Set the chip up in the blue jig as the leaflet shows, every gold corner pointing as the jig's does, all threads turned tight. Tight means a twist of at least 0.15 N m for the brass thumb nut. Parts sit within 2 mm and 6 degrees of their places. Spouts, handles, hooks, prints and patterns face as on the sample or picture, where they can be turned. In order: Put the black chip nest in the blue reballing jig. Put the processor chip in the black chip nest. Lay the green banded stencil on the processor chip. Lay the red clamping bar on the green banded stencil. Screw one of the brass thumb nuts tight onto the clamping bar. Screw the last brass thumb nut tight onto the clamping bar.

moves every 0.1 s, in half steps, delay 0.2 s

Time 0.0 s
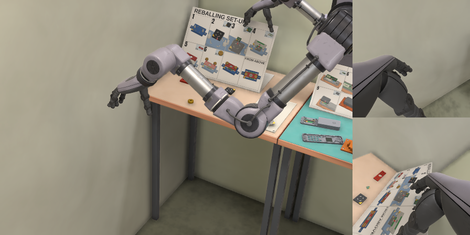C533 R594734779500600500414500551096t515488623i526605624m505606625r484606622l460602603e677726733 L472734615500600500586500449096t515512623i526395624m505394625r484394622l460398603e562719577

hold
B502504503
B508514512
B516527523
B523540534
B527549541
B528553544
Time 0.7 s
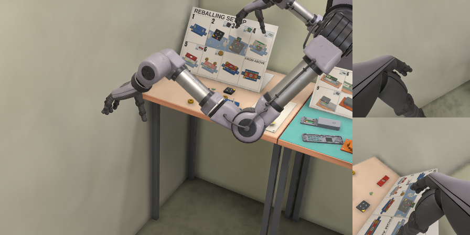C533 R580734772500600500412500547096t515488623i526605624m505606625r484606622l460602603e669725731 L467734604500600500588500453096t515512623i526395624m505394625r484394622l460398603e558720571

B527551543
B525546539
B519535530
B512522518
hold
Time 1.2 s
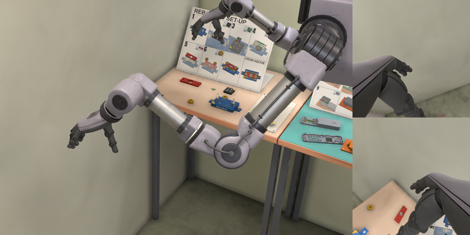C533 R539734745500600500406500535096t515488623i526605624m505606625r484606622l460602603e629726716 L449734563500600500594500465096t515512623i526395624m505394625r484394622l460398603e544719542

hold
hold
hold
hold
hold
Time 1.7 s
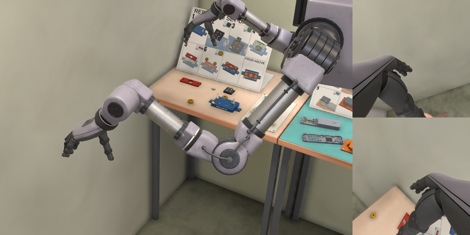C533 R531734739500600500405500532096t515488623i526605624m505606625r484606622l460602603e621726712 L447734554500600500595500468096t515512623i526395624m505394625r484394622l460398603e542719535

hold
R500498500 L500498500
R500488500e500488500 L500488500e500488500
R500474500e500474500 L500474500e500474500
R500466500e501466498 L500466500e500466500
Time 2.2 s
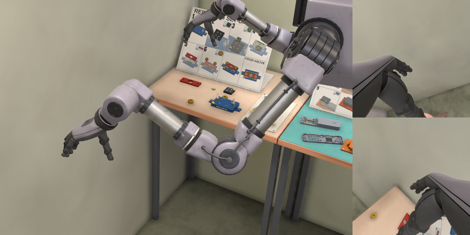C533 R530734739500600500405500532096t515488623i526605624m505606625r484606622l460602603e621726712 L446734554500600500595500468096t515512623i526395624m505394625r484394622l460398603e542719535

R500476500e501474498 L500476500e500474500
R500490500
L500500500
hold
hold
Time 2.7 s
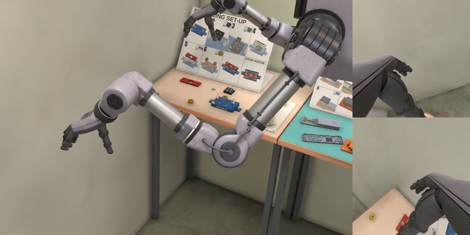C533 R530728739500600500405500532096t515488623i526605624m505606625r484606622l460602603e621720712 L446728554500600500595500468096t515512623i526395624m505394625r484394622l460398603e542714535

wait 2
Rm500490500r500497501
Rm500466493r502477499l503488505
Rm500446471r505443480l509458503
Ri500499500m500452457r504441455l512439479
Rm500475463r502464450l509454455
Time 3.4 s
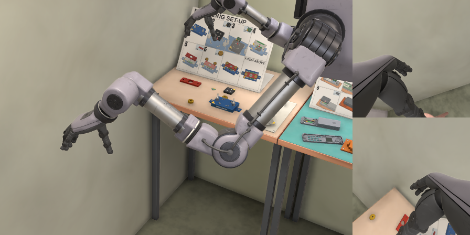C533 R530728739500600500405500532095t515488623i526605624m505591624r485598623l461599605e621720712 L446728554500600500595500468096t515512623i526395624m505394625r484394622l460398603e542714535

Rl503481457
Rm500498493r500499489
Rm500499495r500500495l500500493
R502504501500502500500t500502501i499494501m500500496l500500497
R508514503503512499500t500506501i499490501
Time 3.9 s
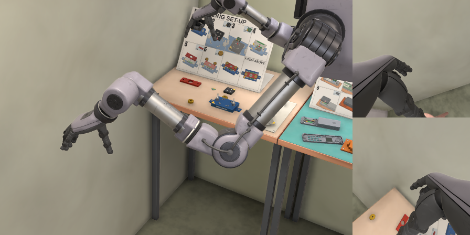C533 R530728739500600500405500532071t515488623i526604624m505544579r489540570l473538564e621720712 L446728554500600500595500468096t515512623i526395624m505394625r484394622l460398603e542714535

R518530505506526499500t500509501i499488501
R531554508511546495500t500511501i499489498
R543576514513566492500t500511501i499490493
R554594516515580488500i499490488
R560604518514588486500t500504496i500491487
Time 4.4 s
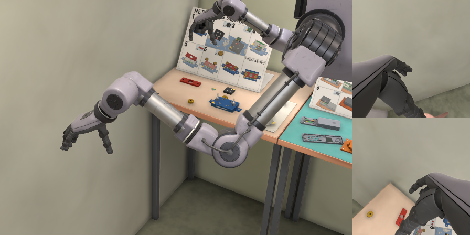C533 R533732740501600503410499544059t515494624i525592626m505544575r489540567l473538559e622724704 L446728554500600500595500468096t515512623i526395624m505394625r484394622l460398603e542714535

R561606521514590483500t500506491i500497493
R558606524512592479500t500508488i500497496
R558606524507592478500t500509487
R557606526505592477500t500507498i500495498m500500499r500501499
R557600526503586478500t500498502i500499500
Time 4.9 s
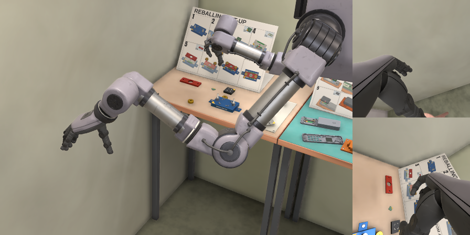C533 R549760746519598506470500596036t515510617i524578611m505544575r489540567l473538559e618732684 L446728554500600500595500468096t515512623i526395624m505394625r484394622l460398603e542714535

R553594525499580480500t500501497
R545576523498568484500t501504498i500496499
R536558519498554489500t500499499i500501500m500500501
R524538511497534493500t500500497
R516522505498520496500t499500497
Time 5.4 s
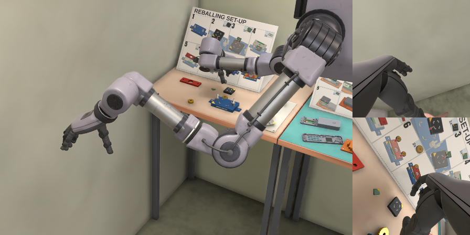C533 R563783751534593488538498593030t516515611i523575610m505544574r489540566l473538559e603727690 L446728554500600500595500468096t515512623i526395624m505394625r484394622l460398603e542714535

R506510502t500502497
hold
hold
R500510500
R501522498
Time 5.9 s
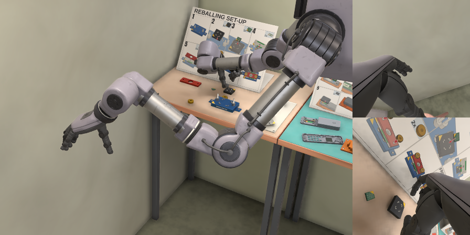C533 R567790753534591479558497582028t515517608i524576610m505544575r489540566l473538559e598723693 L446728554500600500595500468096t515512623i526395624m505394625r484394622l460398603e542714535

R501532498
R500534500
R499530502
R499524502
R500516500
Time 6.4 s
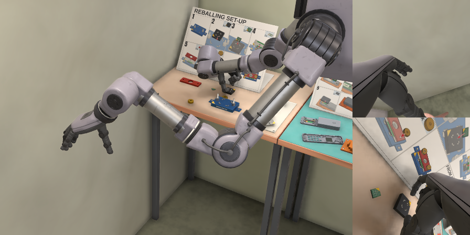C533 R567796752535591479558497582028t516517608i524576610m505544575r489540566l473538559e595722693 L446728554500600500595500468096t515512623i526395624m505394625r484394622l460398603e542714535

R500508500
R500504500
Ri500500501
hold
Rt500503500i500499501
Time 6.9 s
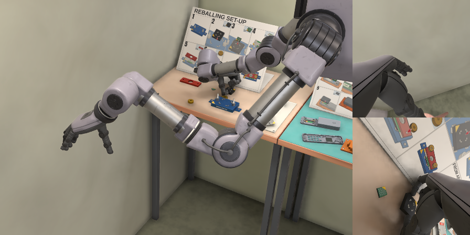C533 R567800753534592479558497582027t516517608i524575609m505544575r489540566l473538559e593721694 L446728554500600500595500468096t515512623i526395624m505394625r484394622l460398603e542714535

Rt500506501i500496501
Ri500495500
Rt500504500
Rt500499500i500499500
Rt500501499i500497499m500500499
Rt501504498i500494498m500500497r500500497l500500497
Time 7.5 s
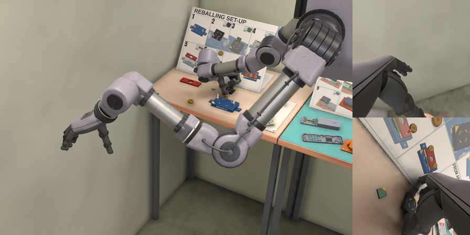C533 R567800753534592479558497582021t515522609i523573609m505544575r489540566l473538559e593721694 L446728554500600500595500468096t515512623i526395624m505394625r484394622l460398603e542714535

Rt501507498i500492498
Rm500500497r500500497
Rm500500497r500500497l500500498
Ri500495499m500500497l500500498
Ri500494499m500500497r500500497l500500498
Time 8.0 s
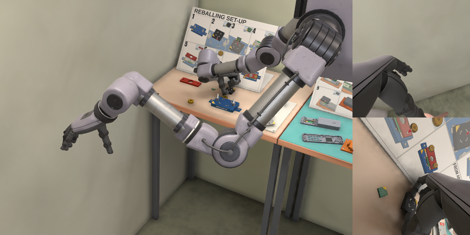C533 R567800753534592479558497582020t515523608i523571609m505544571r489541562l473538556e592721694 L446728554500600500595500468096t515512623i526395624m505394625r484394622l460398603e541714535

Rt501507498i500493498m500500497r500501497l500501498
R501500498498498499500m500500497l500501498
R499488497498496499500t501508498i500492498m500500497r500501498l500501498
R498474496500490500500t501506499i500493499m500500497r500501498l500501498
R495458489500468500500t501503499i500496499
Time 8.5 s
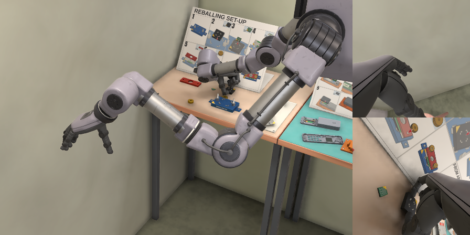C533 R567800752535591479557498582019t515523608i523571609m505544566r488541558l473539553e593721694 L446728554500600500595500468096t515512623i526395624m505394625r484394622l460398603e541714535

R493450481500444500500i500497499m500501499
R493456471500424500500t501504499i500496499
R490468467500412500500t501505499i500495499
R490478465500408500500t501506499i500494498
R490486467500408500500t501507499i500493498m500500499
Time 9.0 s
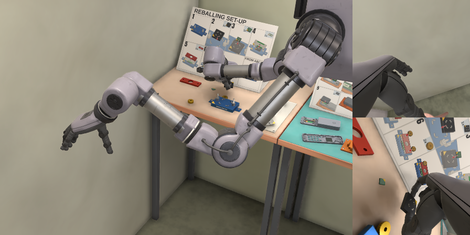C533 R566790749540591492525498597021t515522608i523571609m505545563r488542556l472540551e608729686 L446728554500600500595500468096t515512623i526395624m505394625r484394622l460398603e541714535

R492490468500408500500t501508498i500492497r500501500l500501499
R492494468500408500500
R492496468500406500500
R494498470499406502500
R495500471499406502500
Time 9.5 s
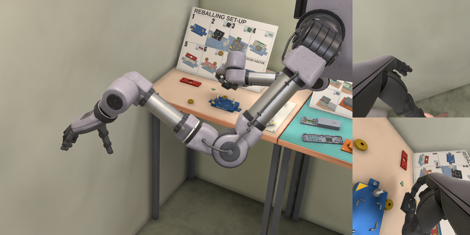C533 R563786741532591526440498580020t515523608i523571609m505545563r488543556l472540551e633734674 L446728554500600500595500468096t515512623i526395624m505394625r484394622l460398603e541714535

R494500472499408502500
R493500474499408502500
R493500474498406503500
R495500475498406503500
R495500475499406502500
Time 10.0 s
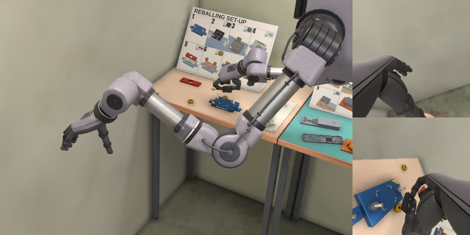C533 R561786735506591541402499517020t515523608i523571609m505545563r488543556l472540550e654729678 L446728554500600500595500468096t515512623i526395624m505394625r484394622l460398603e541714535

R493500478499412502500
R493500478497418501500
R494498484497428501500
R496498488497444501500
R496500492497462501500
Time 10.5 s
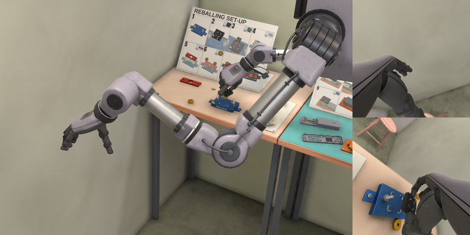C533 R558786728473591531422499437020t515523608i523571609m505545563r488543556l472540550e661720699 L446728554500600500595500468096t515512623i526395624m505394625r484394622l460398603e541714535

R498500496497476501500
R498500499498488499500t501506498i499493498
R500500500498496499500t501504499i499496499
Rt502503499i500497499m500500501r500499500l500500501
Rr500499501l500499501
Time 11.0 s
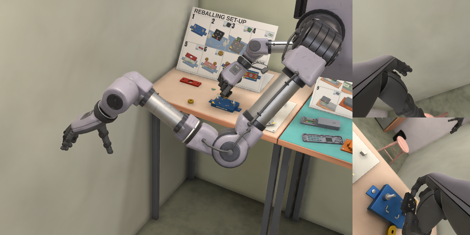C533 R557786726466591523441498419020t515523608i523571609m505545563r488543556l472540550e657717707 L446728554500600500595500468096t515512623i526395624m505394625r484394622l460398603e542714535

Rt501504499m500500502l500499502
hold
hold
R501500503
hold
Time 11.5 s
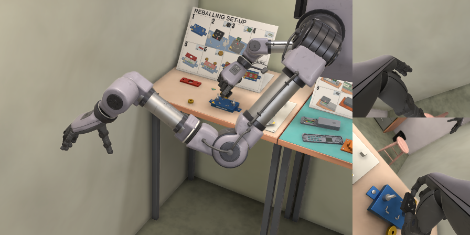C533 R557786726466591522441497419021t516522608i523571609m505545565r488542557l472540552e657717707 L446728554500600500595500468096t515512623i526395624m505394625r484394622l460398603e542714535

hold
hold
R500512500500498500500
R500524500
R499534497500498500500
R499536497
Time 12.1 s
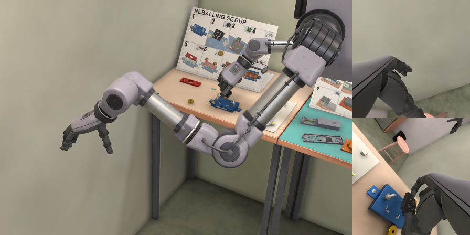C533 R557786726466591522441497419021t516522608i523571609m505545565r488542557l472540553e657717707 L446728554500600500595500468096t515512623i526395624m505394625r484394622l460398603e542714535

R498532499
R500524500
R500516500
R500510500
hold
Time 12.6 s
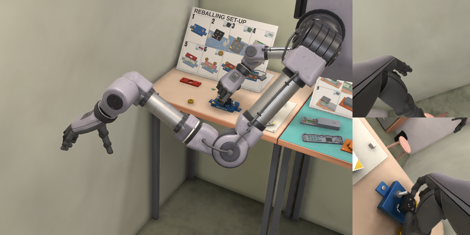C533 R557795726466591522442497418021t516522608i523571609m505545565r488542557l472540553e653721703 L446728554500600500595500468096t515512623i526395624m505394625r484394622l460398603e542714535

hold
hold
R502500501500504500500
R503498499500508500500
R503500499500508500500
hold
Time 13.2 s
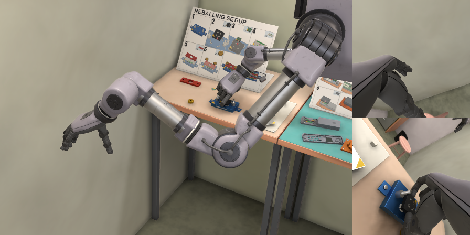C533 R557796726466591522441497419021t516522608i523571609m505545565r488542557l472540553e653721703 L446728554500600500595500468096t515512623i526395624m505394625r484394622l460398603e542714535

hold
hold
R502500501
R501498503
R501500503
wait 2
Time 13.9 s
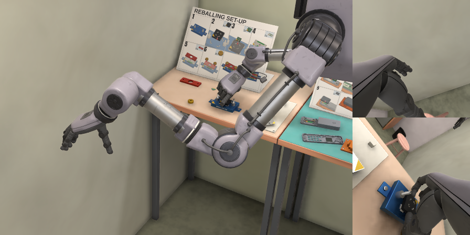C533 R558796726467591523439497421021t515523608i523571609m505545565r488542557l472540553e654721702 L446728554500600500595500468096t515512623i526395624m505394625r484394622l460398603e542714535

hold
R500500500
R500498500
R500500500
R500502500
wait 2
R501500498
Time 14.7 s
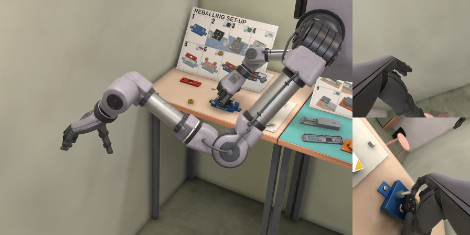C533 R558796726467591523439497421020t515523608i523571609m505545565r488542557l472540553e653721702 L446728554500600500595500468096t515512623i526395624m505394625r484394622l460398603e542714535

R503498499
hold
R500502500
hold
hold
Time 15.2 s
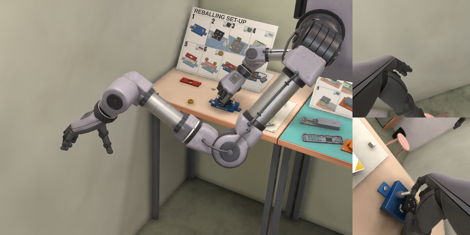C533 R558796726467591523439497421021t515523608i523572609m505545565r488542557l472540553e654721702 L446728554500600500595500468096t515512623i526395624m505394625r484394622l460398603e542714535

hold
R504500498500508500500
R507498497500516500500
R507500497500514500500
Ri500495499
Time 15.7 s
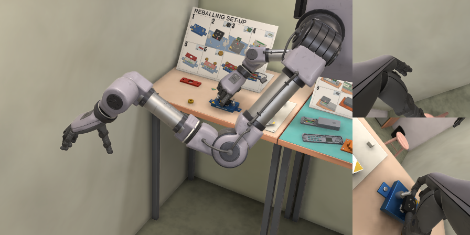C533 R558796726467591524436497423021t515523608i523571609m505545565r488542557l472540553e654721702 L446728554500600500595500468096t515512623i526395624m505394625r484394622l460398603e542714535

Rt502505499i500494498m500500499l500500499
Ri499493498r500500499
Rt502507499
Rt502507498i499492497m500500499r500501499l500501499
Rt502508498
R501502498t503508498
hold
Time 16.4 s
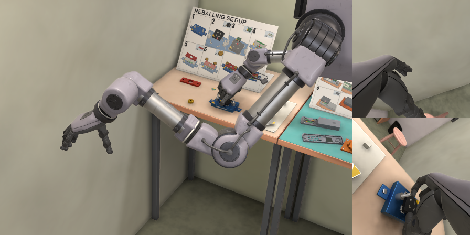C533 R558796726468591526432497426020t514523608i523571609m505545564r488543556l472540551e656722700 L446728554500600500595500468096t515512623i526395624m505394625r484394622l460398603e542714535

hold
R501502498
hold
hold
R500502500
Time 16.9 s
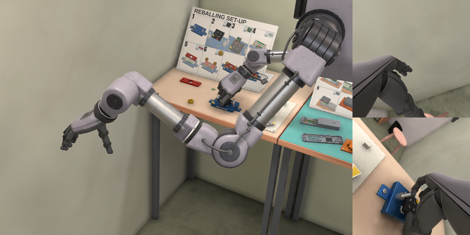C533 R558796726468591525433497426020t514523608i523571609m505545563r488543556l472540551e655722700 L446728554500600500595500468096t515512623i526395624m505394625r484394622l460398603e542714535

R497502501
R497504501
hold
hold
R500502500500498500500
R501502498500494500500
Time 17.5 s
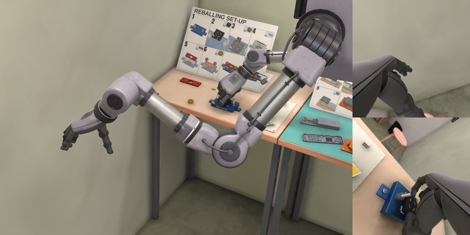C533 R558796726468591525433497426020t515523608i523571608m505545563r488543556l472540551e655722700 L446728554500600500595500468096t515512623i526395624m505394625r484394622l460398603e542714535

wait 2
Rt502505499i499495499
Rt502506499i499494499
Rt502507498i499493498
Rt502509498i499492498
Rt502506498i499494498
Rt501502500i500498500
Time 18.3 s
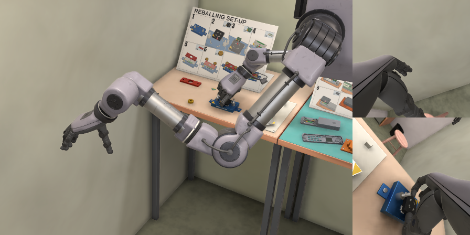C533 R558796726468591524435497424020t515522609i523570609m505545563r488543556l472540551e654722701 L446728554500600500595500468096t515512623i526395624m505394625r484394622l460398603e542714535

Rt500499500i500501500
hold
Rt500499500i500501500
Ri500501500
R500496500t500497500i500503500
R500482500
R500466500t501498500m500500501r500499501l500500501
R500454500i500501501m500499505r500498505l500499504
R500452500m500498507r500497506l501497506
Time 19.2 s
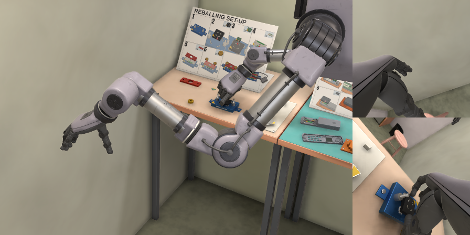C533 R558794725468592524435497424026t515518609i523574609m505545563r488543556l472540551e655721701 L446728554500600500595500468096t515512623i526395624m505394625r484394622l460398603e542714535

R500462500500498500500m500499507r500498506l501498506
R499474502m500500506r500499505
Rr500500504l500500502
R500496500
Rm500500501l500500501
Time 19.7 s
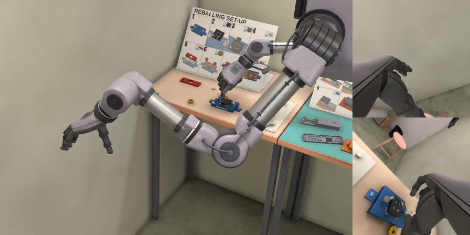C533 R558784726468591524435497424026t515518609i523575610m505543573r489540564l473538558e659717706 L446728554500600500595500468096t515512623i526395624m505394625r484394622l460398603e541714535

hold
R500502500500502500500
R498502503498510499500
R496502509498522496500
R490504522496542495500
R486506532493560493500t500503500i500498500
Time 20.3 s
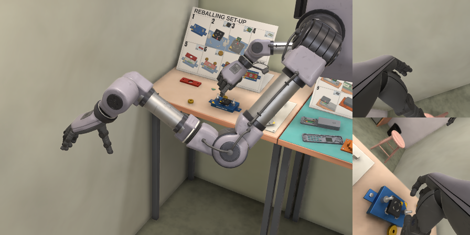C533 R558784726470592525432497427026t515518609i523575610m505543574r489540566l473538559e660717706 L446728554500600500595500468096t515512623i526395624m505394625r484394622l460398603e542714535

R485508541488576492500t500506500i499495500
R484508547486586493500i499492500
R482510548484590495500i499495500
R484510549485590497500t500502500i499495500
R485510552484592502500i500496500
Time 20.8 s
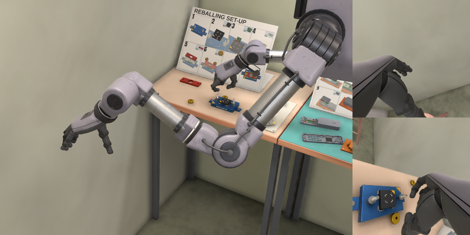C533 R555786736493596527402498480018t515523609i523569610m505543574r489540566l473538559e655723697 L446728554500600500595500468096t515512623i526395624m505394625r484394622l460398603e542714535

R485510552485592504500t500502500
R485510552485592504500t500503500
R485510552486592507500t500504500
R489508550489586509500t500501499i500498499
R491510547491582511500i500501500
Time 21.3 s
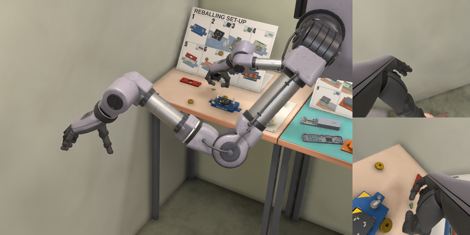C533 R552789747506599512414499551013t516526609i522564610m505543574r489540566l473538559e641729691 L446728554500600500595500468096t515512623i526395624m505394625r484394622l460398603e542714535

R492508541493570510500t500500499i500499500
R492506531497556508500t500501500i500501500
R497504519499538504500
R499502512499522504500
R500502507501510503500
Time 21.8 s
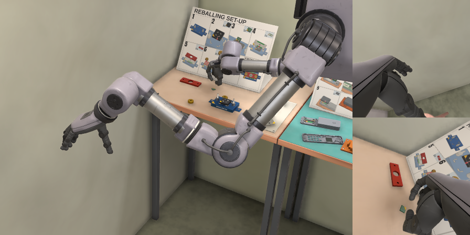C533 R549791758501600500466500594011t516528608i522564609m505543574r489540566l473538559e627730691 L446728554500600500595500468096t515512623i526395624m505394625r484394622l460398603e542714535

R499500504500504500500
hold
hold
R501512498
R501524498
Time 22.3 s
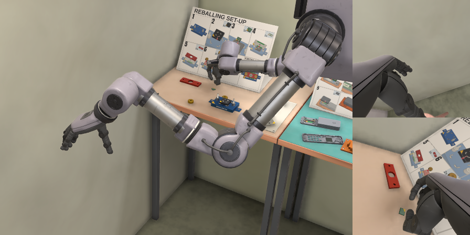C533 R549791759500600500473500596010t516528608i522564609m505543574r489540566l473538559e624730692 L446728554500600500595500468096t515512623i526395624m505394625r484394622l460398603e542714535

R501532498
R500532500
R500530500
R500524500
R500514500
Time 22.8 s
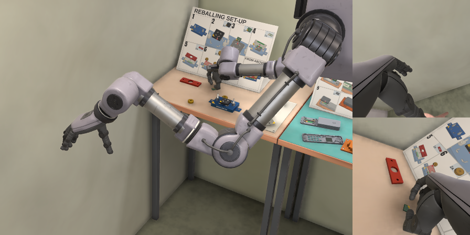C533 R549798759500600500473500596010t516528608i522564609m505543574r489540566l473538559e622730691 L446728554500600500595500468096t515512623i526395624m505394625r484394622l460398603e542714535

R500510500
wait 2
Rt500501501i500500501
hold
Rt500502501i500499501
Rt500505500i500496500
Ri499495500
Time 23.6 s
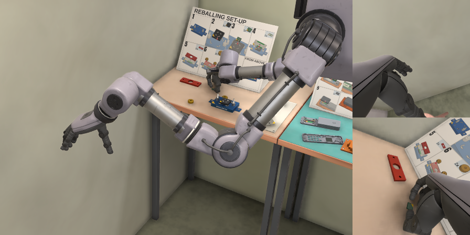C533 R549801759500600500473500596010t515528608i522564610m505543574r489540566l473538559e621730690 L446728554500600500595500468096t515512623i526395624m505394625r484394622l460398603e542714535

Ri499495500
Rt500502500i499495500
Rt500502500i500495500
Rt500503500i500495500
Rt500500499i500499499
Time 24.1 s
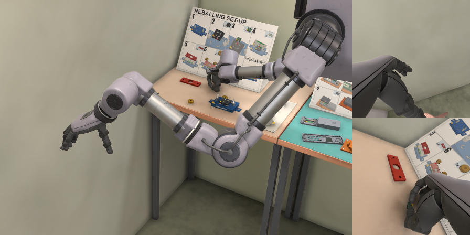C533 R549801759500600500473500596002t515533608i522557610m505543574r489540566l473538559e621730690 L446728554500600500595500468096t515512623i526395624m505394625r484394622l460398603e542714535

Rt501503498i500497497m500500497r500500498l500500498
Rr500500497
Rt501504499i500495498m500500497r500500497l500500497
Rm500500497r500500497
hold
Rm500500497r500500497l500500498
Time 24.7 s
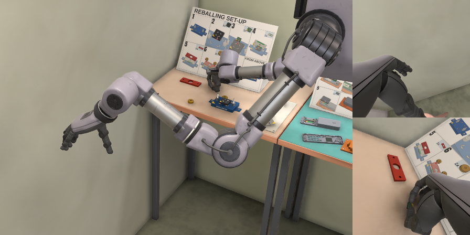C533 R549801759500600500473500596002t515533608i522557609m505543571r489540563l473538557e621730690 L446728554500600500595500468096t515512623i526395624m505394625r484394622l460398603e542714535

hold
R501500498m500500497r500501497l500500498
R501488498500498500500
R502470497500492500500m500501498l500501498
R503444488500472500500
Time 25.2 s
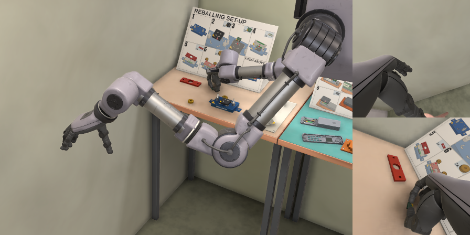C533 R549801759500600500473500596002t515533608i522557610m505543567r489540559l473538554e621730690 L446728554500600500595500468096t515512623i526395624m505394625r484394622l460398603e542714535

R508428474500450500500
R510438459500426500500
R513456451500412500500
R513472448500406500500
R514482447498404499500t501505498r500501499l500501500
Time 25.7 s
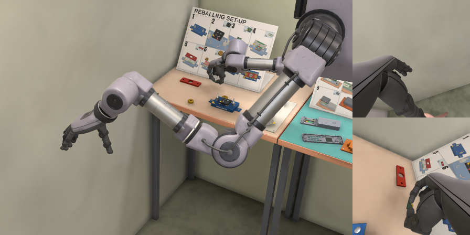C533 R551788754500600500443500582003t515533609i522556610m505544565r488541558l473539552e635729693 L446728554500600500595500468096t515512623i526395624m505394625r484394622l460398603e541714535

R513492448497404501500
R513496448497404501500
R513498448497406501500
R514500447497404501500
R511500450497406501500
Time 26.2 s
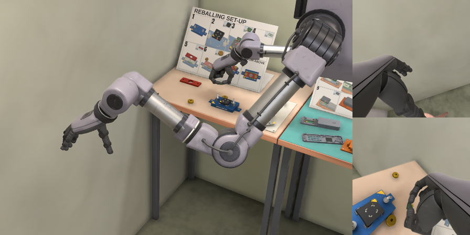C533 R554784742501600501402500521003t515533609i522556610m505544565r488542557l472540552e650722704 L446728554500600500595500468096t515512623i526395624m505394625r484394622l460398603e541714535

R511500454497414501500
R509498461497426501500
R507500468498440499500
R504500479498460499500
R502500487498476499500
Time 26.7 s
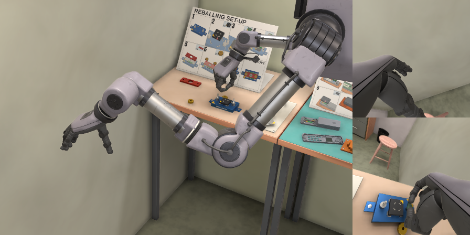C533 R558784728500600501421500439003t515533609i522556610m505544565r488542557l472540552e647718711 L446728554500600500595500468096t515512623i526395624m505394625r484394622l460398603e542714535

R503500495498490499500
hold
hold
hold
R500512500
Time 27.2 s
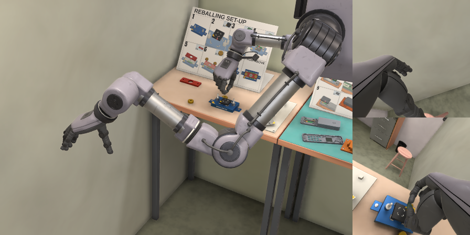C533 R558784725500600500435500424003t515533609i522556610m505544565r488542557l472540552e643720710 L446728554500600500595500468096t515512623i526395624m505394625r484394622l460398603e542714535

R500526500
R498536499500498500500
R498538499
R498534499
R500528500
R500518500
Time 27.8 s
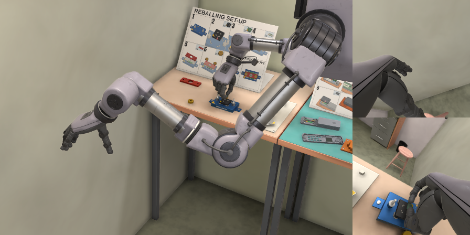C533 R558790724500600500436500423003t515533609i522556610m505544565r488542557l472540552e640722707 L446728554500600500595500468096t515512623i526395624m505394625r484394622l460398603e542714535

R500510500
hold
hold
Rt501504498i500497499
R502500501500502500500t500501500i500499500
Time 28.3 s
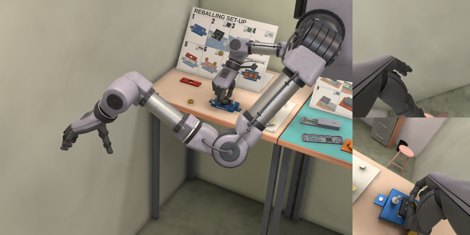C533 R558794724500600500436500423003t515533609i522556610m505544565r488542557l472540552e638723706 L446728554500600500595500468096t515512623i526395624m505394625r484394622l460398603e542714535

Rt500499500i500501500
R500502500500500500500
Rt500498500i500502500
R500500500t500498500
R500498500t500496500i500504500
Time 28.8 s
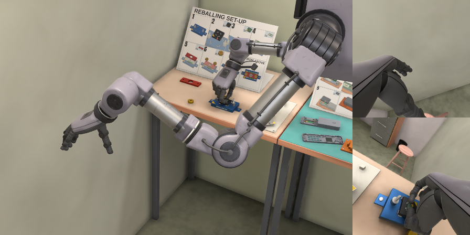C533 R558794725500600500435500424003t515533608i522557609m505544565r488542557l472540552e638723706 L446728554500600500595500468096t515512623i526395624m505394625r484394622l460398603e542714535

R500494500t500494500i500504500
R500484500t500496500
R500472500t501500500i500503500m500499504r500499504l500499503
R500462500t500503500m500500506r500499505l500499504
R500460500m500500506r500499506l500499504
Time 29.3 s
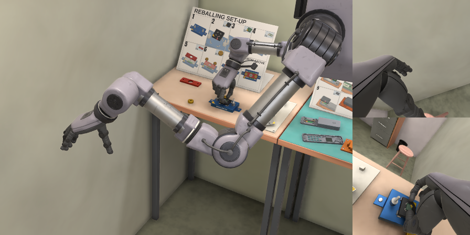C533 R558793724500600500435500424011t515527608i522561610m505544565r488542557l472540552e638723706 L446728554500600500595500468096t515512623i526395624m505394625r484394622l460398603e541714535

R500468500m500500505r500499505l500499504
R500480500
R500492500m500500502l500499502
Rr500500501
hold
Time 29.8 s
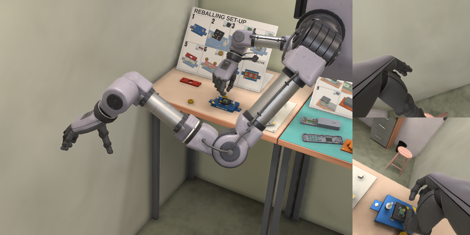C533 R558784725500600500435500424009t515530608i522563609m505544573r489540565l473538558e642720710 L446728554500600500595500468096t515512623i526395624m505394625r484394622l460398603e541714535

hold
R510500492500504500500t500496500i500504500
R525502483500512500500t500492500i500507500
R550506468500524500500t500490501i501510500
R570508455500534500500t500490500i501510500
R589510441500542500500
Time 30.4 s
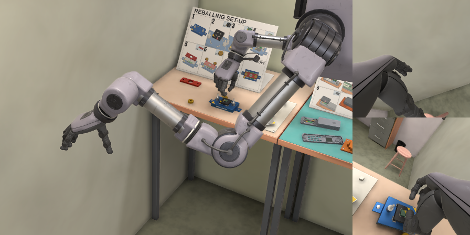C533 R560784723500600500432500426014t515526608i523567609m505544574r489540566l473537559e646719710 L446728554500600500595500468096t515512623i526395624m505394625r484394622l460398603e541714535

R599512434499548502500i500503500
R599512434499550502500
R591510438499546502500
R575506449499538502500
R561506459500530500500
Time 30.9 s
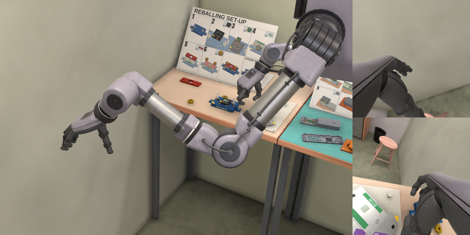C533 R583787709500600500410500457029t515516608i524577610m505544574r489540566l473537559e676709702 L446728554500600500595500468096t515512623i526395624m505394625r484394622l460398603e541714535

R539504473500520500500
R523504484500512500500
R509502494
hold
R500500500
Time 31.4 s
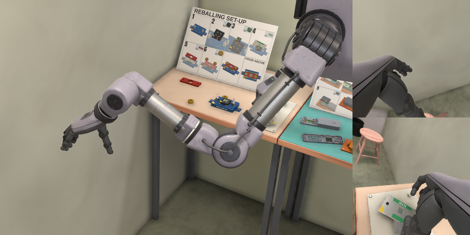C533 R596788700499600500402499479029t515516608i524577610m505544574r489540566l473537559e690704688 L446728554500600500595500468096t515512623i526395624m505394625r484394622l460398603e542714535

hold
R501502498
R502512494
R503522488
R504530486
R503532488
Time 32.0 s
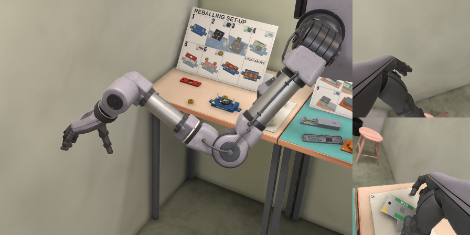C533 R597788699499600500402499480029t515516608i524577610m505544574r489540566l473537559e690704686 L446728554500600500595500468096t515512623i526395624m505394625r484394622l460398603e542714535

R502530494
R499522497500502500500
R500516500
R500508500
hold
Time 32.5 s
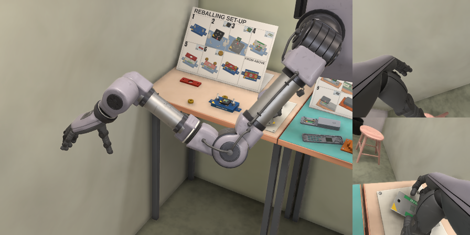C533 R598796696499600500402499480029t515516608i524577610m505544574r489540566l473537559e688709679 L446728554500600500595500468096t515512623i526395624m505394625r484394622l460398603e542714535

hold
R500502500
Rt501504500i500498500
Rt500507500i499495500
Rt500506500
Rt500502500i500499500
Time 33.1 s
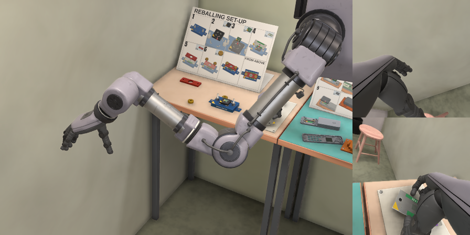C533 R598798696499600500402499481028t515517608i524576610m505544574r489540566l473537559e687710679 L446728554500600500595500468096t515512623i526395624m505394625r484394622l460398603e542714535

Ri500497499
Rt501503499i500495498m500500497r500500497l500500498
hold
Rm500500497r500500497l500500497
Rm500500497r500500497
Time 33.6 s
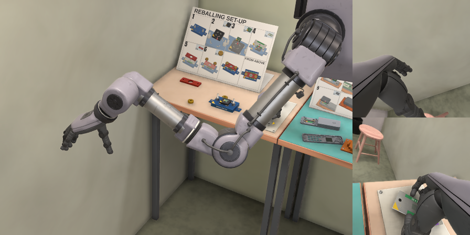C533 R598798696499600500402499481024t515520608i523574610m505544573r489540565l473537559e687710679 L446728554500600500595500468096t515512623i526395624m505394625r484394622l460398603e542714535

Rm500500497l500500498
Rm500500497r500500497l500500498
R502498501
R499488502500502500500m500500497r500501498l500501498
R494474506500510500500
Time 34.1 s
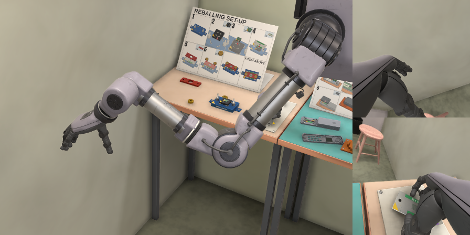C533 R598798696500600500402499481024t515520608i523574610m505544568r489540561l473537555e687710679 L446728554500600500595500468096t515512623i526395624m505394625r484394622l460398603e542714535

R481462514499532502500
R467456524499554502500m500501499r500501499l500501499
R456462531499574502500
R448472535499586502500
R447484537499590502500
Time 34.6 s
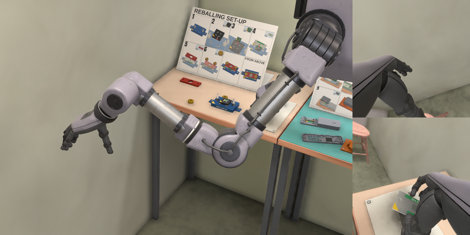C533 R594791699499600499400499501024t515520608i523574610m505544565r488541558l473539553e688709676 L446728554500600500595500468096t515512623i526395624m505394625r484394622l460398603e541714535

R447490537499592502500
R446494538499592502500
R446496538502590501500
R446498538502592501500
R446500538502592501500
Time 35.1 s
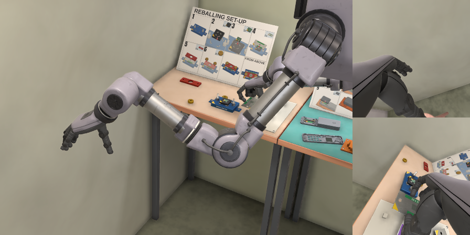C533 R581786708497600498430499572024t515520608i523574610m505545564r488542557l472539552e672723658 L446728554500600500595500468096t515512623i526395624m505394625r484394622l460398603e542714535

R446502538502592501500
R446500538502590501500
R447500537502588501500
R449500533502582501500
R459500526502568501500
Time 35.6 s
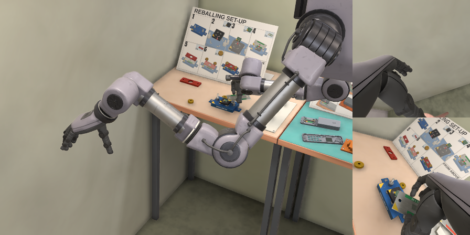C533 R569786718495600501496498600024t515520608i523574610m505545564r488542557l472539552e642733655 L446728554500600500595500468096t515512623i526395624m505394625r484394622l460398603e542714535

R468498522500554500500
R480498516501536498500
R488500511501522498500
hold
R497500501
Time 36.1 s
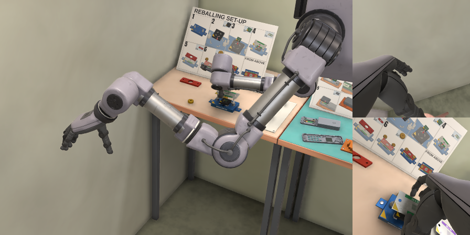C533 R558786725496600506556498583024t515520608i523574610m505545564r488542557l472539552e618734663 L446728554500600500595500468096t515512623i526395624m505394625r484394622l460398603e542714535

hold
hold
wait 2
R500506500
R500514500
R500516500
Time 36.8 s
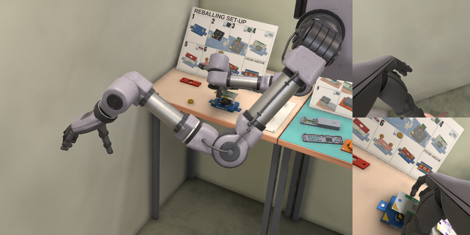C533 R557786726497600506560497580024t515520608i523574610m505545564r488542557l472539552e616734664 L446728554500600500595500468096t515512623i526395624m505394625r484394622l460398603e542714535

R500514500
R500510500
R500506500
hold
hold
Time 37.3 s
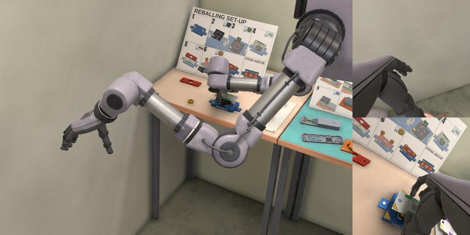C533 R557789726497600506559497580024t515520608i523574610m505545564r488542557l472539552e616734664 L446728554500600500595500468096t515512623i526395624m505394625r484394622l460398603e542714535

R500500500
hold
R500502500
R500508500
R500514500
R500516500
R500516500
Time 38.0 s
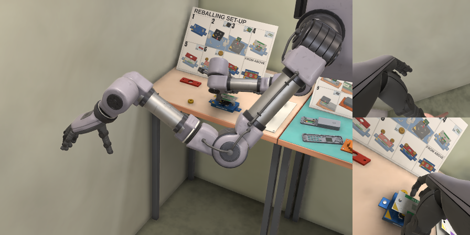C533 R557791726497600506560497580024t515520608i523574610m505545564r488542557l472539552e616734665 L446728554500600500595500468096t515512623i526395624m505394625r484394622l460398603e542714535

R500512500
R500508500i500496499
Rt500501500i500499500
Rt500499500i500501500
hold
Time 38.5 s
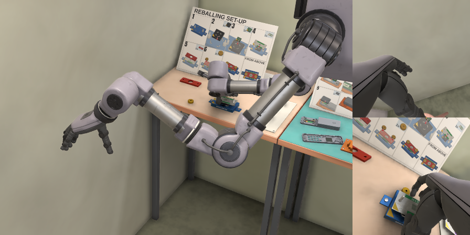C533 R557794726497600506560497580024t515520608i523574610m505545564r488542557l472539552e615734665 L446728554500600500595500468096t515512623i526395624m505394625r484394622l460398603e542714535

Rt500498500i500501500
Rt500497500i500502500m500500502r500500501l500500501
R500496500t500497500i500502500m500499505r500499505l500499504
R500484500m500499507r500499505l500499505
R500470500r500499505l500499504
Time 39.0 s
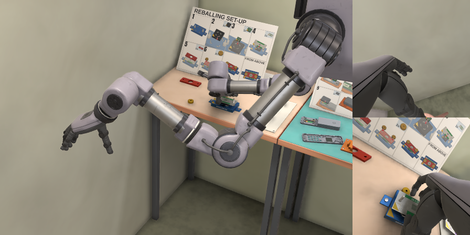C533 R557794726497600506559497580027t515518608i523575610m505545565r488542558l472539553e615734665 L446728554500600500595500468096t515512623i526395624m505394625r484394622l460398603e542714535

R500462500m500500504r500499504l500499503
R500462500m500500503
R500470500
R500480500r500500501l500500501
R500490500
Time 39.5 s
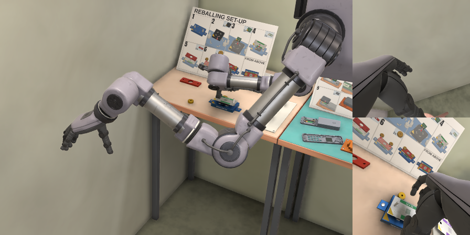C533 R557787726497600506559497580029t515516608i524577610m505544573r489540565l473537559e616734664 L446728554500600500595500468096t515512623i526395624m505394625r484394622l460398603e541714535

hold
hold
hold
B502498505
B509492519
B519485537
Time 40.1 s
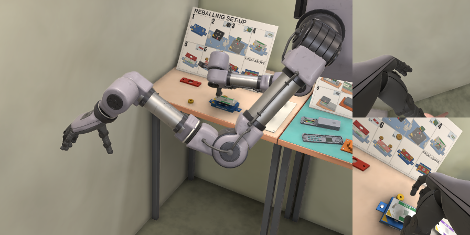C533 R557784726497600506559497580029t515516608i524577610m505544574r489540566l473537559e616734664 L446728554500600500595500468096t515512623i526395624m505394625r484394622l460398603e541714535

B527479552
B529478558
B527479555
B521483543
B512491523
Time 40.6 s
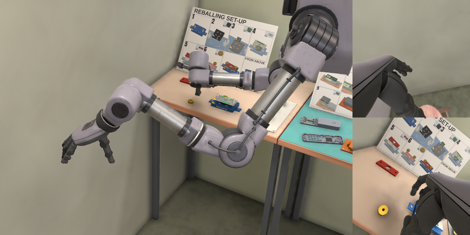C533 R531784726496600505546497589029t515516608i524577610m505544574r489540566l473537559e601734673 L448728539500600500599500483096t515512623i526395624m505394625r484394622l460398603e545714535

hold
hold
hold
hold
hold
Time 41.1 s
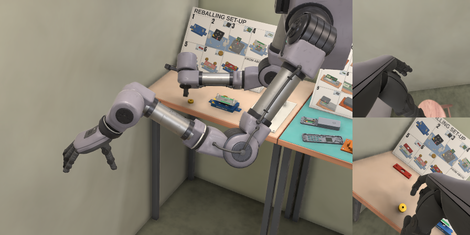C533 R522784725496600505541497591029t515516608i524577610m505544574r489540566l473537559e592734677 L450728533500600500599500489096t515512623i526395624m505394625r484394622l460398603e547714536

hold
hold
R501502513500502500500
R502504530498504499500
R503508557498506499500
R505512583498510499500t500504500i500498500
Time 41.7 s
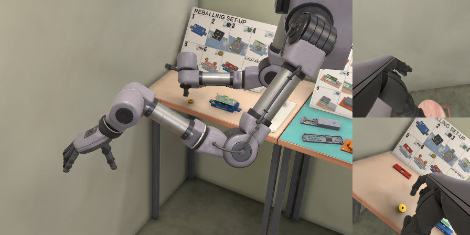C533 R522784726496600505542497591029t515516608i524577610m505544574r489540566l473537559e592734678 L450728533500600500599500489096t515512623i526395624m505394625r484394622l460398603e547714536

R508518604497514498500t500503500i500499500
R508518618495514497500t501505499i500497499m500500499r500500499l500500499
R508516618495514497500t500501500i500499500m500500501r500499500l500501500
R508516611497514498500i500499500m500500501r500500501l500501500
R507514591498512499500t500502500i500497500m500500498r500500499l500500499
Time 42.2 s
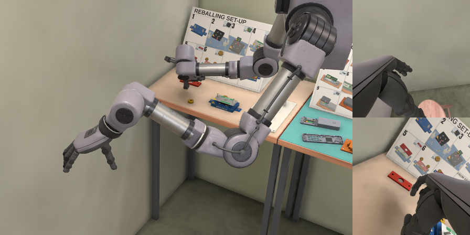C533 R523788747498600502550499587025t515520608i523575609m505544574r489540566l473537559e588731696 L450728534500600500599500489096t515512623i526395624m505394625r484394622l460398603e547714536

R506512571498508499500t500499500i500499500m500500499r500501500l500499500
R504506548498506499500t500503499i500497499m500500499r500500499l500500499
R501504527t500499500i500500501m500500501r500500501l500500501
R501502513m500500501
Ri500501501
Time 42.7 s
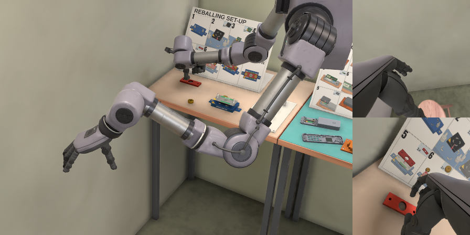C533 R525791769499600500557500582023t516521608i523573609m505544573r489540566l473537559e581725711 L450728534500600500599500489096t515512623i526395624m505394625r484394622l460398603e547714536

hold
hold
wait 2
R499500497
hold
R499500497
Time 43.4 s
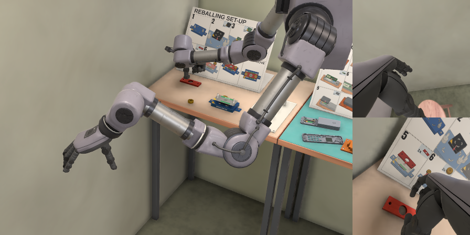C533 R525792771499600500558500581023t516520608i523573610m505544574r489540566l473538560e581725712 L450728534500600500599500489096t515512623i526395624m505394625r484394622l460398603e547714536

hold
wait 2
R500510500
R500522500
R500530500
R500532500
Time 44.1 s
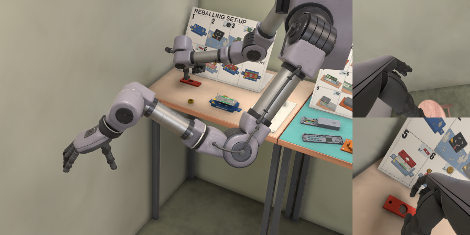C533 R525793771500600500558500581023t516520608i523573610m505544574r489540566l473538560e581725711 L450728534500600500599500489096t515512623i526395624m505394625r484394622l460398603e547714536

R500528500
R500524500
R500516500
R500508500
hold
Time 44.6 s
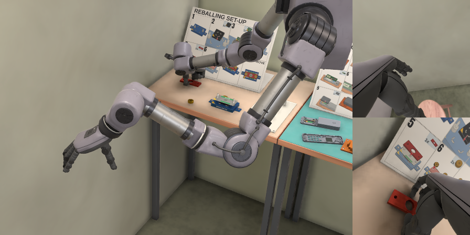C533 R525800771500600500558500581023t516520608i523573610m505544574r489540566l473538560e577724710 L450728534500600500599500489096t515512623i526395624m505394625r484394622l460398603e547714536

R500502500
Rt500504501i500496500
Rt500505500i500495500
Ri500495500
Ri500495500
Rt500499500i500498499r500500499
Rt501503499i500495498m500500498r500500497l500500498
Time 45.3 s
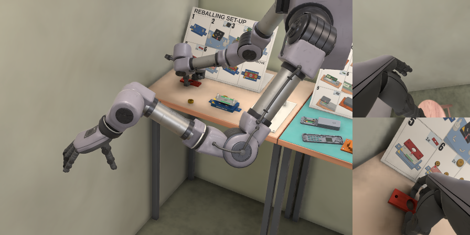C533 R525801771499600500558500581018t516524608i523569610m505544574r489540566l473538560e576724710 L450728534500600500599500489096t515512623i526395624m505394625r484394622l460398603e547714536

Rt501507498i500493497m500500497
Rm500500497r500500497l500500497
Rt500509498i499492497m500500497r500500497
Rt501508498m500500497r500500497l500500498
Rt501508498m500500497r500500497l500500498
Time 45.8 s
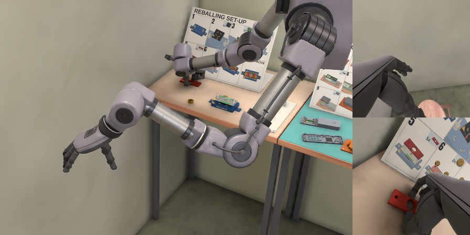C533 R525801771499600500558500581016t515524608i523567609m505544571r489540563l473538557e576724709 L450728534500600500599500489096t515512623i526395624m505394625r484394622l460398603e547714536

Rm500500497r500501497l500500498
hold
R500492500m500500497r500501498l500501498
R501478498
R512460486501502498500m500500497r500501498l500501498
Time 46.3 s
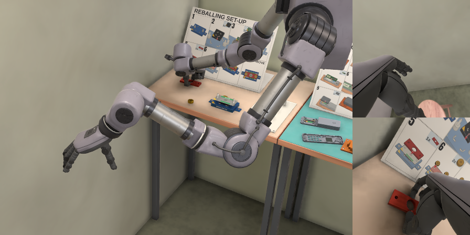C533 R525801771499600500558500581016t515525608i523567609m505544567r488541558l473538554e576724710 L450728534500600500599500489096t515512623i526395624m505394625r484394622l460398603e547714536

R528442466
R546440437498502499500
R564452415498504499500t502508497m500501499r500501499l500501499
R575472401
R580488390500504500500
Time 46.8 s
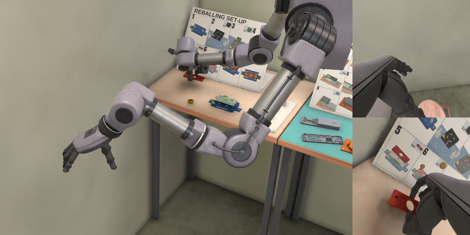C533 R528791766500600501559500581016t515525608i523567609m505544563r488542556l473539552e589728709 L450728534500600500599500489096t515512623i526395624m505394625r484394622l460398603e547714536

R582496391498504499500
R580500394498506499500
R568502408
R554502425
R541500445500502500500
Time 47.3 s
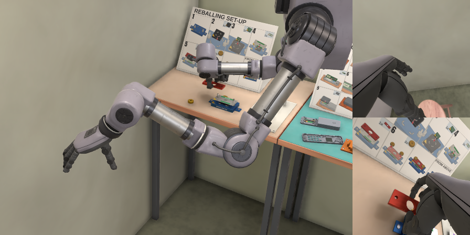C533 R550785737500600500562500579016t515525608i523567609m505545562r488543555l472540551e612733693 L450728534500600500599500489096t515512623i526395624m505394625r484394622l460398603e547714536

R526500464
R513500480
R506500492
hold
hold
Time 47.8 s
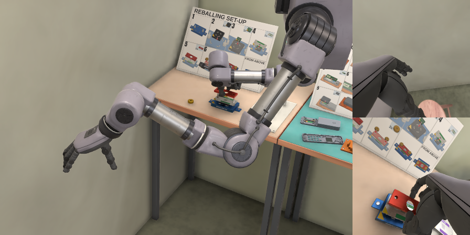C533 R560786724500600500563500578016t515525608i523567609m505545562r488543555l472540551e622733680 L450728534500600500599500489096t515512623i526395624m505394625r484394622l460398603e547714536

hold
R499508502
R499514502
R500516500
R500514500
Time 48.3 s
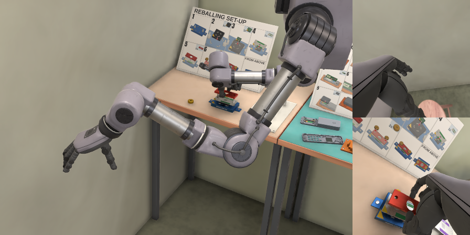C533 R560786724500600500563500578016t515525608i523567609m505545562r488543555l472540551e622733680 L450728534500600500599500489096t515512623i526395624m505394625r484394622l460398603e547714536

R500510500
R500506500
hold
hold
hold
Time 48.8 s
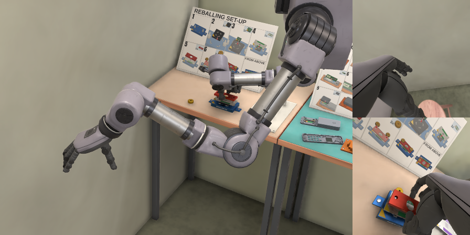C533 R560789724500600500563500578016t515525608i523567609m505545562r488543555l472540551e621733680 L450728534500600500599500489096t515512623i526395624m505394625r484394622l460398603e547714536

R500508500
R500514500
R500516500
R500514500
R500512500
R500508500t502506499i500493498
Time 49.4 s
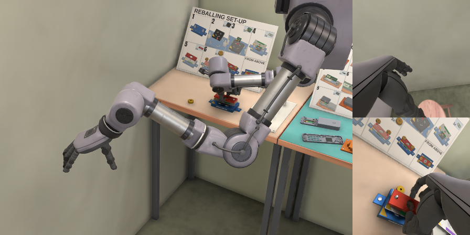C533 R560792724500600500563500578016t515525608i523567609m505545562r488543555l472540551e621733680 L450728534500600500599500489096t515512623i526395624m505394625r484394622l460398603e547714536

Rt501502499i500498499
Rt500499500i500501500
hold
Rt500499500
R500498500t500499500i500501500
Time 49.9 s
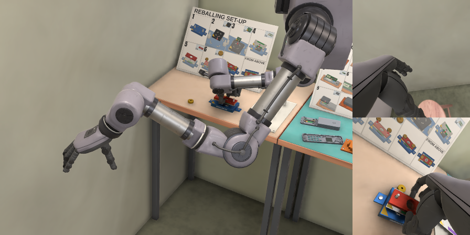C533 R560794724500600500563500578018t515524608i523568610m505545562r488543555l472540551e621733680 L450728534500600500599500489096t515512623i526395624m505394625r484394622l460398603e547714536

R500494500t500497500i500503500
R500480500t500496500
R500464500t500498500m500500502r500499502l500499501
R500454500m500499506r500499505l500499504
R500452500t500501500m500498507r500499505l501498505
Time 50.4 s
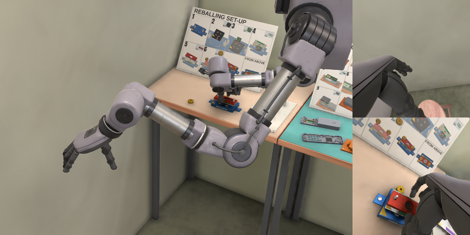C533 R560791724500600500563500578023t515520608i523571610m505545563r488543555l472540551e621733680 L450728534500600500599500489096t515512623i526395624m505394625r484394622l460398603e547714536

R500460500m500499507r500499505l500499505
R499474502m500500506r500499505l500499504
R500490500r500499505l500500503
Rr500499503
R500500500
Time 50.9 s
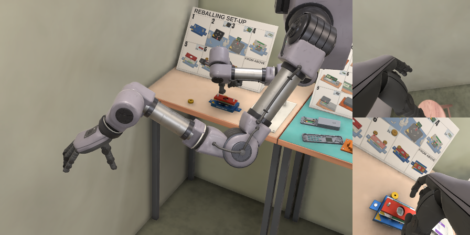C533 R560781724500600500563500578022t515521608i523571610m505543573r489541564l473538558e622733681 L450728534500600500599500489096t515512623i526395624m505394625r484394622l460398603e547714536

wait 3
Rt500500501i500502502m500500501
Rt500495508i501508510m500501512
Rt500483515i502521515m500514535
Rt500472513i502526511m500537546
Rt500475506i502521504m500557536
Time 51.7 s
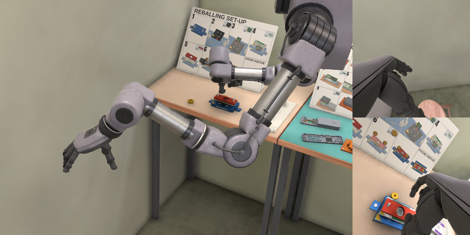C533 R560781724500600500563500578024t515520611i523575614m505543577r489540566l473538559e622733681 L450728534500600500599500489096t515512623i526395624m505394625r484394622l460398603e547714536

Ri501510500m500546515
Rt500493499i500505499m500528502
Rm500510499
hold
hold
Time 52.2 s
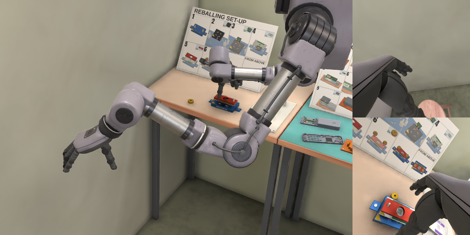C533 R560781724500600500563500578096t515490624i526603625m505600626r489540566l473538559e622733681 L450728534500600500599500489096t515512623i526395624m505394625r484394622l460398603e547714536

R493500500500492500500t500508501i500497501m500497500
R484502502500480500500t500512501i499493501m500493500
R472506503500462500500t500513501i499490501m500491500
R461508505500444500500t500511500i499490500m500490500
R448510506500428500500t500511500i499491500m500489500
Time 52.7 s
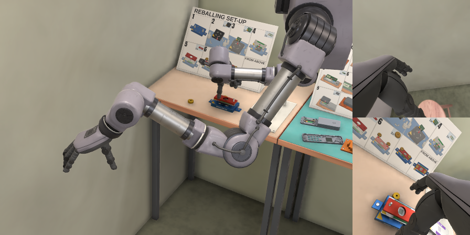C533 R558781724500600500558500582092t515495624i526602625m505603625r489540566l473538559e622733680 L450728534500600500599500489096t515512623i526395624m505394625r484394622l460398603e547714536

R440510508500420500500t500511500i499491500m500489500
R436512510500414500500t500511500i499490500m500489500
R437512509499414502500t500511500i499489500m500489500
R437512509499412502500t500510500i499489500m500489500
R437510509501412503500t500508500i499489500m500489500
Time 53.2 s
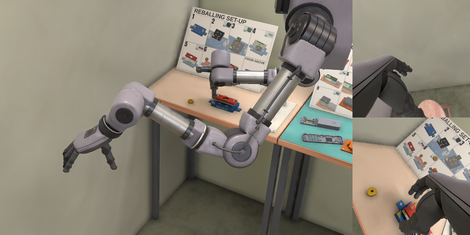C533 R545784726501600500499500600058t515513624i524586626m505585625r489540566l473538559e624732680 L450728534500600500599500489096t515512623i526395624m505394625r484394622l460398603e547714536

R438508510501416503500t500502500i500495500m500495500
R444508509499424502500t500502500i500495500m500495500
R454508508499438502500m500498499
R462506506499450502500t501507499i500495499m500496499r500500498l500500499
R476504503499466502500t500501500i500499500m500499500r500500501l500500501
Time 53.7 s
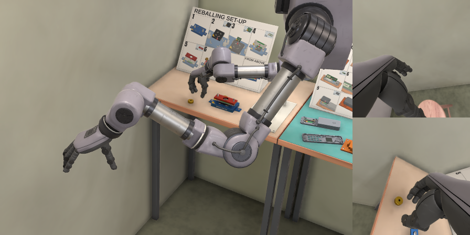C533 R531786728501600500436501577035t515522624i523573626m505573625r489540566l473538559e625731691 L450728534500600500599500489096t515512623i526395624m505394625r484394622l460398603e547714536

R486502503499480502500r500500501l500500501
R493502500499490502500
R497500501
hold
hold
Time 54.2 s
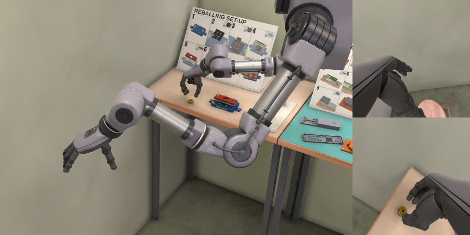C533 R523788729500600500414500552030t515525624i523570626m505570625r489540566l473538560e623730698 L450728534500600500599500489096t515512623i526395624m505394625r484394622l460398603e547714536

hold
R500510500
R500520500
R500530500
R500532500
R500528500
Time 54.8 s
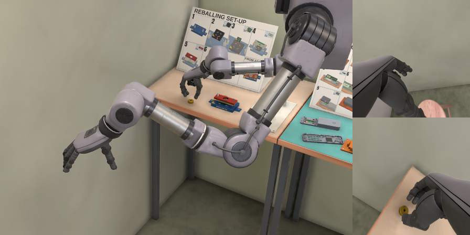C533 R523790729500600500414500551030t515524624i523570626m505570625r489540566l473538560e623731698 L450728534500600500599500489096t515512623i526395624m505394625r484394622l460398603e547714536

R500522500
R500514500
R500508500
hold
hold
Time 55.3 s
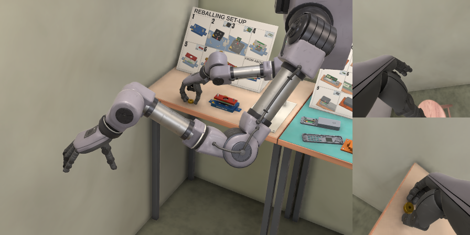C533 R523796729500600499414500551030t515524624i523570626m505570625r489540566l473538560e621731696 L450728534500600500599500489096t515512623i526395624m505394625r484394622l460398603e547714536

Rt500501500i500497500m500498500
Rt500505500i499494500m500495500
hold
Rt500504500i499493499m500495500
Rt500504500i499493499m500495500
Rt500501500i500496500m500495500
Rt500499500i500500499m500498500
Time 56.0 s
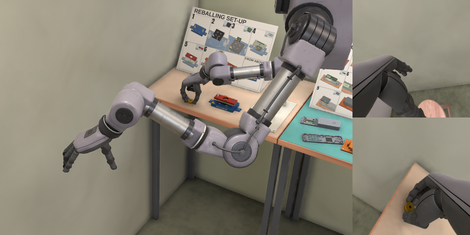C533 R523796729500600500414500551021t515529624i522565626m505565625r489540566l473538560e621731696 L450728534500600500599500489096t515512623i526395624m505394625r484394622l460398603e547714536

Rt501507498i500497499m500498499r500500499l500500499
Rt501514496i500494498m500496498r500500497l500500497
Rt501516495i499492498m500495497
Rt501512497i499493498m500495498r500500497l500500497
Rt501511497r500500497l500500498
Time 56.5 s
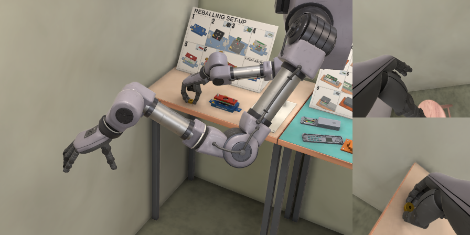C533 R523796729500600499414500551017t515530624i522562625m505562625r489540565l473538559e621731696 L450728534500600500599500489096t515512623i526395624m505394625r484394622l460398603e547714536

Rl500500498
Rr500500497l500500498
hold
R500498500r500501497l500501498
R500486500501498498500
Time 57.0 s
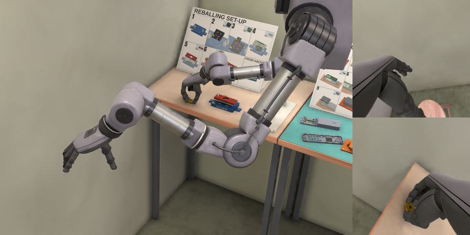C533 R523796729500600499414500551017t515530624i522562625m505562625r489540560l473538555e621731696 L450728534500600500599500489096t515512623i526395624m505394625r484394622l460398603e547714536

R504470501501492498500
R516450501500470500500t502511497r500501498l500501498
R531438501500446500500
R542444502500424500500t502512497r500501499
R548462500500412500500t501514496i499492497m500494497r500501500l500501499
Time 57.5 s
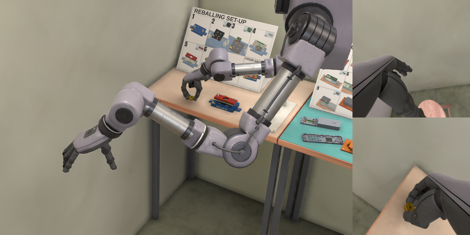C533 R524791729500600500410500543017t515530624i522562625m505562625r488541557l473539552e625730700 L450728533500600500599500489096t515512623i526395624m505394625r484394622l460398603e547714536

R550480500497406501500t501515495i499491497m500493497r500501500
R552490501497404501500t502516495
R549494501497406501500
R549498501498406499500
R549500501498408499500
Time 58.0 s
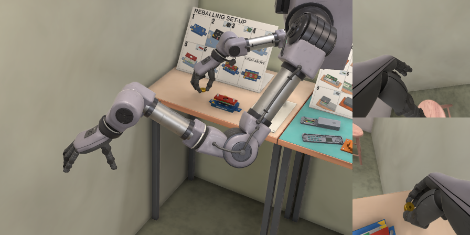C533 R537782729500600501405500469016t515531624i522562625m505561625r488543556l472540551e636710731 L450728534500600500599500489096t515512623i526395624m505394625r484394622l460398603e547714536

R545498501498416499500
R538498501498426499500
R529500500498442499500
R521500502498460499500
R513500502498476499500
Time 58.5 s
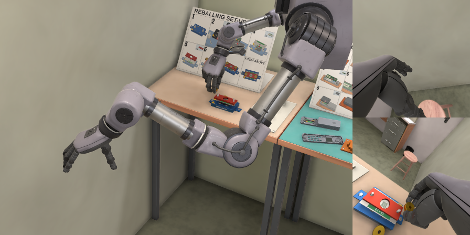C533 R548782729500600501453501412016t515531624i522562625m505561625r488543556l472540551e630697746 L450728534500600500599500489096t515512623i526395624m505394625r484394622l460398603e547714536

R506500502498488499500
hold
hold
hold
R500508500
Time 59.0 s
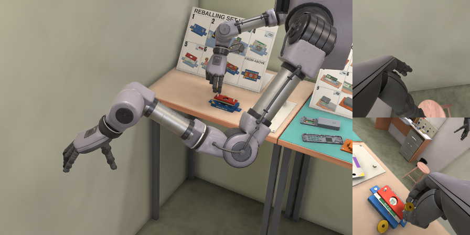C533 R551782729500600500472500404016t515531624i522562625m505561625r488543556l472540551e627699746 L450728534500600500599500489096t515512623i526395624m505394625r484394622l460398603e547714536

R500516500
R500520500
R500516500
R500512500
R500508500
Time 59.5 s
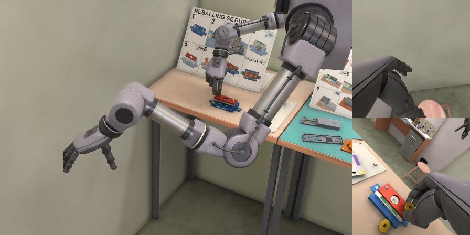C533 R552785729500600500472500404016t515531624i522562625m505561625r488543556l472540551e627702744 L450728534500600500599500489096t515512623i526395624m505394625r484394622l460398603e547714536

hold
hold
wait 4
R502498501
hold
hold
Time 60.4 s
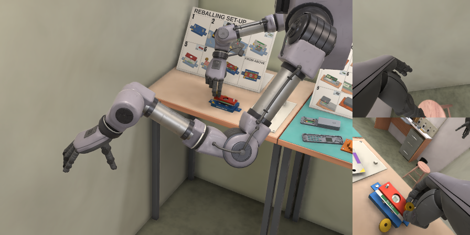C533 R551787729500600500472500404016t515531624i522562625m505561625r488543556l472540551e627704742 L450728534500600500599500489096t515512623i526395624m505394625r484394622l460398603e547714536

R499500497t501512497i499493498m500495498
R497500493497500501500t500504499i500498499m500498499
R497500491t500500499i500501500m500501500
R497500486t500500499
R506500480i500502500m500502500
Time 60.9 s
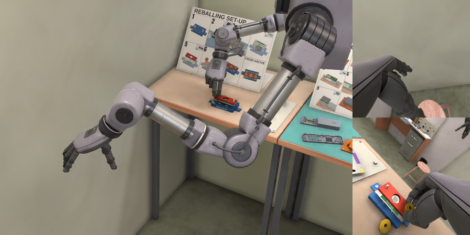C533 R551787729500600499472499404018t515529624i522561625m505561625r488543556l472540551e627704742 L450728534500600500599500489096t515512623i526395624m505394625r484394622l460398603e547714536

R512500474t501503500i500502500m500502500
R511500469t501503499i500504500m500504500
R502500465t501502499i501506500m500506500r500499503l500499502
R488500468t500503499r500499505l501498505
R475500476r500499505l501497506
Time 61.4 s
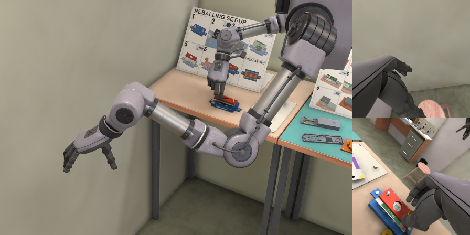C533 R553787724500600499472499404029t516521625i522565625m505565625r488543556l472540551e629704741 L450728534500600500599500489096t515512623i526395624m505394625r484394622l460398603e547714536

R468500491t498503500r500499505l500498505
R465498503t496502500r500499505l500500504
R471498519t494499500r500499504
R482500531t494495501
R497500534t496493501l500500501
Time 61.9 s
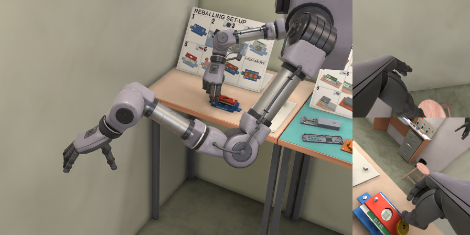C533 R548787720500600498472498404025t517529623i522569625m505569625r489541564l473538558e627710736 L450728533500600500599500489096t515512623i526395624m505394625r484394622l460398603e547714536

R511502531t498490502
R524502521t500490501
R533502512t502492501
R532502495t504496501
R525500483t505499501
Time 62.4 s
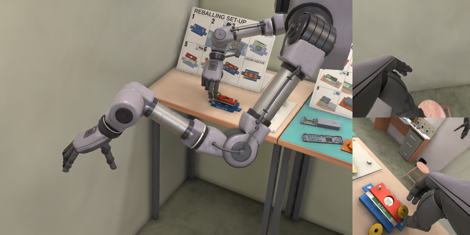C533 R549787727500600499472499404033t510521624i522569625m505569625r489541566l473538560e625707739 L450728534500600500599500489096t515512623i526395624m505394625r484394622l460398603e547714536

R512500474t503503500
R502500472t502505499
R490500472t501506499
R478500476t500507499
R468500491t499507499
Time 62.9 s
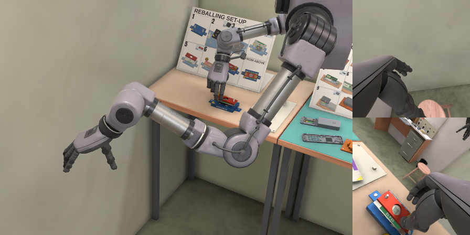C533 R553787722500600499472499404037t516517625i522569625m505569625r489541566l473538560e630705739 L450728534500600500599500489096t515512623i526395624m505394625r484394622l460398603e547714536

R465498506t496506499
R470498521
R483500529t495498501
R497502534t496494501
R510502533t497491502
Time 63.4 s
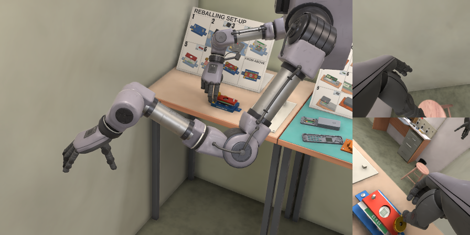C533 R547787721500600498472498404023t516531623i522569625m505569625r489541566l473538560e626711736 L450728533500600500599500489096t515512623i526395624m505394625r484394622l460398603e547714536

R524502525t499489502
R533502515t501489502
R535502497t504492501
R528502483t506497501
R513500473t504500500
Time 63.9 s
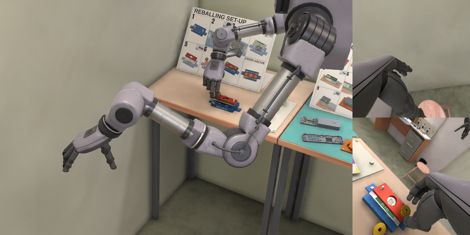C533 R550787727500600499472499404034t511520625i522569625m505569625r489541566l473538560e626706740 L450728534500600500599500489096t515512623i526395624m505394625r484394622l460398603e547714536

R502500472t503503500
R490500475t502505499
R478500478t500506499
R469500489t499507499
R465500503t496506499
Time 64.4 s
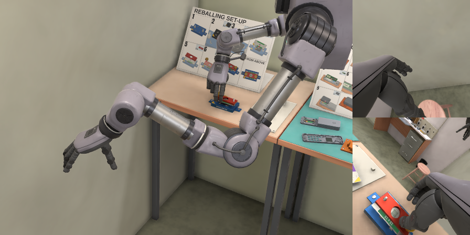C533 R552787721500600499472499404036t518518625i522569625m505569625r489541566l473538560e630706738 L450728534500600500599500489096t515512623i526395624m505394625r484394622l460398603e547714536

R468500520
R479498532t494498500
R497500534t495494501
R511502534t497492502
R524502525t499490502
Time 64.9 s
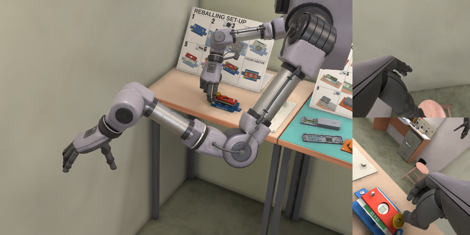C533 R546787722500600498472498404024t516530623i522569625m505569625r489541566l473538560e624711736 L450728533500600500599500489096t515512623i526395624m505394625r484394622l460398603e547714536

R533502515t501490502
R535502497t504493501
R529502488t505498500
R513500502t504501500
R503500521t503503500
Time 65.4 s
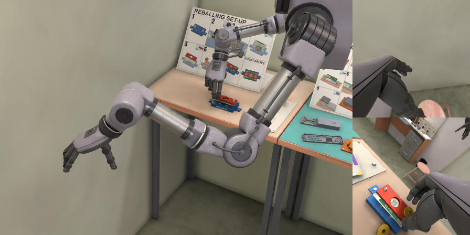C533 R551787727500600499472499404036t511518625i522569625m505569625r489541566l473538560e627705740 L450728534500600500599500489096t515512623i526395624m505394625r484394622l460398603e547714536

R492500526t501505500
R490500515
R492500504t499504499
R497500501
Rt500501500
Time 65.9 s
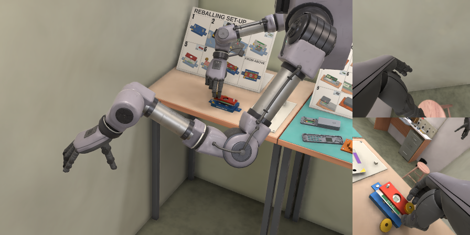C533 R552787729500600498472498404032t516522625i522569625m505569625r489541566l473538560e627704742 L450728534500600500599500489096t515512623i526395624m505394625r484394622l460398603e547714536

hold
Rt500501500m500499500
Rt500504500i500496500m500496500
Rt500505500i499493500
Rt500505500m500496500
R500500500500504500500t500504500m500496500
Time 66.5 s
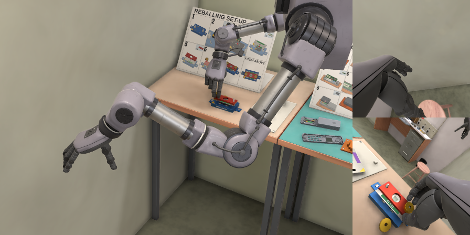C533 R551787730500600499472499404026t515526624i522567625m505567625r489541566l473538560e626704742 L450728534500600500599500489096t515512623i526395624m505394625r484394622l460398603e547714536

R500500500500520500500t500504500i500501500m500496500
R500500500500542500500t500501500i500500501m500501500
R502502501500574500500t501508498i500496499m500498499r500500499l500500499
R503502499503596499500t502515495i499491497m500494497r500500497l500500497
R503502499502600501500t502520493i499488496m500491496
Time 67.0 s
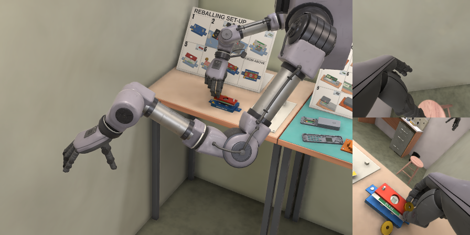C533 R551787730500600499452499412020t515530625i522564626m505564625r489541566l473538560e629701743 L450728534500600500599500489096t515512623i526395624m505394625r484394622l460398603e547714536

R501500498501596503500r500500497l500500498
R499498497501590503500i499487496m500491497r500500497l500500498
R499500497501590503500l500500498
R499500497502592501500t503518494r500500497l500500498
R498500499502598501500
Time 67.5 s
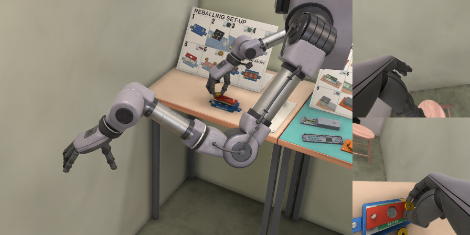C533 R552787729500600499402499478016t514532624i522563625m505562625r489541561l473538556e646701734 L450728534500600500599500489096t515512623i526395624m505394625r484394622l460398603e547714536

R498500499502608501500r500501497l500501498
R498500499503614499500
R498500499503616499500
R498500499503614499500t503519493r500501499l500501498
R499500502503612499500
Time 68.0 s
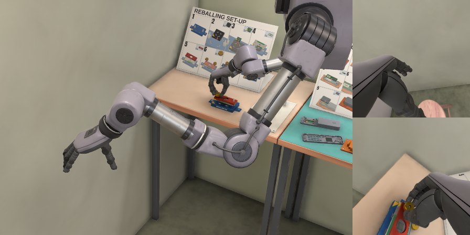C533 R551787729499600500424499564016t515532624i522563625m505562625r488541557l473539553e650718704 L450728534500600500599500489096t515512623i526395624m505394625r484394622l460398603e547714536

R497498501501614498500
R499498502501612498500
R499500502501614498500
R499498502502612497500
R499498502501588496500
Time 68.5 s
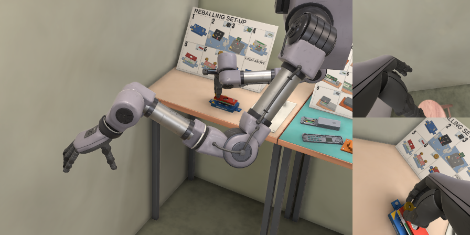C533 R551787729499600501513499599016t515531624i522563625m505561624r488542556l472540551e630731683 L450728533500600500599500489096t515512623i526395624m505394625r484394622l460398603e547714536

R499498502499562497500
R500498500501534498500
hold
hold
Rt502513496i499492497m500496498r500501499l500501499
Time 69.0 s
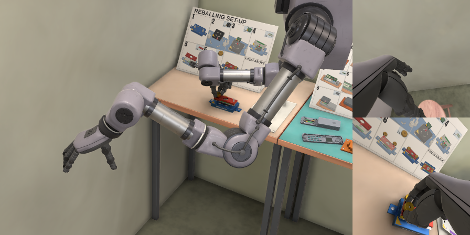C533 R551787729501600502566498575016t515531624i522562625m505561624r488542556l472540551e612734685 L450728534500600500599500489096t515512623i526395624m505394625r484394622l460398603e547714536

Rt502510497i499494498m500497498
R502498501498498499500t501504499i500498499m500499499r500499500l500500501
R502498501498494499500t499500500i500499500m500499500r500499501l500499501
R502498501500476500500t499500500i500501500m500500501
R500500500500454500500t500500499m500501500
R501500498500424500500i500501500
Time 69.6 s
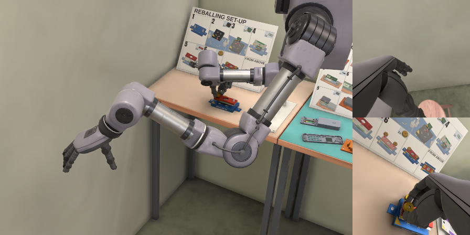C533 R551787729501600501563498577019t515529624i522564625m505562625r488542556l472540551e612734685 L450728534500600500599500489096t515512623i526395624m505394625r484394622l460398603e547714536

R500500500500402500500t500498500i500503500m500503500
R503500499500388500500t500495500i500505500m500507500r500499503l500499502
R502500501499382502500t500494501m500507500r500499505l500499504
R502500501499382502500t500497500m500504500r500499505l500499505
R502500501499384502500r500499505l500499505
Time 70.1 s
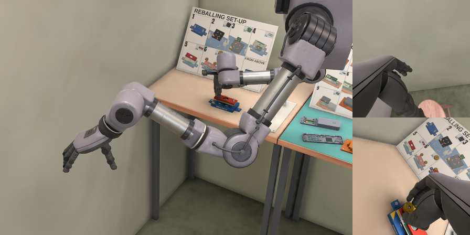C533 R551787729501600501501499600025t515527624i522567625m505566625r488542557l472539552e629731683 L450728533500600500599500489096t515512623i526395624m505394625r484394622l460398603e547714536

R501500498499386502500r500499504l500499504
R501498498498384503500r500499503
R500498500498386503500r500500502
R501498503499388502500
R499498502497396501500
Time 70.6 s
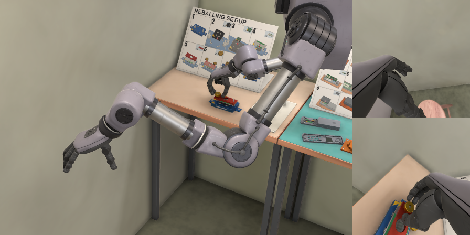C533 R551787729500600501410499543031t515524624i522569625m505570625r489540565l473537559e650717704 L450728534500600500599500489096t515512623i526395624m505394625r484394622l460398603e547714536

R499498502497406501500
R500500500498410499500
R502500501498410499500
R499500502497410498500
R499498502497400498500
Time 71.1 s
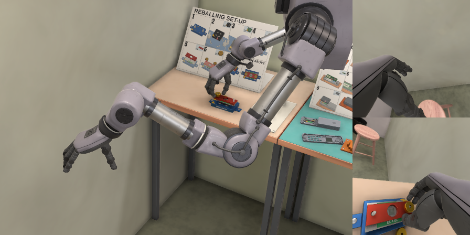C533 R552787729499600501409499458031t515524624i522569625m505570625r489540566l473537559e645701735 L450728534500600500599500489096t515512623i526395624m505394625r484394622l460398603e547714536

R497496498496392499500i500499500
R497496498496404499500t500503500i500496500m500496500
R499498497496428499500t500507500i500495500m500493500
R501498498498460499500t500509500i500495500m500491500
R500498500t500503500i500495500m500496500
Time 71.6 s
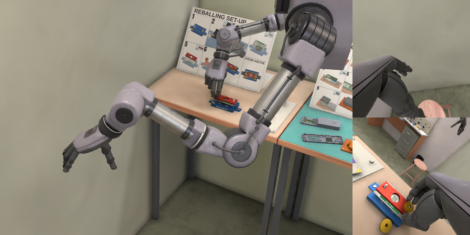C533 R551787730499600499471499404027t515525624i522567625m505568625r489540566l473537559e628703742 L450728534500600500599500489096t515512623i526395624m505394625r484394622l460398603e547714536

R500500500501496498500t500499500i500499500m500500499
Rt501508498i500496499m500497498r500500499l500500499
Rt501516495i499493497m500493497r500500497l500500497
R500500500498502499500t501512497i500495498m500495499
R500500500500514500500r500500497l500500497
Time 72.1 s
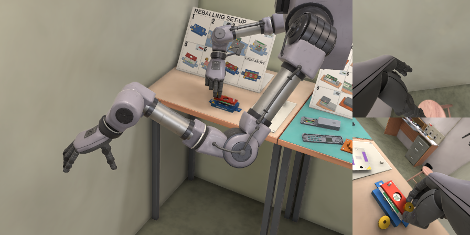C533 R551787729500600499484499401019t515529624i522563625m505563624r489540566l473537559e624706740 L450728534500600500599500489096t515512623i526395624m505394625r484394622l460398603e547714536

R500498500500528500500t501514496i499494498m500494498r500500497l500500498
R500500500500552500500t501515495i499492498m500493497l500500498
R500500500500572500500t502517495r500500497l500501498
R500500500500582500500t502518494i499491497m500492496l500501498
R500500500502584501500t502520493i499490497m500491496r500501497l500501498
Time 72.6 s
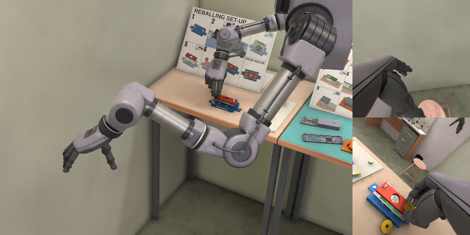C533 R551787730500600499457499410017t515531624i522563625m505562625r489540561l473537554e628703742 L450728534500600500599500489096t515512623i526395624m505394625r484394622l460398603e547714536

R500500500502586501500t502521492i499488496m500490496l500501498
R500500500501586503500r500501498
R500498500501586503500r500501498l500501499
R498498499502586501500r500501499l500501499
R498500499502586501500
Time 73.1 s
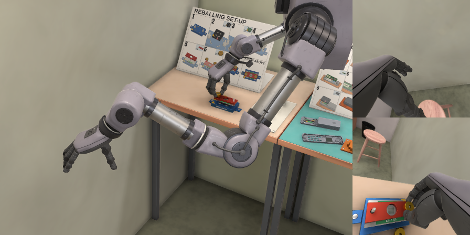C533 R551787729499600499407499464016t515532623i522563625m505562624r488541557l472539551e643699738 L450728534500600500599500489096t515512623i526395624m505394625r484394622l460398603e547714536

R500500500502586501500
R500500500502586501500
R499500502501588498500
R499500502501588498500
R499500502501588498500
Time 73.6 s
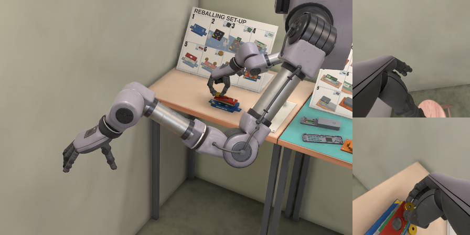C533 R551787729498600500408498538016t515532623i522563625m505562625r488542556l472540551e652713713 L450728534500600500599500489096t515512623i526395624m505394625r484394622l460398603e547714536

R499498502503586499500
R499498502503586499500
R499498502501586498500
R501500503500586500500
R501500503500584500500
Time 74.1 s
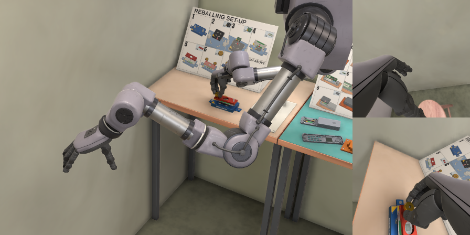C533 R551787729499600501462499592016t515532623i522563625m505562625r488542556l472540551e642725690 L450728533500600500599500489096t515512623i526395624m505394625r484394622l460398603e547714536

R501498503501584498500
R502498501501568498500
R502498501501546498500
R502498501501532498500
R502498501499528497500
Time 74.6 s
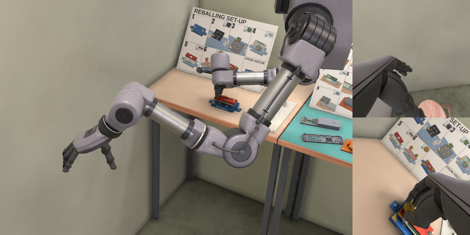C533 R551787729500600502528498596016t513531623i522563625m505562625r488542556l472540551e624732682 L450728534500600500599500489096t515512623i526395624m505394625r484394622l460398603e547714536

R502498501498528499500t505522492i499490496m500489495r500501500
R503500502500528500500
R503500499500532500500
R503498499500534500500
R503498499498526499500
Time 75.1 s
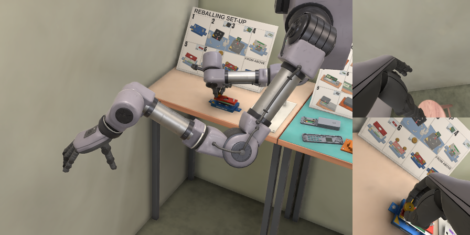C533 R551787729500600502552498585016t513531623i522562624m505562624r488543556l472540551e616734683 L450728534500600500599500489096t515512623i526395624m505394625r484394622l460398603e547714536

Rt506522492i499490497
hold
hold
R502498501500498500500t504513496i499494498m500494497
R502498501500494500500t500502500i500499500m500499500
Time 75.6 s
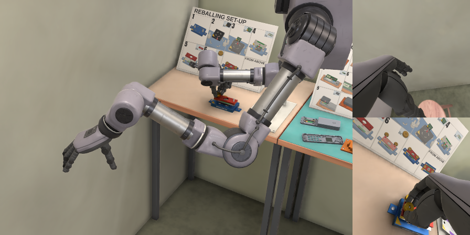C533 R551787729501600501564499577016t514531623i522562625m505562624r488543556l472540551e612734685 L450728534500600500599500489096t515512623i526395624m505394625r484394622l460398603e547714536

R503498499500478500500t499500500i500501500m500501500
R503500499500456500500t500500499
R503502499500428500500i500501500m500501500
R500500500500406500500t500500499i500501500m500501500
R500500500500394500500t500497500i500504500m500504500
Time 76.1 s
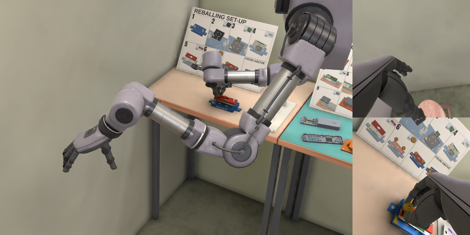C533 R551787729501600501546498589020t513529624i522564625m505563625r488543556l472540551e616734684 L450728534500600500599500489096t515512623i526395624m505394625r484394622l460398603e547714536

R502500501499390502500t500496501m500504500
R502498501499390502500t500497500i500502500
R500498500501390503500t501498500i500501500m500502500r500498504l500499503
R499498497501392503500t501499500i500501500m500502500r500497506l500499504
R501498498499392502500r500497507l500499504
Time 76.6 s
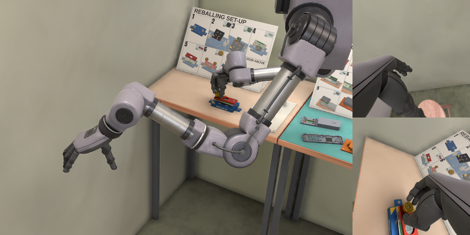C533 R551787730501600501464499593027t513525624i522568625m505567625r488543556l472540551e639727688 L450728534500600500599500489096t515512623i526395624m505394625r484394622l460398603e547714536

R500498500499390502500r500499505l500499505
R501498503499392502500i500501500r500500504l500499504
R500498500497396501500l500499504
R500498500497400501500t501499501
R497496501499416502500t501503500i500497500m500497500
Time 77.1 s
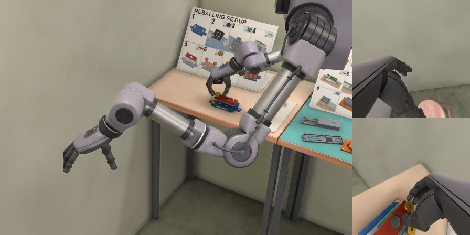C533 R552787729500600501401499515030t514524624i522569625m505569625r489540565l473538558e651712714 L450728534500600500599500489096t515512623i526395624m505394625r484394622l460398603e547714536

R497496501499436502500t500507500i499493500m500493500
R498498499497462501500t500505500i499491500m500496500
Rt500503500i500496500m500496500
Rt501500500i500500499m500500501
Rt501508498i500497499m500497499r500500499l500500499
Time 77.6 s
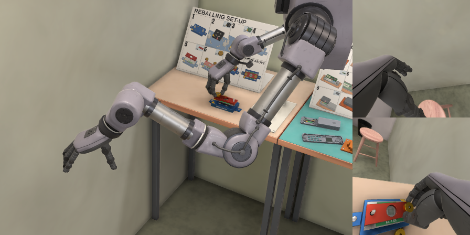C533 R551787729499600500408499460020t515529624i522564625m505564625r489540566l473538560e644699737 L450728534500600500599500489096t515512623i526395624m505394625r484394622l460398603e547714536

Rt501514496i500494498m500494497r500500497l500500497
R500500500500510500500t501511497m500495498
R500500500500526500500t501514496i499492498m500494498r500500497l500500497
R500500500500548500500t501517494i499491497m500493497r500500497l500500498
R500500500500568500500m500492496l500500498
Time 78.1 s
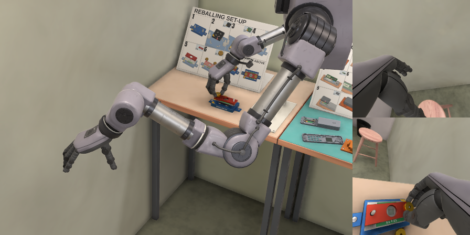C533 R551787729499600499407499463017t515531624i522563625m505562625r489540563l473538557e644699737 L450728534500600500599500489096t515512623i526395624m505394625r484394622l460398603e547714536

R500500500502582501500t503519493i499490497m500491496r500500497l500500498
R499500502502586501500t506522492i499489496m500489495l500501498
R499500502502586501500t507525491i499488496m500487495r500501497l500501498
R501500503500486500500m500487494l500501498
Rt508525490r500501498l500501498
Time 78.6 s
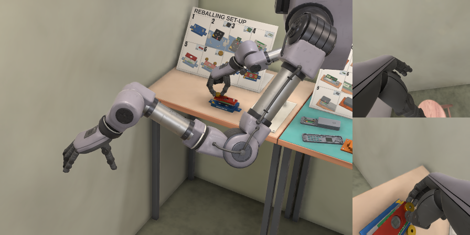C533 R551787729499600500403499526016t511532623i522562625m505563624r489540559l473538554e651710717 L450728533500600500599500489096t515512623i526395624m505394625r484394622l460398603e547714536

Rt510525490m500486494r500501499
Rt504525490i499485495m500490496r500501499l500501499
hold
R498500499500504500500
R498500499500520500500
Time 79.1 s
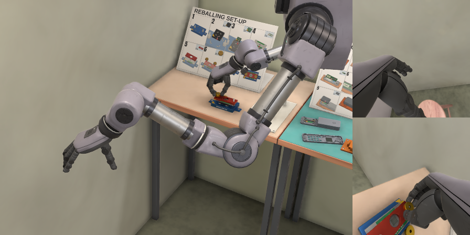C533 R551787729499600500401499513015t515532623i522563625m505561624r488542556l472540551e651709719 L450728534500600500599500489096t515512623i526395624m505394625r484394622l460398603e547714536

R498500499500538500500t504526490m500488495r500501500
R498500499500546500500t504526489
R498500499500550500500t506526489m500488494
R500500500500550500500i499487495
R499500502500550500500
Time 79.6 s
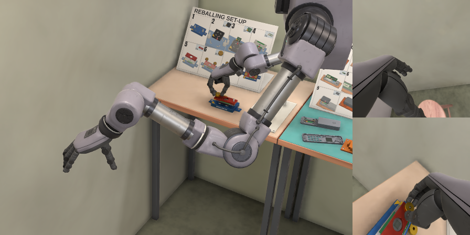C533 R551787729499600499408499538015t511532623i522562625m505562625r488543556l472540551e651713712 L450728533500600500599500489096t515512623i526395624m505394625r484394622l460398603e547714536

R498500499500550500500t511527489
R497500498501546498500
R498500499501530498500
hold
hold
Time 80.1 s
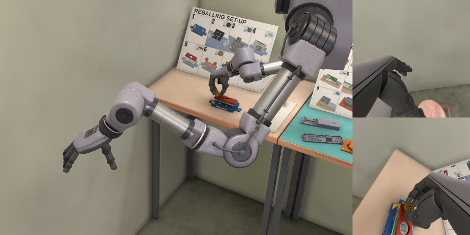C533 R551787729499600500429499570015t512532623i522562625m505562624r488543556l472540551e648721698 L450728534500600500599500489096t515512623i526395624m505394625r484394622l460398603e547714536

hold
R499500502500520500500t511529488i499486495m500486494
R499500502500542500500t511530487
R499500502500552500500t511531486i499485494
R499500502502550501500
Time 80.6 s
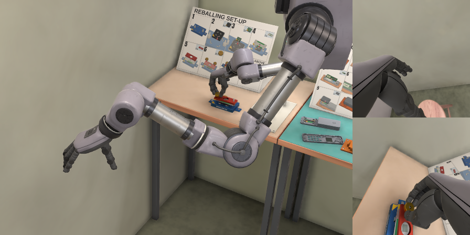C533 R551787729499600500439499579015t513532623i522561624m505562624r488543556l472540551e646722695 L450728534500600500599500489096t515512623i526395624m505394625r484394622l460398603e547714536

R499500502502532501500
hold
hold
hold
R502500501501498498500t510524490i499489496m500489495
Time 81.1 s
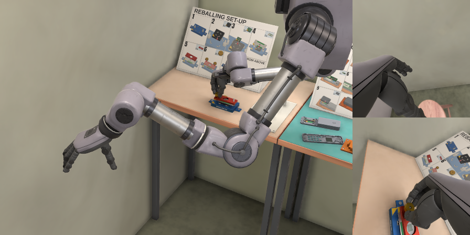C533 R551787729499600501463499593015t512532623i522561624m505562624r488543556l472540551e640727688 L450728534500600500599500489096t515512623i526395624m505394625r484394622l460398603e547714536

R502498501500494500500t503508498i500496499m500496499
R501498503500498500500t500499500i500501500m500501500
R501496503
R503488502i500501500m500501500
R509480508498492499500t501500500i500501500m500501500
R522486522498468499500t500498500i500502500m500503500
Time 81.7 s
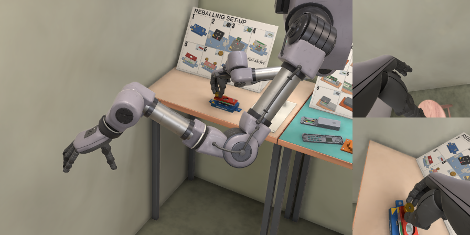C533 R551787729499600501461499592019t511529624i522563625m505564625r488543556l472540551e640726688 L450728534500600500599500489096t515512623i526395624m505394625r484394622l460398603e547714536

R533500534498446499500t501494500i501505500m500505500r500498504l500499503
R536510536500440500500t502495500r500499505l500499504
R532516531500446500500t502497501i500504501r500499505l500499505
R522514522498460499500t502499501r500499505l500499505
R513508513498476499500r500499504l500499504
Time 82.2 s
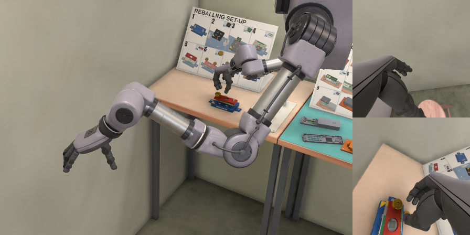C533 R556785735500600500434500575028t513525624i522567625m505568625r488542559l473539554e651716705 L450728534500600500599500489096t515512623i526395624m505394625r484394622l460398603e547714536

R506504506500488500500m500501501r500499503
Rr500499502
Rl500500501
hold
hold
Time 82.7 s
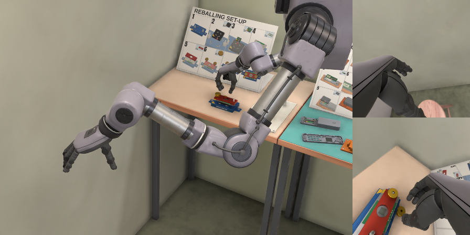C533 R560787738500600500420500560031t515524625i522569626m505570625r489540565l473538559e655708716 L450728534500600500599500489096t515512623i526395624m505394625r484394622l460398603e547714536

hold
hold
R497500501
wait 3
R501512498
R501522498
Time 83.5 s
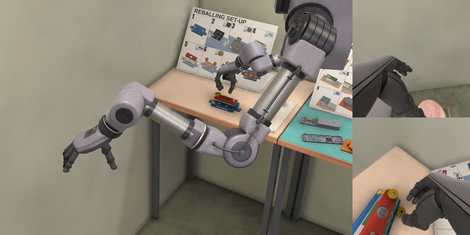C533 R559787738500600500420500560031t515524625i522569626m505570626r489540566l473538560e655709716 L450728534500600500599500489096t515512623i526395624m505394625r484394622l460398603e547714536

R501530498
R503530499
R503528499
R500522500
R500514500
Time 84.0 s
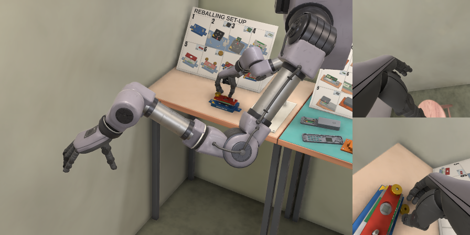C533 R560793738500600500420500560031t515524625i522569626m505570626r489540566l473538560e653712712 L450728534500600500599500489096t515512623i526395624m505394625r484394622l460398603e547714536

R500508500
hold
hold
Rt500503500i500497500m500498500
Rt500506500i499494500m500494500
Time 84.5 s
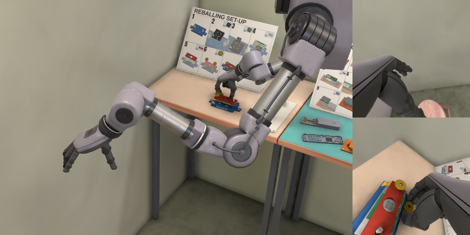C533 R560796738500600500420500560031t515524625i522569626m505570626r489540566l473538560e652714710 L450728534500600500599500489096t515512623i526395624m505394625r484394622l460398603e547714536

hold
Rt500506500i499493500m500494500
Rt500506500i499493500m500494500
Rt500501499i500498499m500494499
Rm500494499
Rt501508498i499493498m500498499
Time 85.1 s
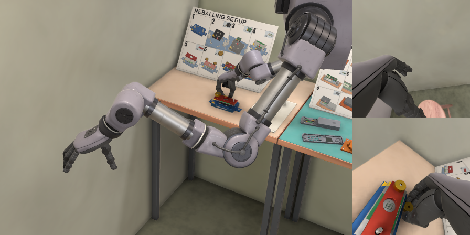C533 R560796738500600500420500560020t515529625i522563626m505563626r489540566l473538560e652714710 L450728534500600500599500489096t515512623i526395624m505394625r484394622l460398603e547714536

Rt501516496i499490498m500497498r500501498l500500498
Rt502518496i499490498m500496498r500500497
Rt502518495r500500497l500500497
Rt503518495i499489497m500494498r500500497
Rt503519494i499488496m500493497r500500497l500500498
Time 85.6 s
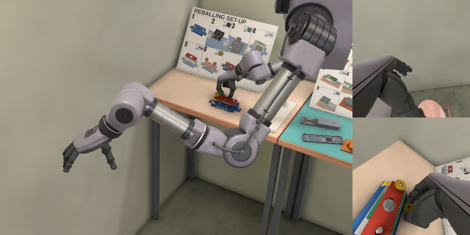C533 R560796738500600500420500560016t514529625i522561626m505559625r489540565l473538559e652714710 L450728534500600500599500489096t515512623i526395624m505394625r484394622l460398603e547714536

Rt504521494i499487496r500500497l500500498
Rr500500497l500500498
R500500500r500501497l500500498
R500488500500498500500l500501498
R501470498500492500500
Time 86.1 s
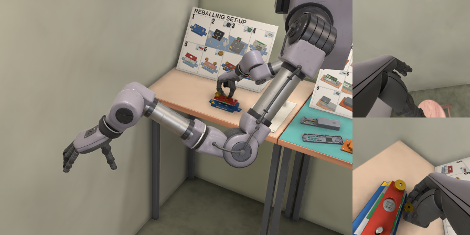C533 R560796738500600500420500560015t514530625i522561626m505559625r489540560l473538555e652714710 L450728534500600500599500489096t515512623i526395624m505394625r484394622l460398603e547714536

R503448492500472500500r500501499l500501498
R507436483500446500500
R509446475500424500500
R511464469500412500500i499486495r500501499l500501499
R512480467500406500500
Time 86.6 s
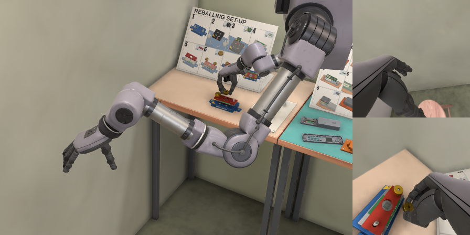C533 R561787736500600500410500543015t514530625i522562627m505559625r488542557l473539552e656704720 L450728533500600500599500489096t515512623i526395624m505394625r484394622l460398603e547714536

R511490469497408501500
R510496471497410501500
R509500472498414499500
R509500472500416500500
R510500471500414500500
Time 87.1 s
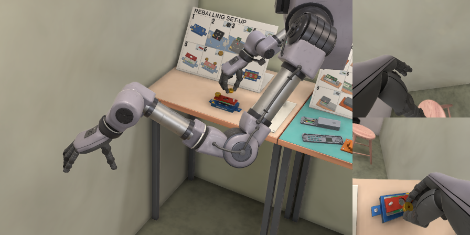C533 R564782728500600500406500465015t514530625i522562626m505559625r488543556l472540551e651685743 L450728534500600500599500489096t515512623i526395624m505394625r484394622l460398603e547714536

R508498474498424499500
R505496477497438498500
R504498483498452499500
R504500491498470499500
R503500495498486499500
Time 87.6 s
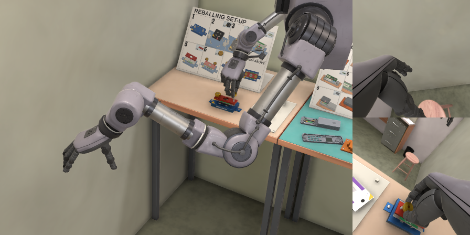C533 R566782722500600501445500417015t514530625i522562626m505559625r488543556l472540551e638681752 L450728534500600500599500489096t515512623i526395624m505394625r484394622l460398603e547714536

hold
hold
hold
R499508502
R499516502
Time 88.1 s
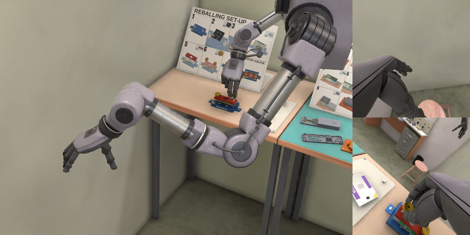C533 R567782720500600500462500408015t514530625i522562626m505559625r488543556l472540551e637684751 L450728534500600500599500489096t515512623i526395624m505394625r484394622l460398603e547714536

R498520499
R500518500
R499514502
R499508502
R500504500
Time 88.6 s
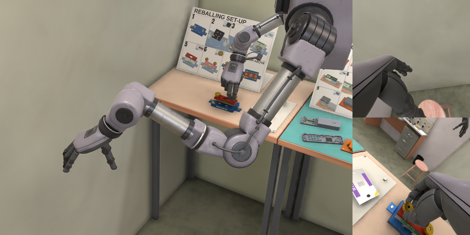C533 R567785720500600500461500408015t514530625i522562626m505559625r488543556l472540551e639690747 L450728534500600500599500489096t515512623i526395624m505394625r484394622l460398603e547714536

hold
hold
R501500496t501510498i499493498m500497499
R500500493499500502500t500499500i500499500m500499500
R499500490i500501500m500501500
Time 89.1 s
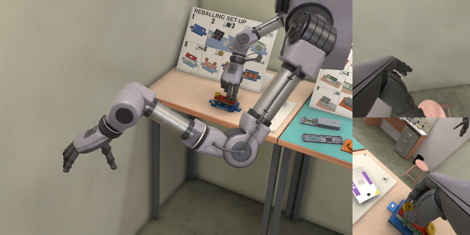C533 R566786720500600500461500408015t514530625i522562626m505559625r488543556l472540551e639691746 L450728534500600500599500489096t515512623i526395624m505394625r484394622l460398603e547714536

R499502487i500502500
R506502480t501502499m500502500
R513500473t501503499i500502500m500502500
R510500466t502502499i500505500m500506500
R497502465497500501500t502502498i501508499m500509500r500498505l500499504
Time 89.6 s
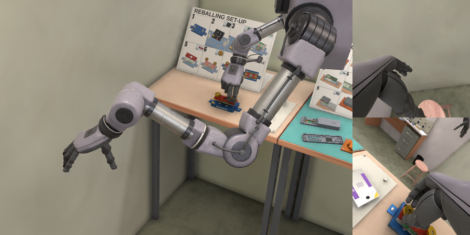C533 R567786718499600500462499408026t513521625i522563626m505560625r488543556l472540551e640693744 L450728534500600500599500489096t515512623i526395624m505394625r484394622l460398603e547714536

R481500471t502503498i501506499r500499505
R473500480t500505498i500503499r500499505l500499505
R467498495r500499505l500499504
R464498507t496504500i500499500r500499505l500499504
R470498523t494500500
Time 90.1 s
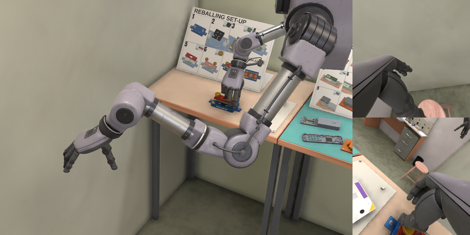C533 R566787711500600498461498408032t520523623i523570625m505569625r489541561l473539556e643699738 L450728533500600500599500489096t515512623i526395624m505394625r484394622l460398603e547714536

R485500531t494497501
R502502533t496494501
R516502530t498492502
R527502520t500492502
R533502508t502492502
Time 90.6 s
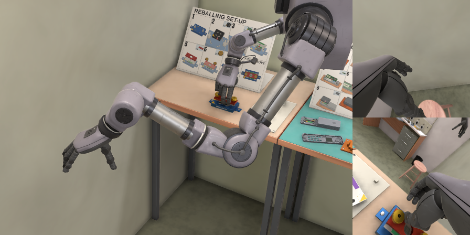C533 R561786716499600498462498408026t512529623i523570625m505570625r489540566l473538559e639700740 L450728534500600500599500489096t515512623i526395624m505394625r484394622l460398603e547714536

R533502490
R525502481t504499501
R510500473t504502500
R498500470t504504500
R484500473t502505499
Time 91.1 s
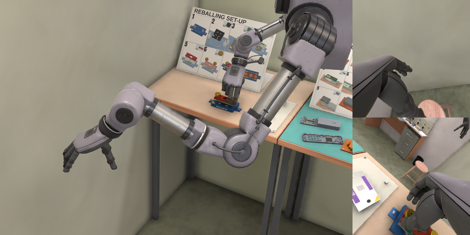C533 R568787716499600499462498408037t514517625i522570625m505570625r489540566l473538559e641693743 L450728534500600500599500489096t515512623i526395624m505394625r484394622l460398603e547714536

R474500481t501507499
R468498493t498508499
R466498508t496506499
R470498523t494503499
R483500532t493498500
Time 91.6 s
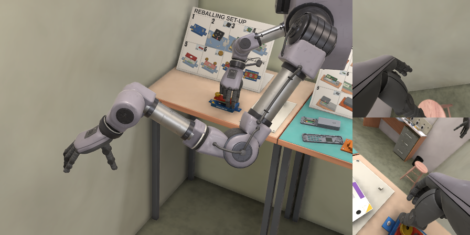C533 R564787711500600498461498408029t521525624i522570625m505570625r489540566l473538559e642700737 L450728533500600500599500489096t515512623i526395624m505394625r484394622l460398603e547714536

R501502534t495495500
R516502530t496492501
R526502522t499490501
R532502509t501490502
R533502493t504493502
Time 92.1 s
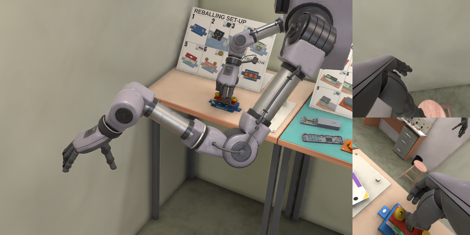C533 R562787717499600499462498408027t510528623i522570625m505570625r489540566l473538559e639698741 L450728534500600500599500489096t515512623i526395624m505394625r484394622l460398603e547714536

R528502480t505497501
R513500473t506501500
R498500470t505504500
R483500475t503505500
R474500481t501507500
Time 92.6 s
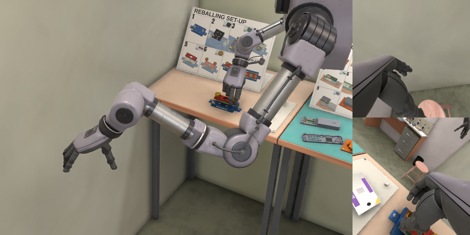C533 R568787715499600499462498408038t514516625i522570625m505570625r489540566l473538559e642694742 L450728534500600500599500489096t515512623i526395624m505394625r484394622l460398603e547714536

R470500495t498508499
R466500508t496507499
R470500523t494503499
R483500532t493498500
R501500534t494495501
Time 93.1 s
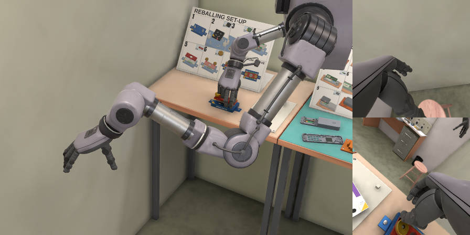C533 R562787711499600498461498408026t519529624i523570625m505570625r489540566l473538559e641701737 L450728533500600500599500489096t515512623i526395624m505394625r484394622l460398603e547714536

R516502530t496492501
R527502520t499491501
R534502510t501491501
R533502493t503494501
R527502482t505498501
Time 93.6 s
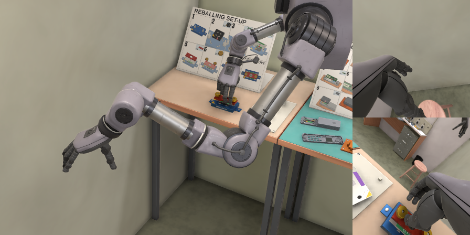C533 R564787718499600499462498408032t510523624i522570625m505570625r489540566l473538559e639697742 L450728534500600500599500489096t515512623i526395624m505394625r484394622l460398603e547714536

R512500472t505501501
R498500470t504504500
R486500474t502506500
R476500482t501508499
R467500495t499509499
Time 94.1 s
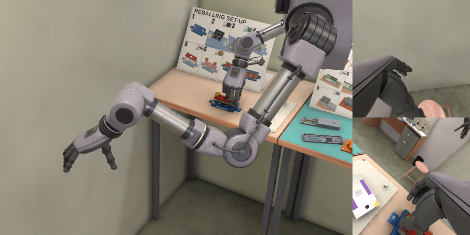C533 R568787713499600499462498408039t516515625i522570625m505570625r489540566l473538559e643696741 L450728534500600500599500489096t515512623i526395624m505394625r484394622l460398603e547714536

R464500507t497507499
R470498523t494503499
R486500532t494498500
R501500534t495495500
R514502533t496492501
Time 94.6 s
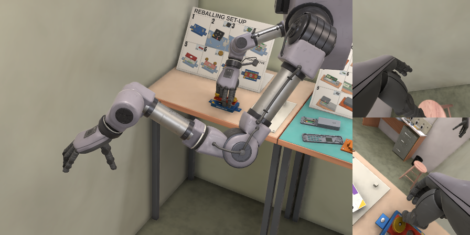C533 R561787713499600498461498408025t517530623i522570625m505570625r489540566l473538559e640702737 L450728533500600500599500489096t515512623i526395624m505394625r484394622l460398603e547714536

R524502533t499491502
R528502530t501490502
R527502518t503492502
R518500505t503499500
R510500499t502503500
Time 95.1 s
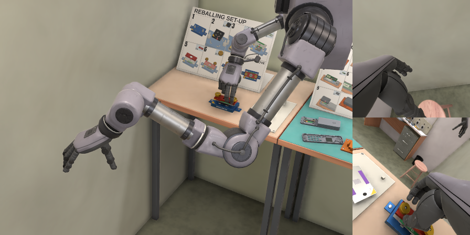C533 R565787720499600499462498408033t513522624i522570625m505570625r489540566l473538559e639694744 L450728534500600500599500489096t515512623i526395624m505394625r484394622l460398603e547714536

hold
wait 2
Rt500503500i500499500m500498500
Rt500506500i500495500m500495500
Rm500495500
R500500500500504500500t500506500i500495500m500495500
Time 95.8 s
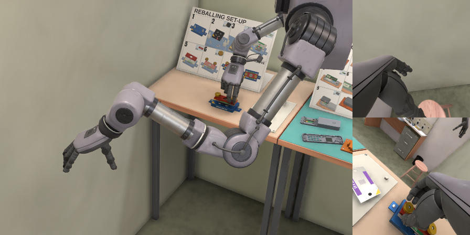C533 R567787720499600498462498408031t515524625i522570625m505570625r489540566l473538559e639691746 L450728534500600500599500489096t515512623i526395624m505394625r484394622l460398603e547714536

R500500500500518500500t500505500i500495500m500495500
R500500500500534500500t500501500i500497500m500498500
R500502500500558500500t501509497i500497499m500497498r500500499
R500502500501578498500t502517494i500494497m500494496r500500497l500500497
R501500498502588501500t503522492i499490496m500491496
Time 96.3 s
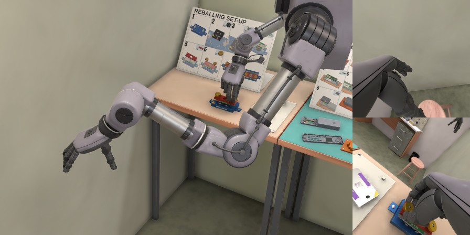C533 R567787720499600499451498413019t514529625i522564626m505563626r489540566l473538559e641689746 L450728534500600500599500489096t515512623i526395624m505394625r484394622l460398603e547714536

R499500497501592503500t503520493r500500497
R499498497501592503500i499489497r500500497l500500498
R498498499502588501500m500490496l500500498
R497500498502570501500t505519493r500500497l500500498
R497500501502548501500
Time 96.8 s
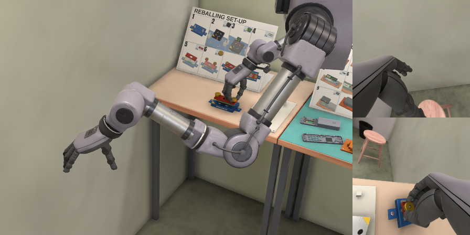C533 R567787720499600499405499470016t513532624i522563625m505563625r489540562l473538556e658695729 L450728534500600500599500489096t515512623i526395624m505394625r484394622l460398603e547714536

R499498502502534501500t507520493i499491497r500501497l500501498
R499500502502530501500
R499500502500496500500
Rt508520493r500501499l500501498
hold
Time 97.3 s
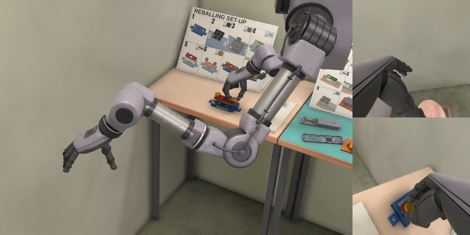C533 R567787720498600500401498514016t512532624i522562625m505563625r488541557l473539553e664703710 L450728533500600500599500489096t515512623i526395624m505394625r484394622l460398603e547714536

hold
hold
R500500500500522500500
R500500500500542500500t507528489i499487496m500488495r500501499l500501500
R499500497500552500500t507529488i499485495m500487494
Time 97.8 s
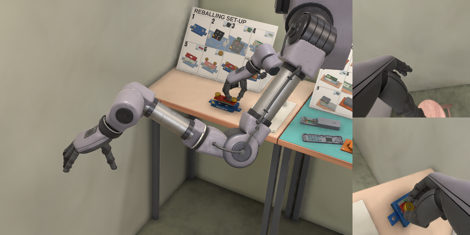C533 R567787720498600500400498507016t514532624i522563625m505562625r488542556l472540551e663702713 L450728534500600500599500489096t515512623i526395624m505394625r484394622l460398603e547714536

R500500500500552500500t508529488
R500500500500554500500
R498498499500552500500
R498498499500534500500
Rt511529488
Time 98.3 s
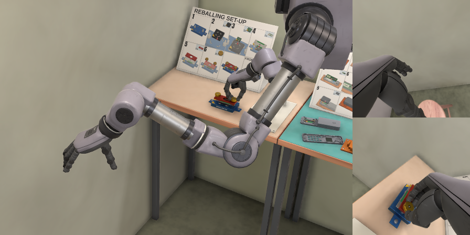C533 R567787720498600500411499546014t512532624i522563625m505561624r488543556l472541551e664708698 L450728534500600500599500489096t515512623i526395624m505394625r484394622l460398603e547714536

hold
hold
Rt513529487i499485494
hold
R498500499500512500500t513532486i499483494m500487494
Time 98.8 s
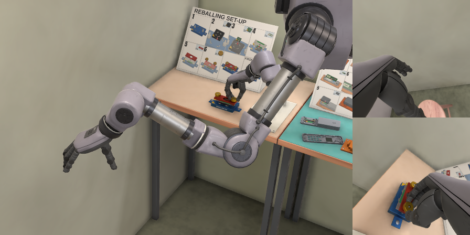C533 R567787720499600500419499559014t511532624i522563625m505561624r488543556l472541551e663710693 L450728534500600500599500489096t515512623i526395624m505394625r484394622l460398603e547714536

R498500499500530500500t513532485i498482493
R497498498500542500500t512533485
R497500498500548500500
R497500498500538500500
R497498498501522498500
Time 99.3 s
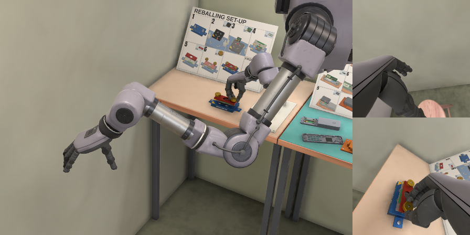C533 R567787720499600501432499574014t512533624i522563625m505560624r488543556l472541551e661713688 L450728534500600500599500489096t515512623i526395624m505394625r484394622l460398603e547714536

Rt514533484
R500500500
hold
Rt509533484m500486493
hold
R500500500500500500500t504517494i499491497m500493497
R499500502500496500500t501500500i500499500m500499500
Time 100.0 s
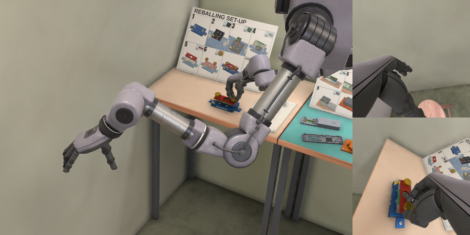C533 R567787720499600501443499582015t516532624i522563625m505561625r488543556l472541551e658716682 L450728534500600500599500489096t515512623i526395624m505394625r484394622l460398603e547714536

R499500502500496500500t500499500i500501500m500501500
R500498500500500500500
R501492498500504500500t501501500i500501500m500501500
R501480498500506500500t501500500i500501500m500501500
R503456495500502500500t501496500i500505500m500505500
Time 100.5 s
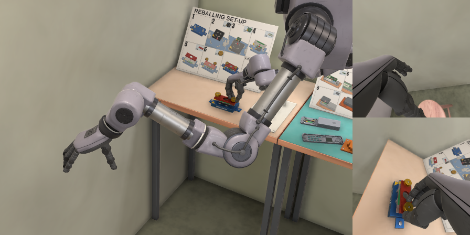C533 R567787720499600501441499581019t516529624i522565625m505563625r488543556l472541551e659715683 L450728534500600500599500489096t515512623i526395624m505394625r484394622l460398603e547714536

R506428487500494500500t500492500i501509500m500508500r500498505l500498504
R510422473500486500500t499489500i501511500m500511500r500499505l500499504
R519438457500476500500t499489500i501511500m500511500r500499505l500499504
R519462453500476500500t499493500i501506500m500507500r500499505l500499504
R514478464500480500500i500502500r500499505l500499504
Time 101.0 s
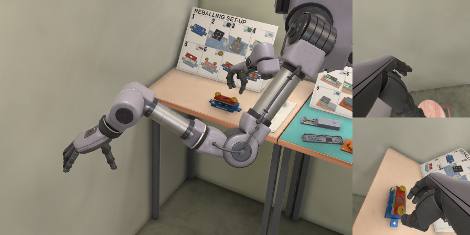C533 R569773716499600501437498578039t516521624i523575625m505573625r488542560l473539554e663712680 L450728534500600500599500489096t515512623i526395624m505394625r484394622l460398603e547714536

R508490481500488500500i500499500r500499504l500499503
hold
R501500498
Rl500500501
hold
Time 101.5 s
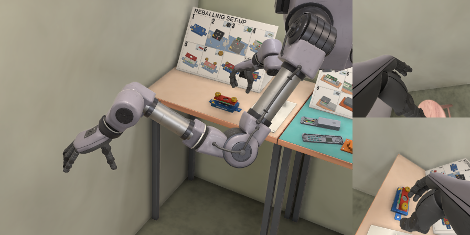C533 R571768710499600502428498569048t515515624i523578625m505578625r489540566l473538559e667707670 L450728534500600500599500489096t515512623i526395624m505394625r484394622l460398603e547714536

hold
hold
hold
hold
hold
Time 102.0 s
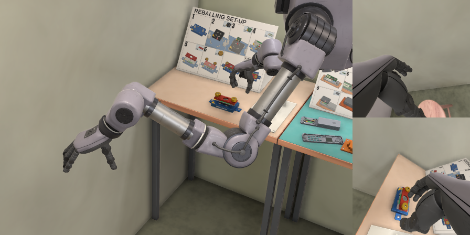C533 R571768710499600501428498569048t515515624i523578625m505578625r489540566l473538560e667707670 L450728534500600500599500489096t515512623i526395624m505394625r484394622l460398603e547714536

hold
hold
hold
hold
hold
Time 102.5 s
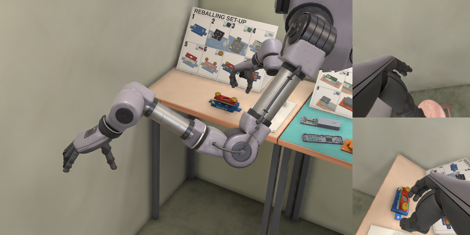C533 R571768710499600501428498569048t515515624i523578625m505578625r489540566l473538560e667707670 L450728534500600500599500489096t515512623i526395624m505394625r484394622l460398603e547714536

done
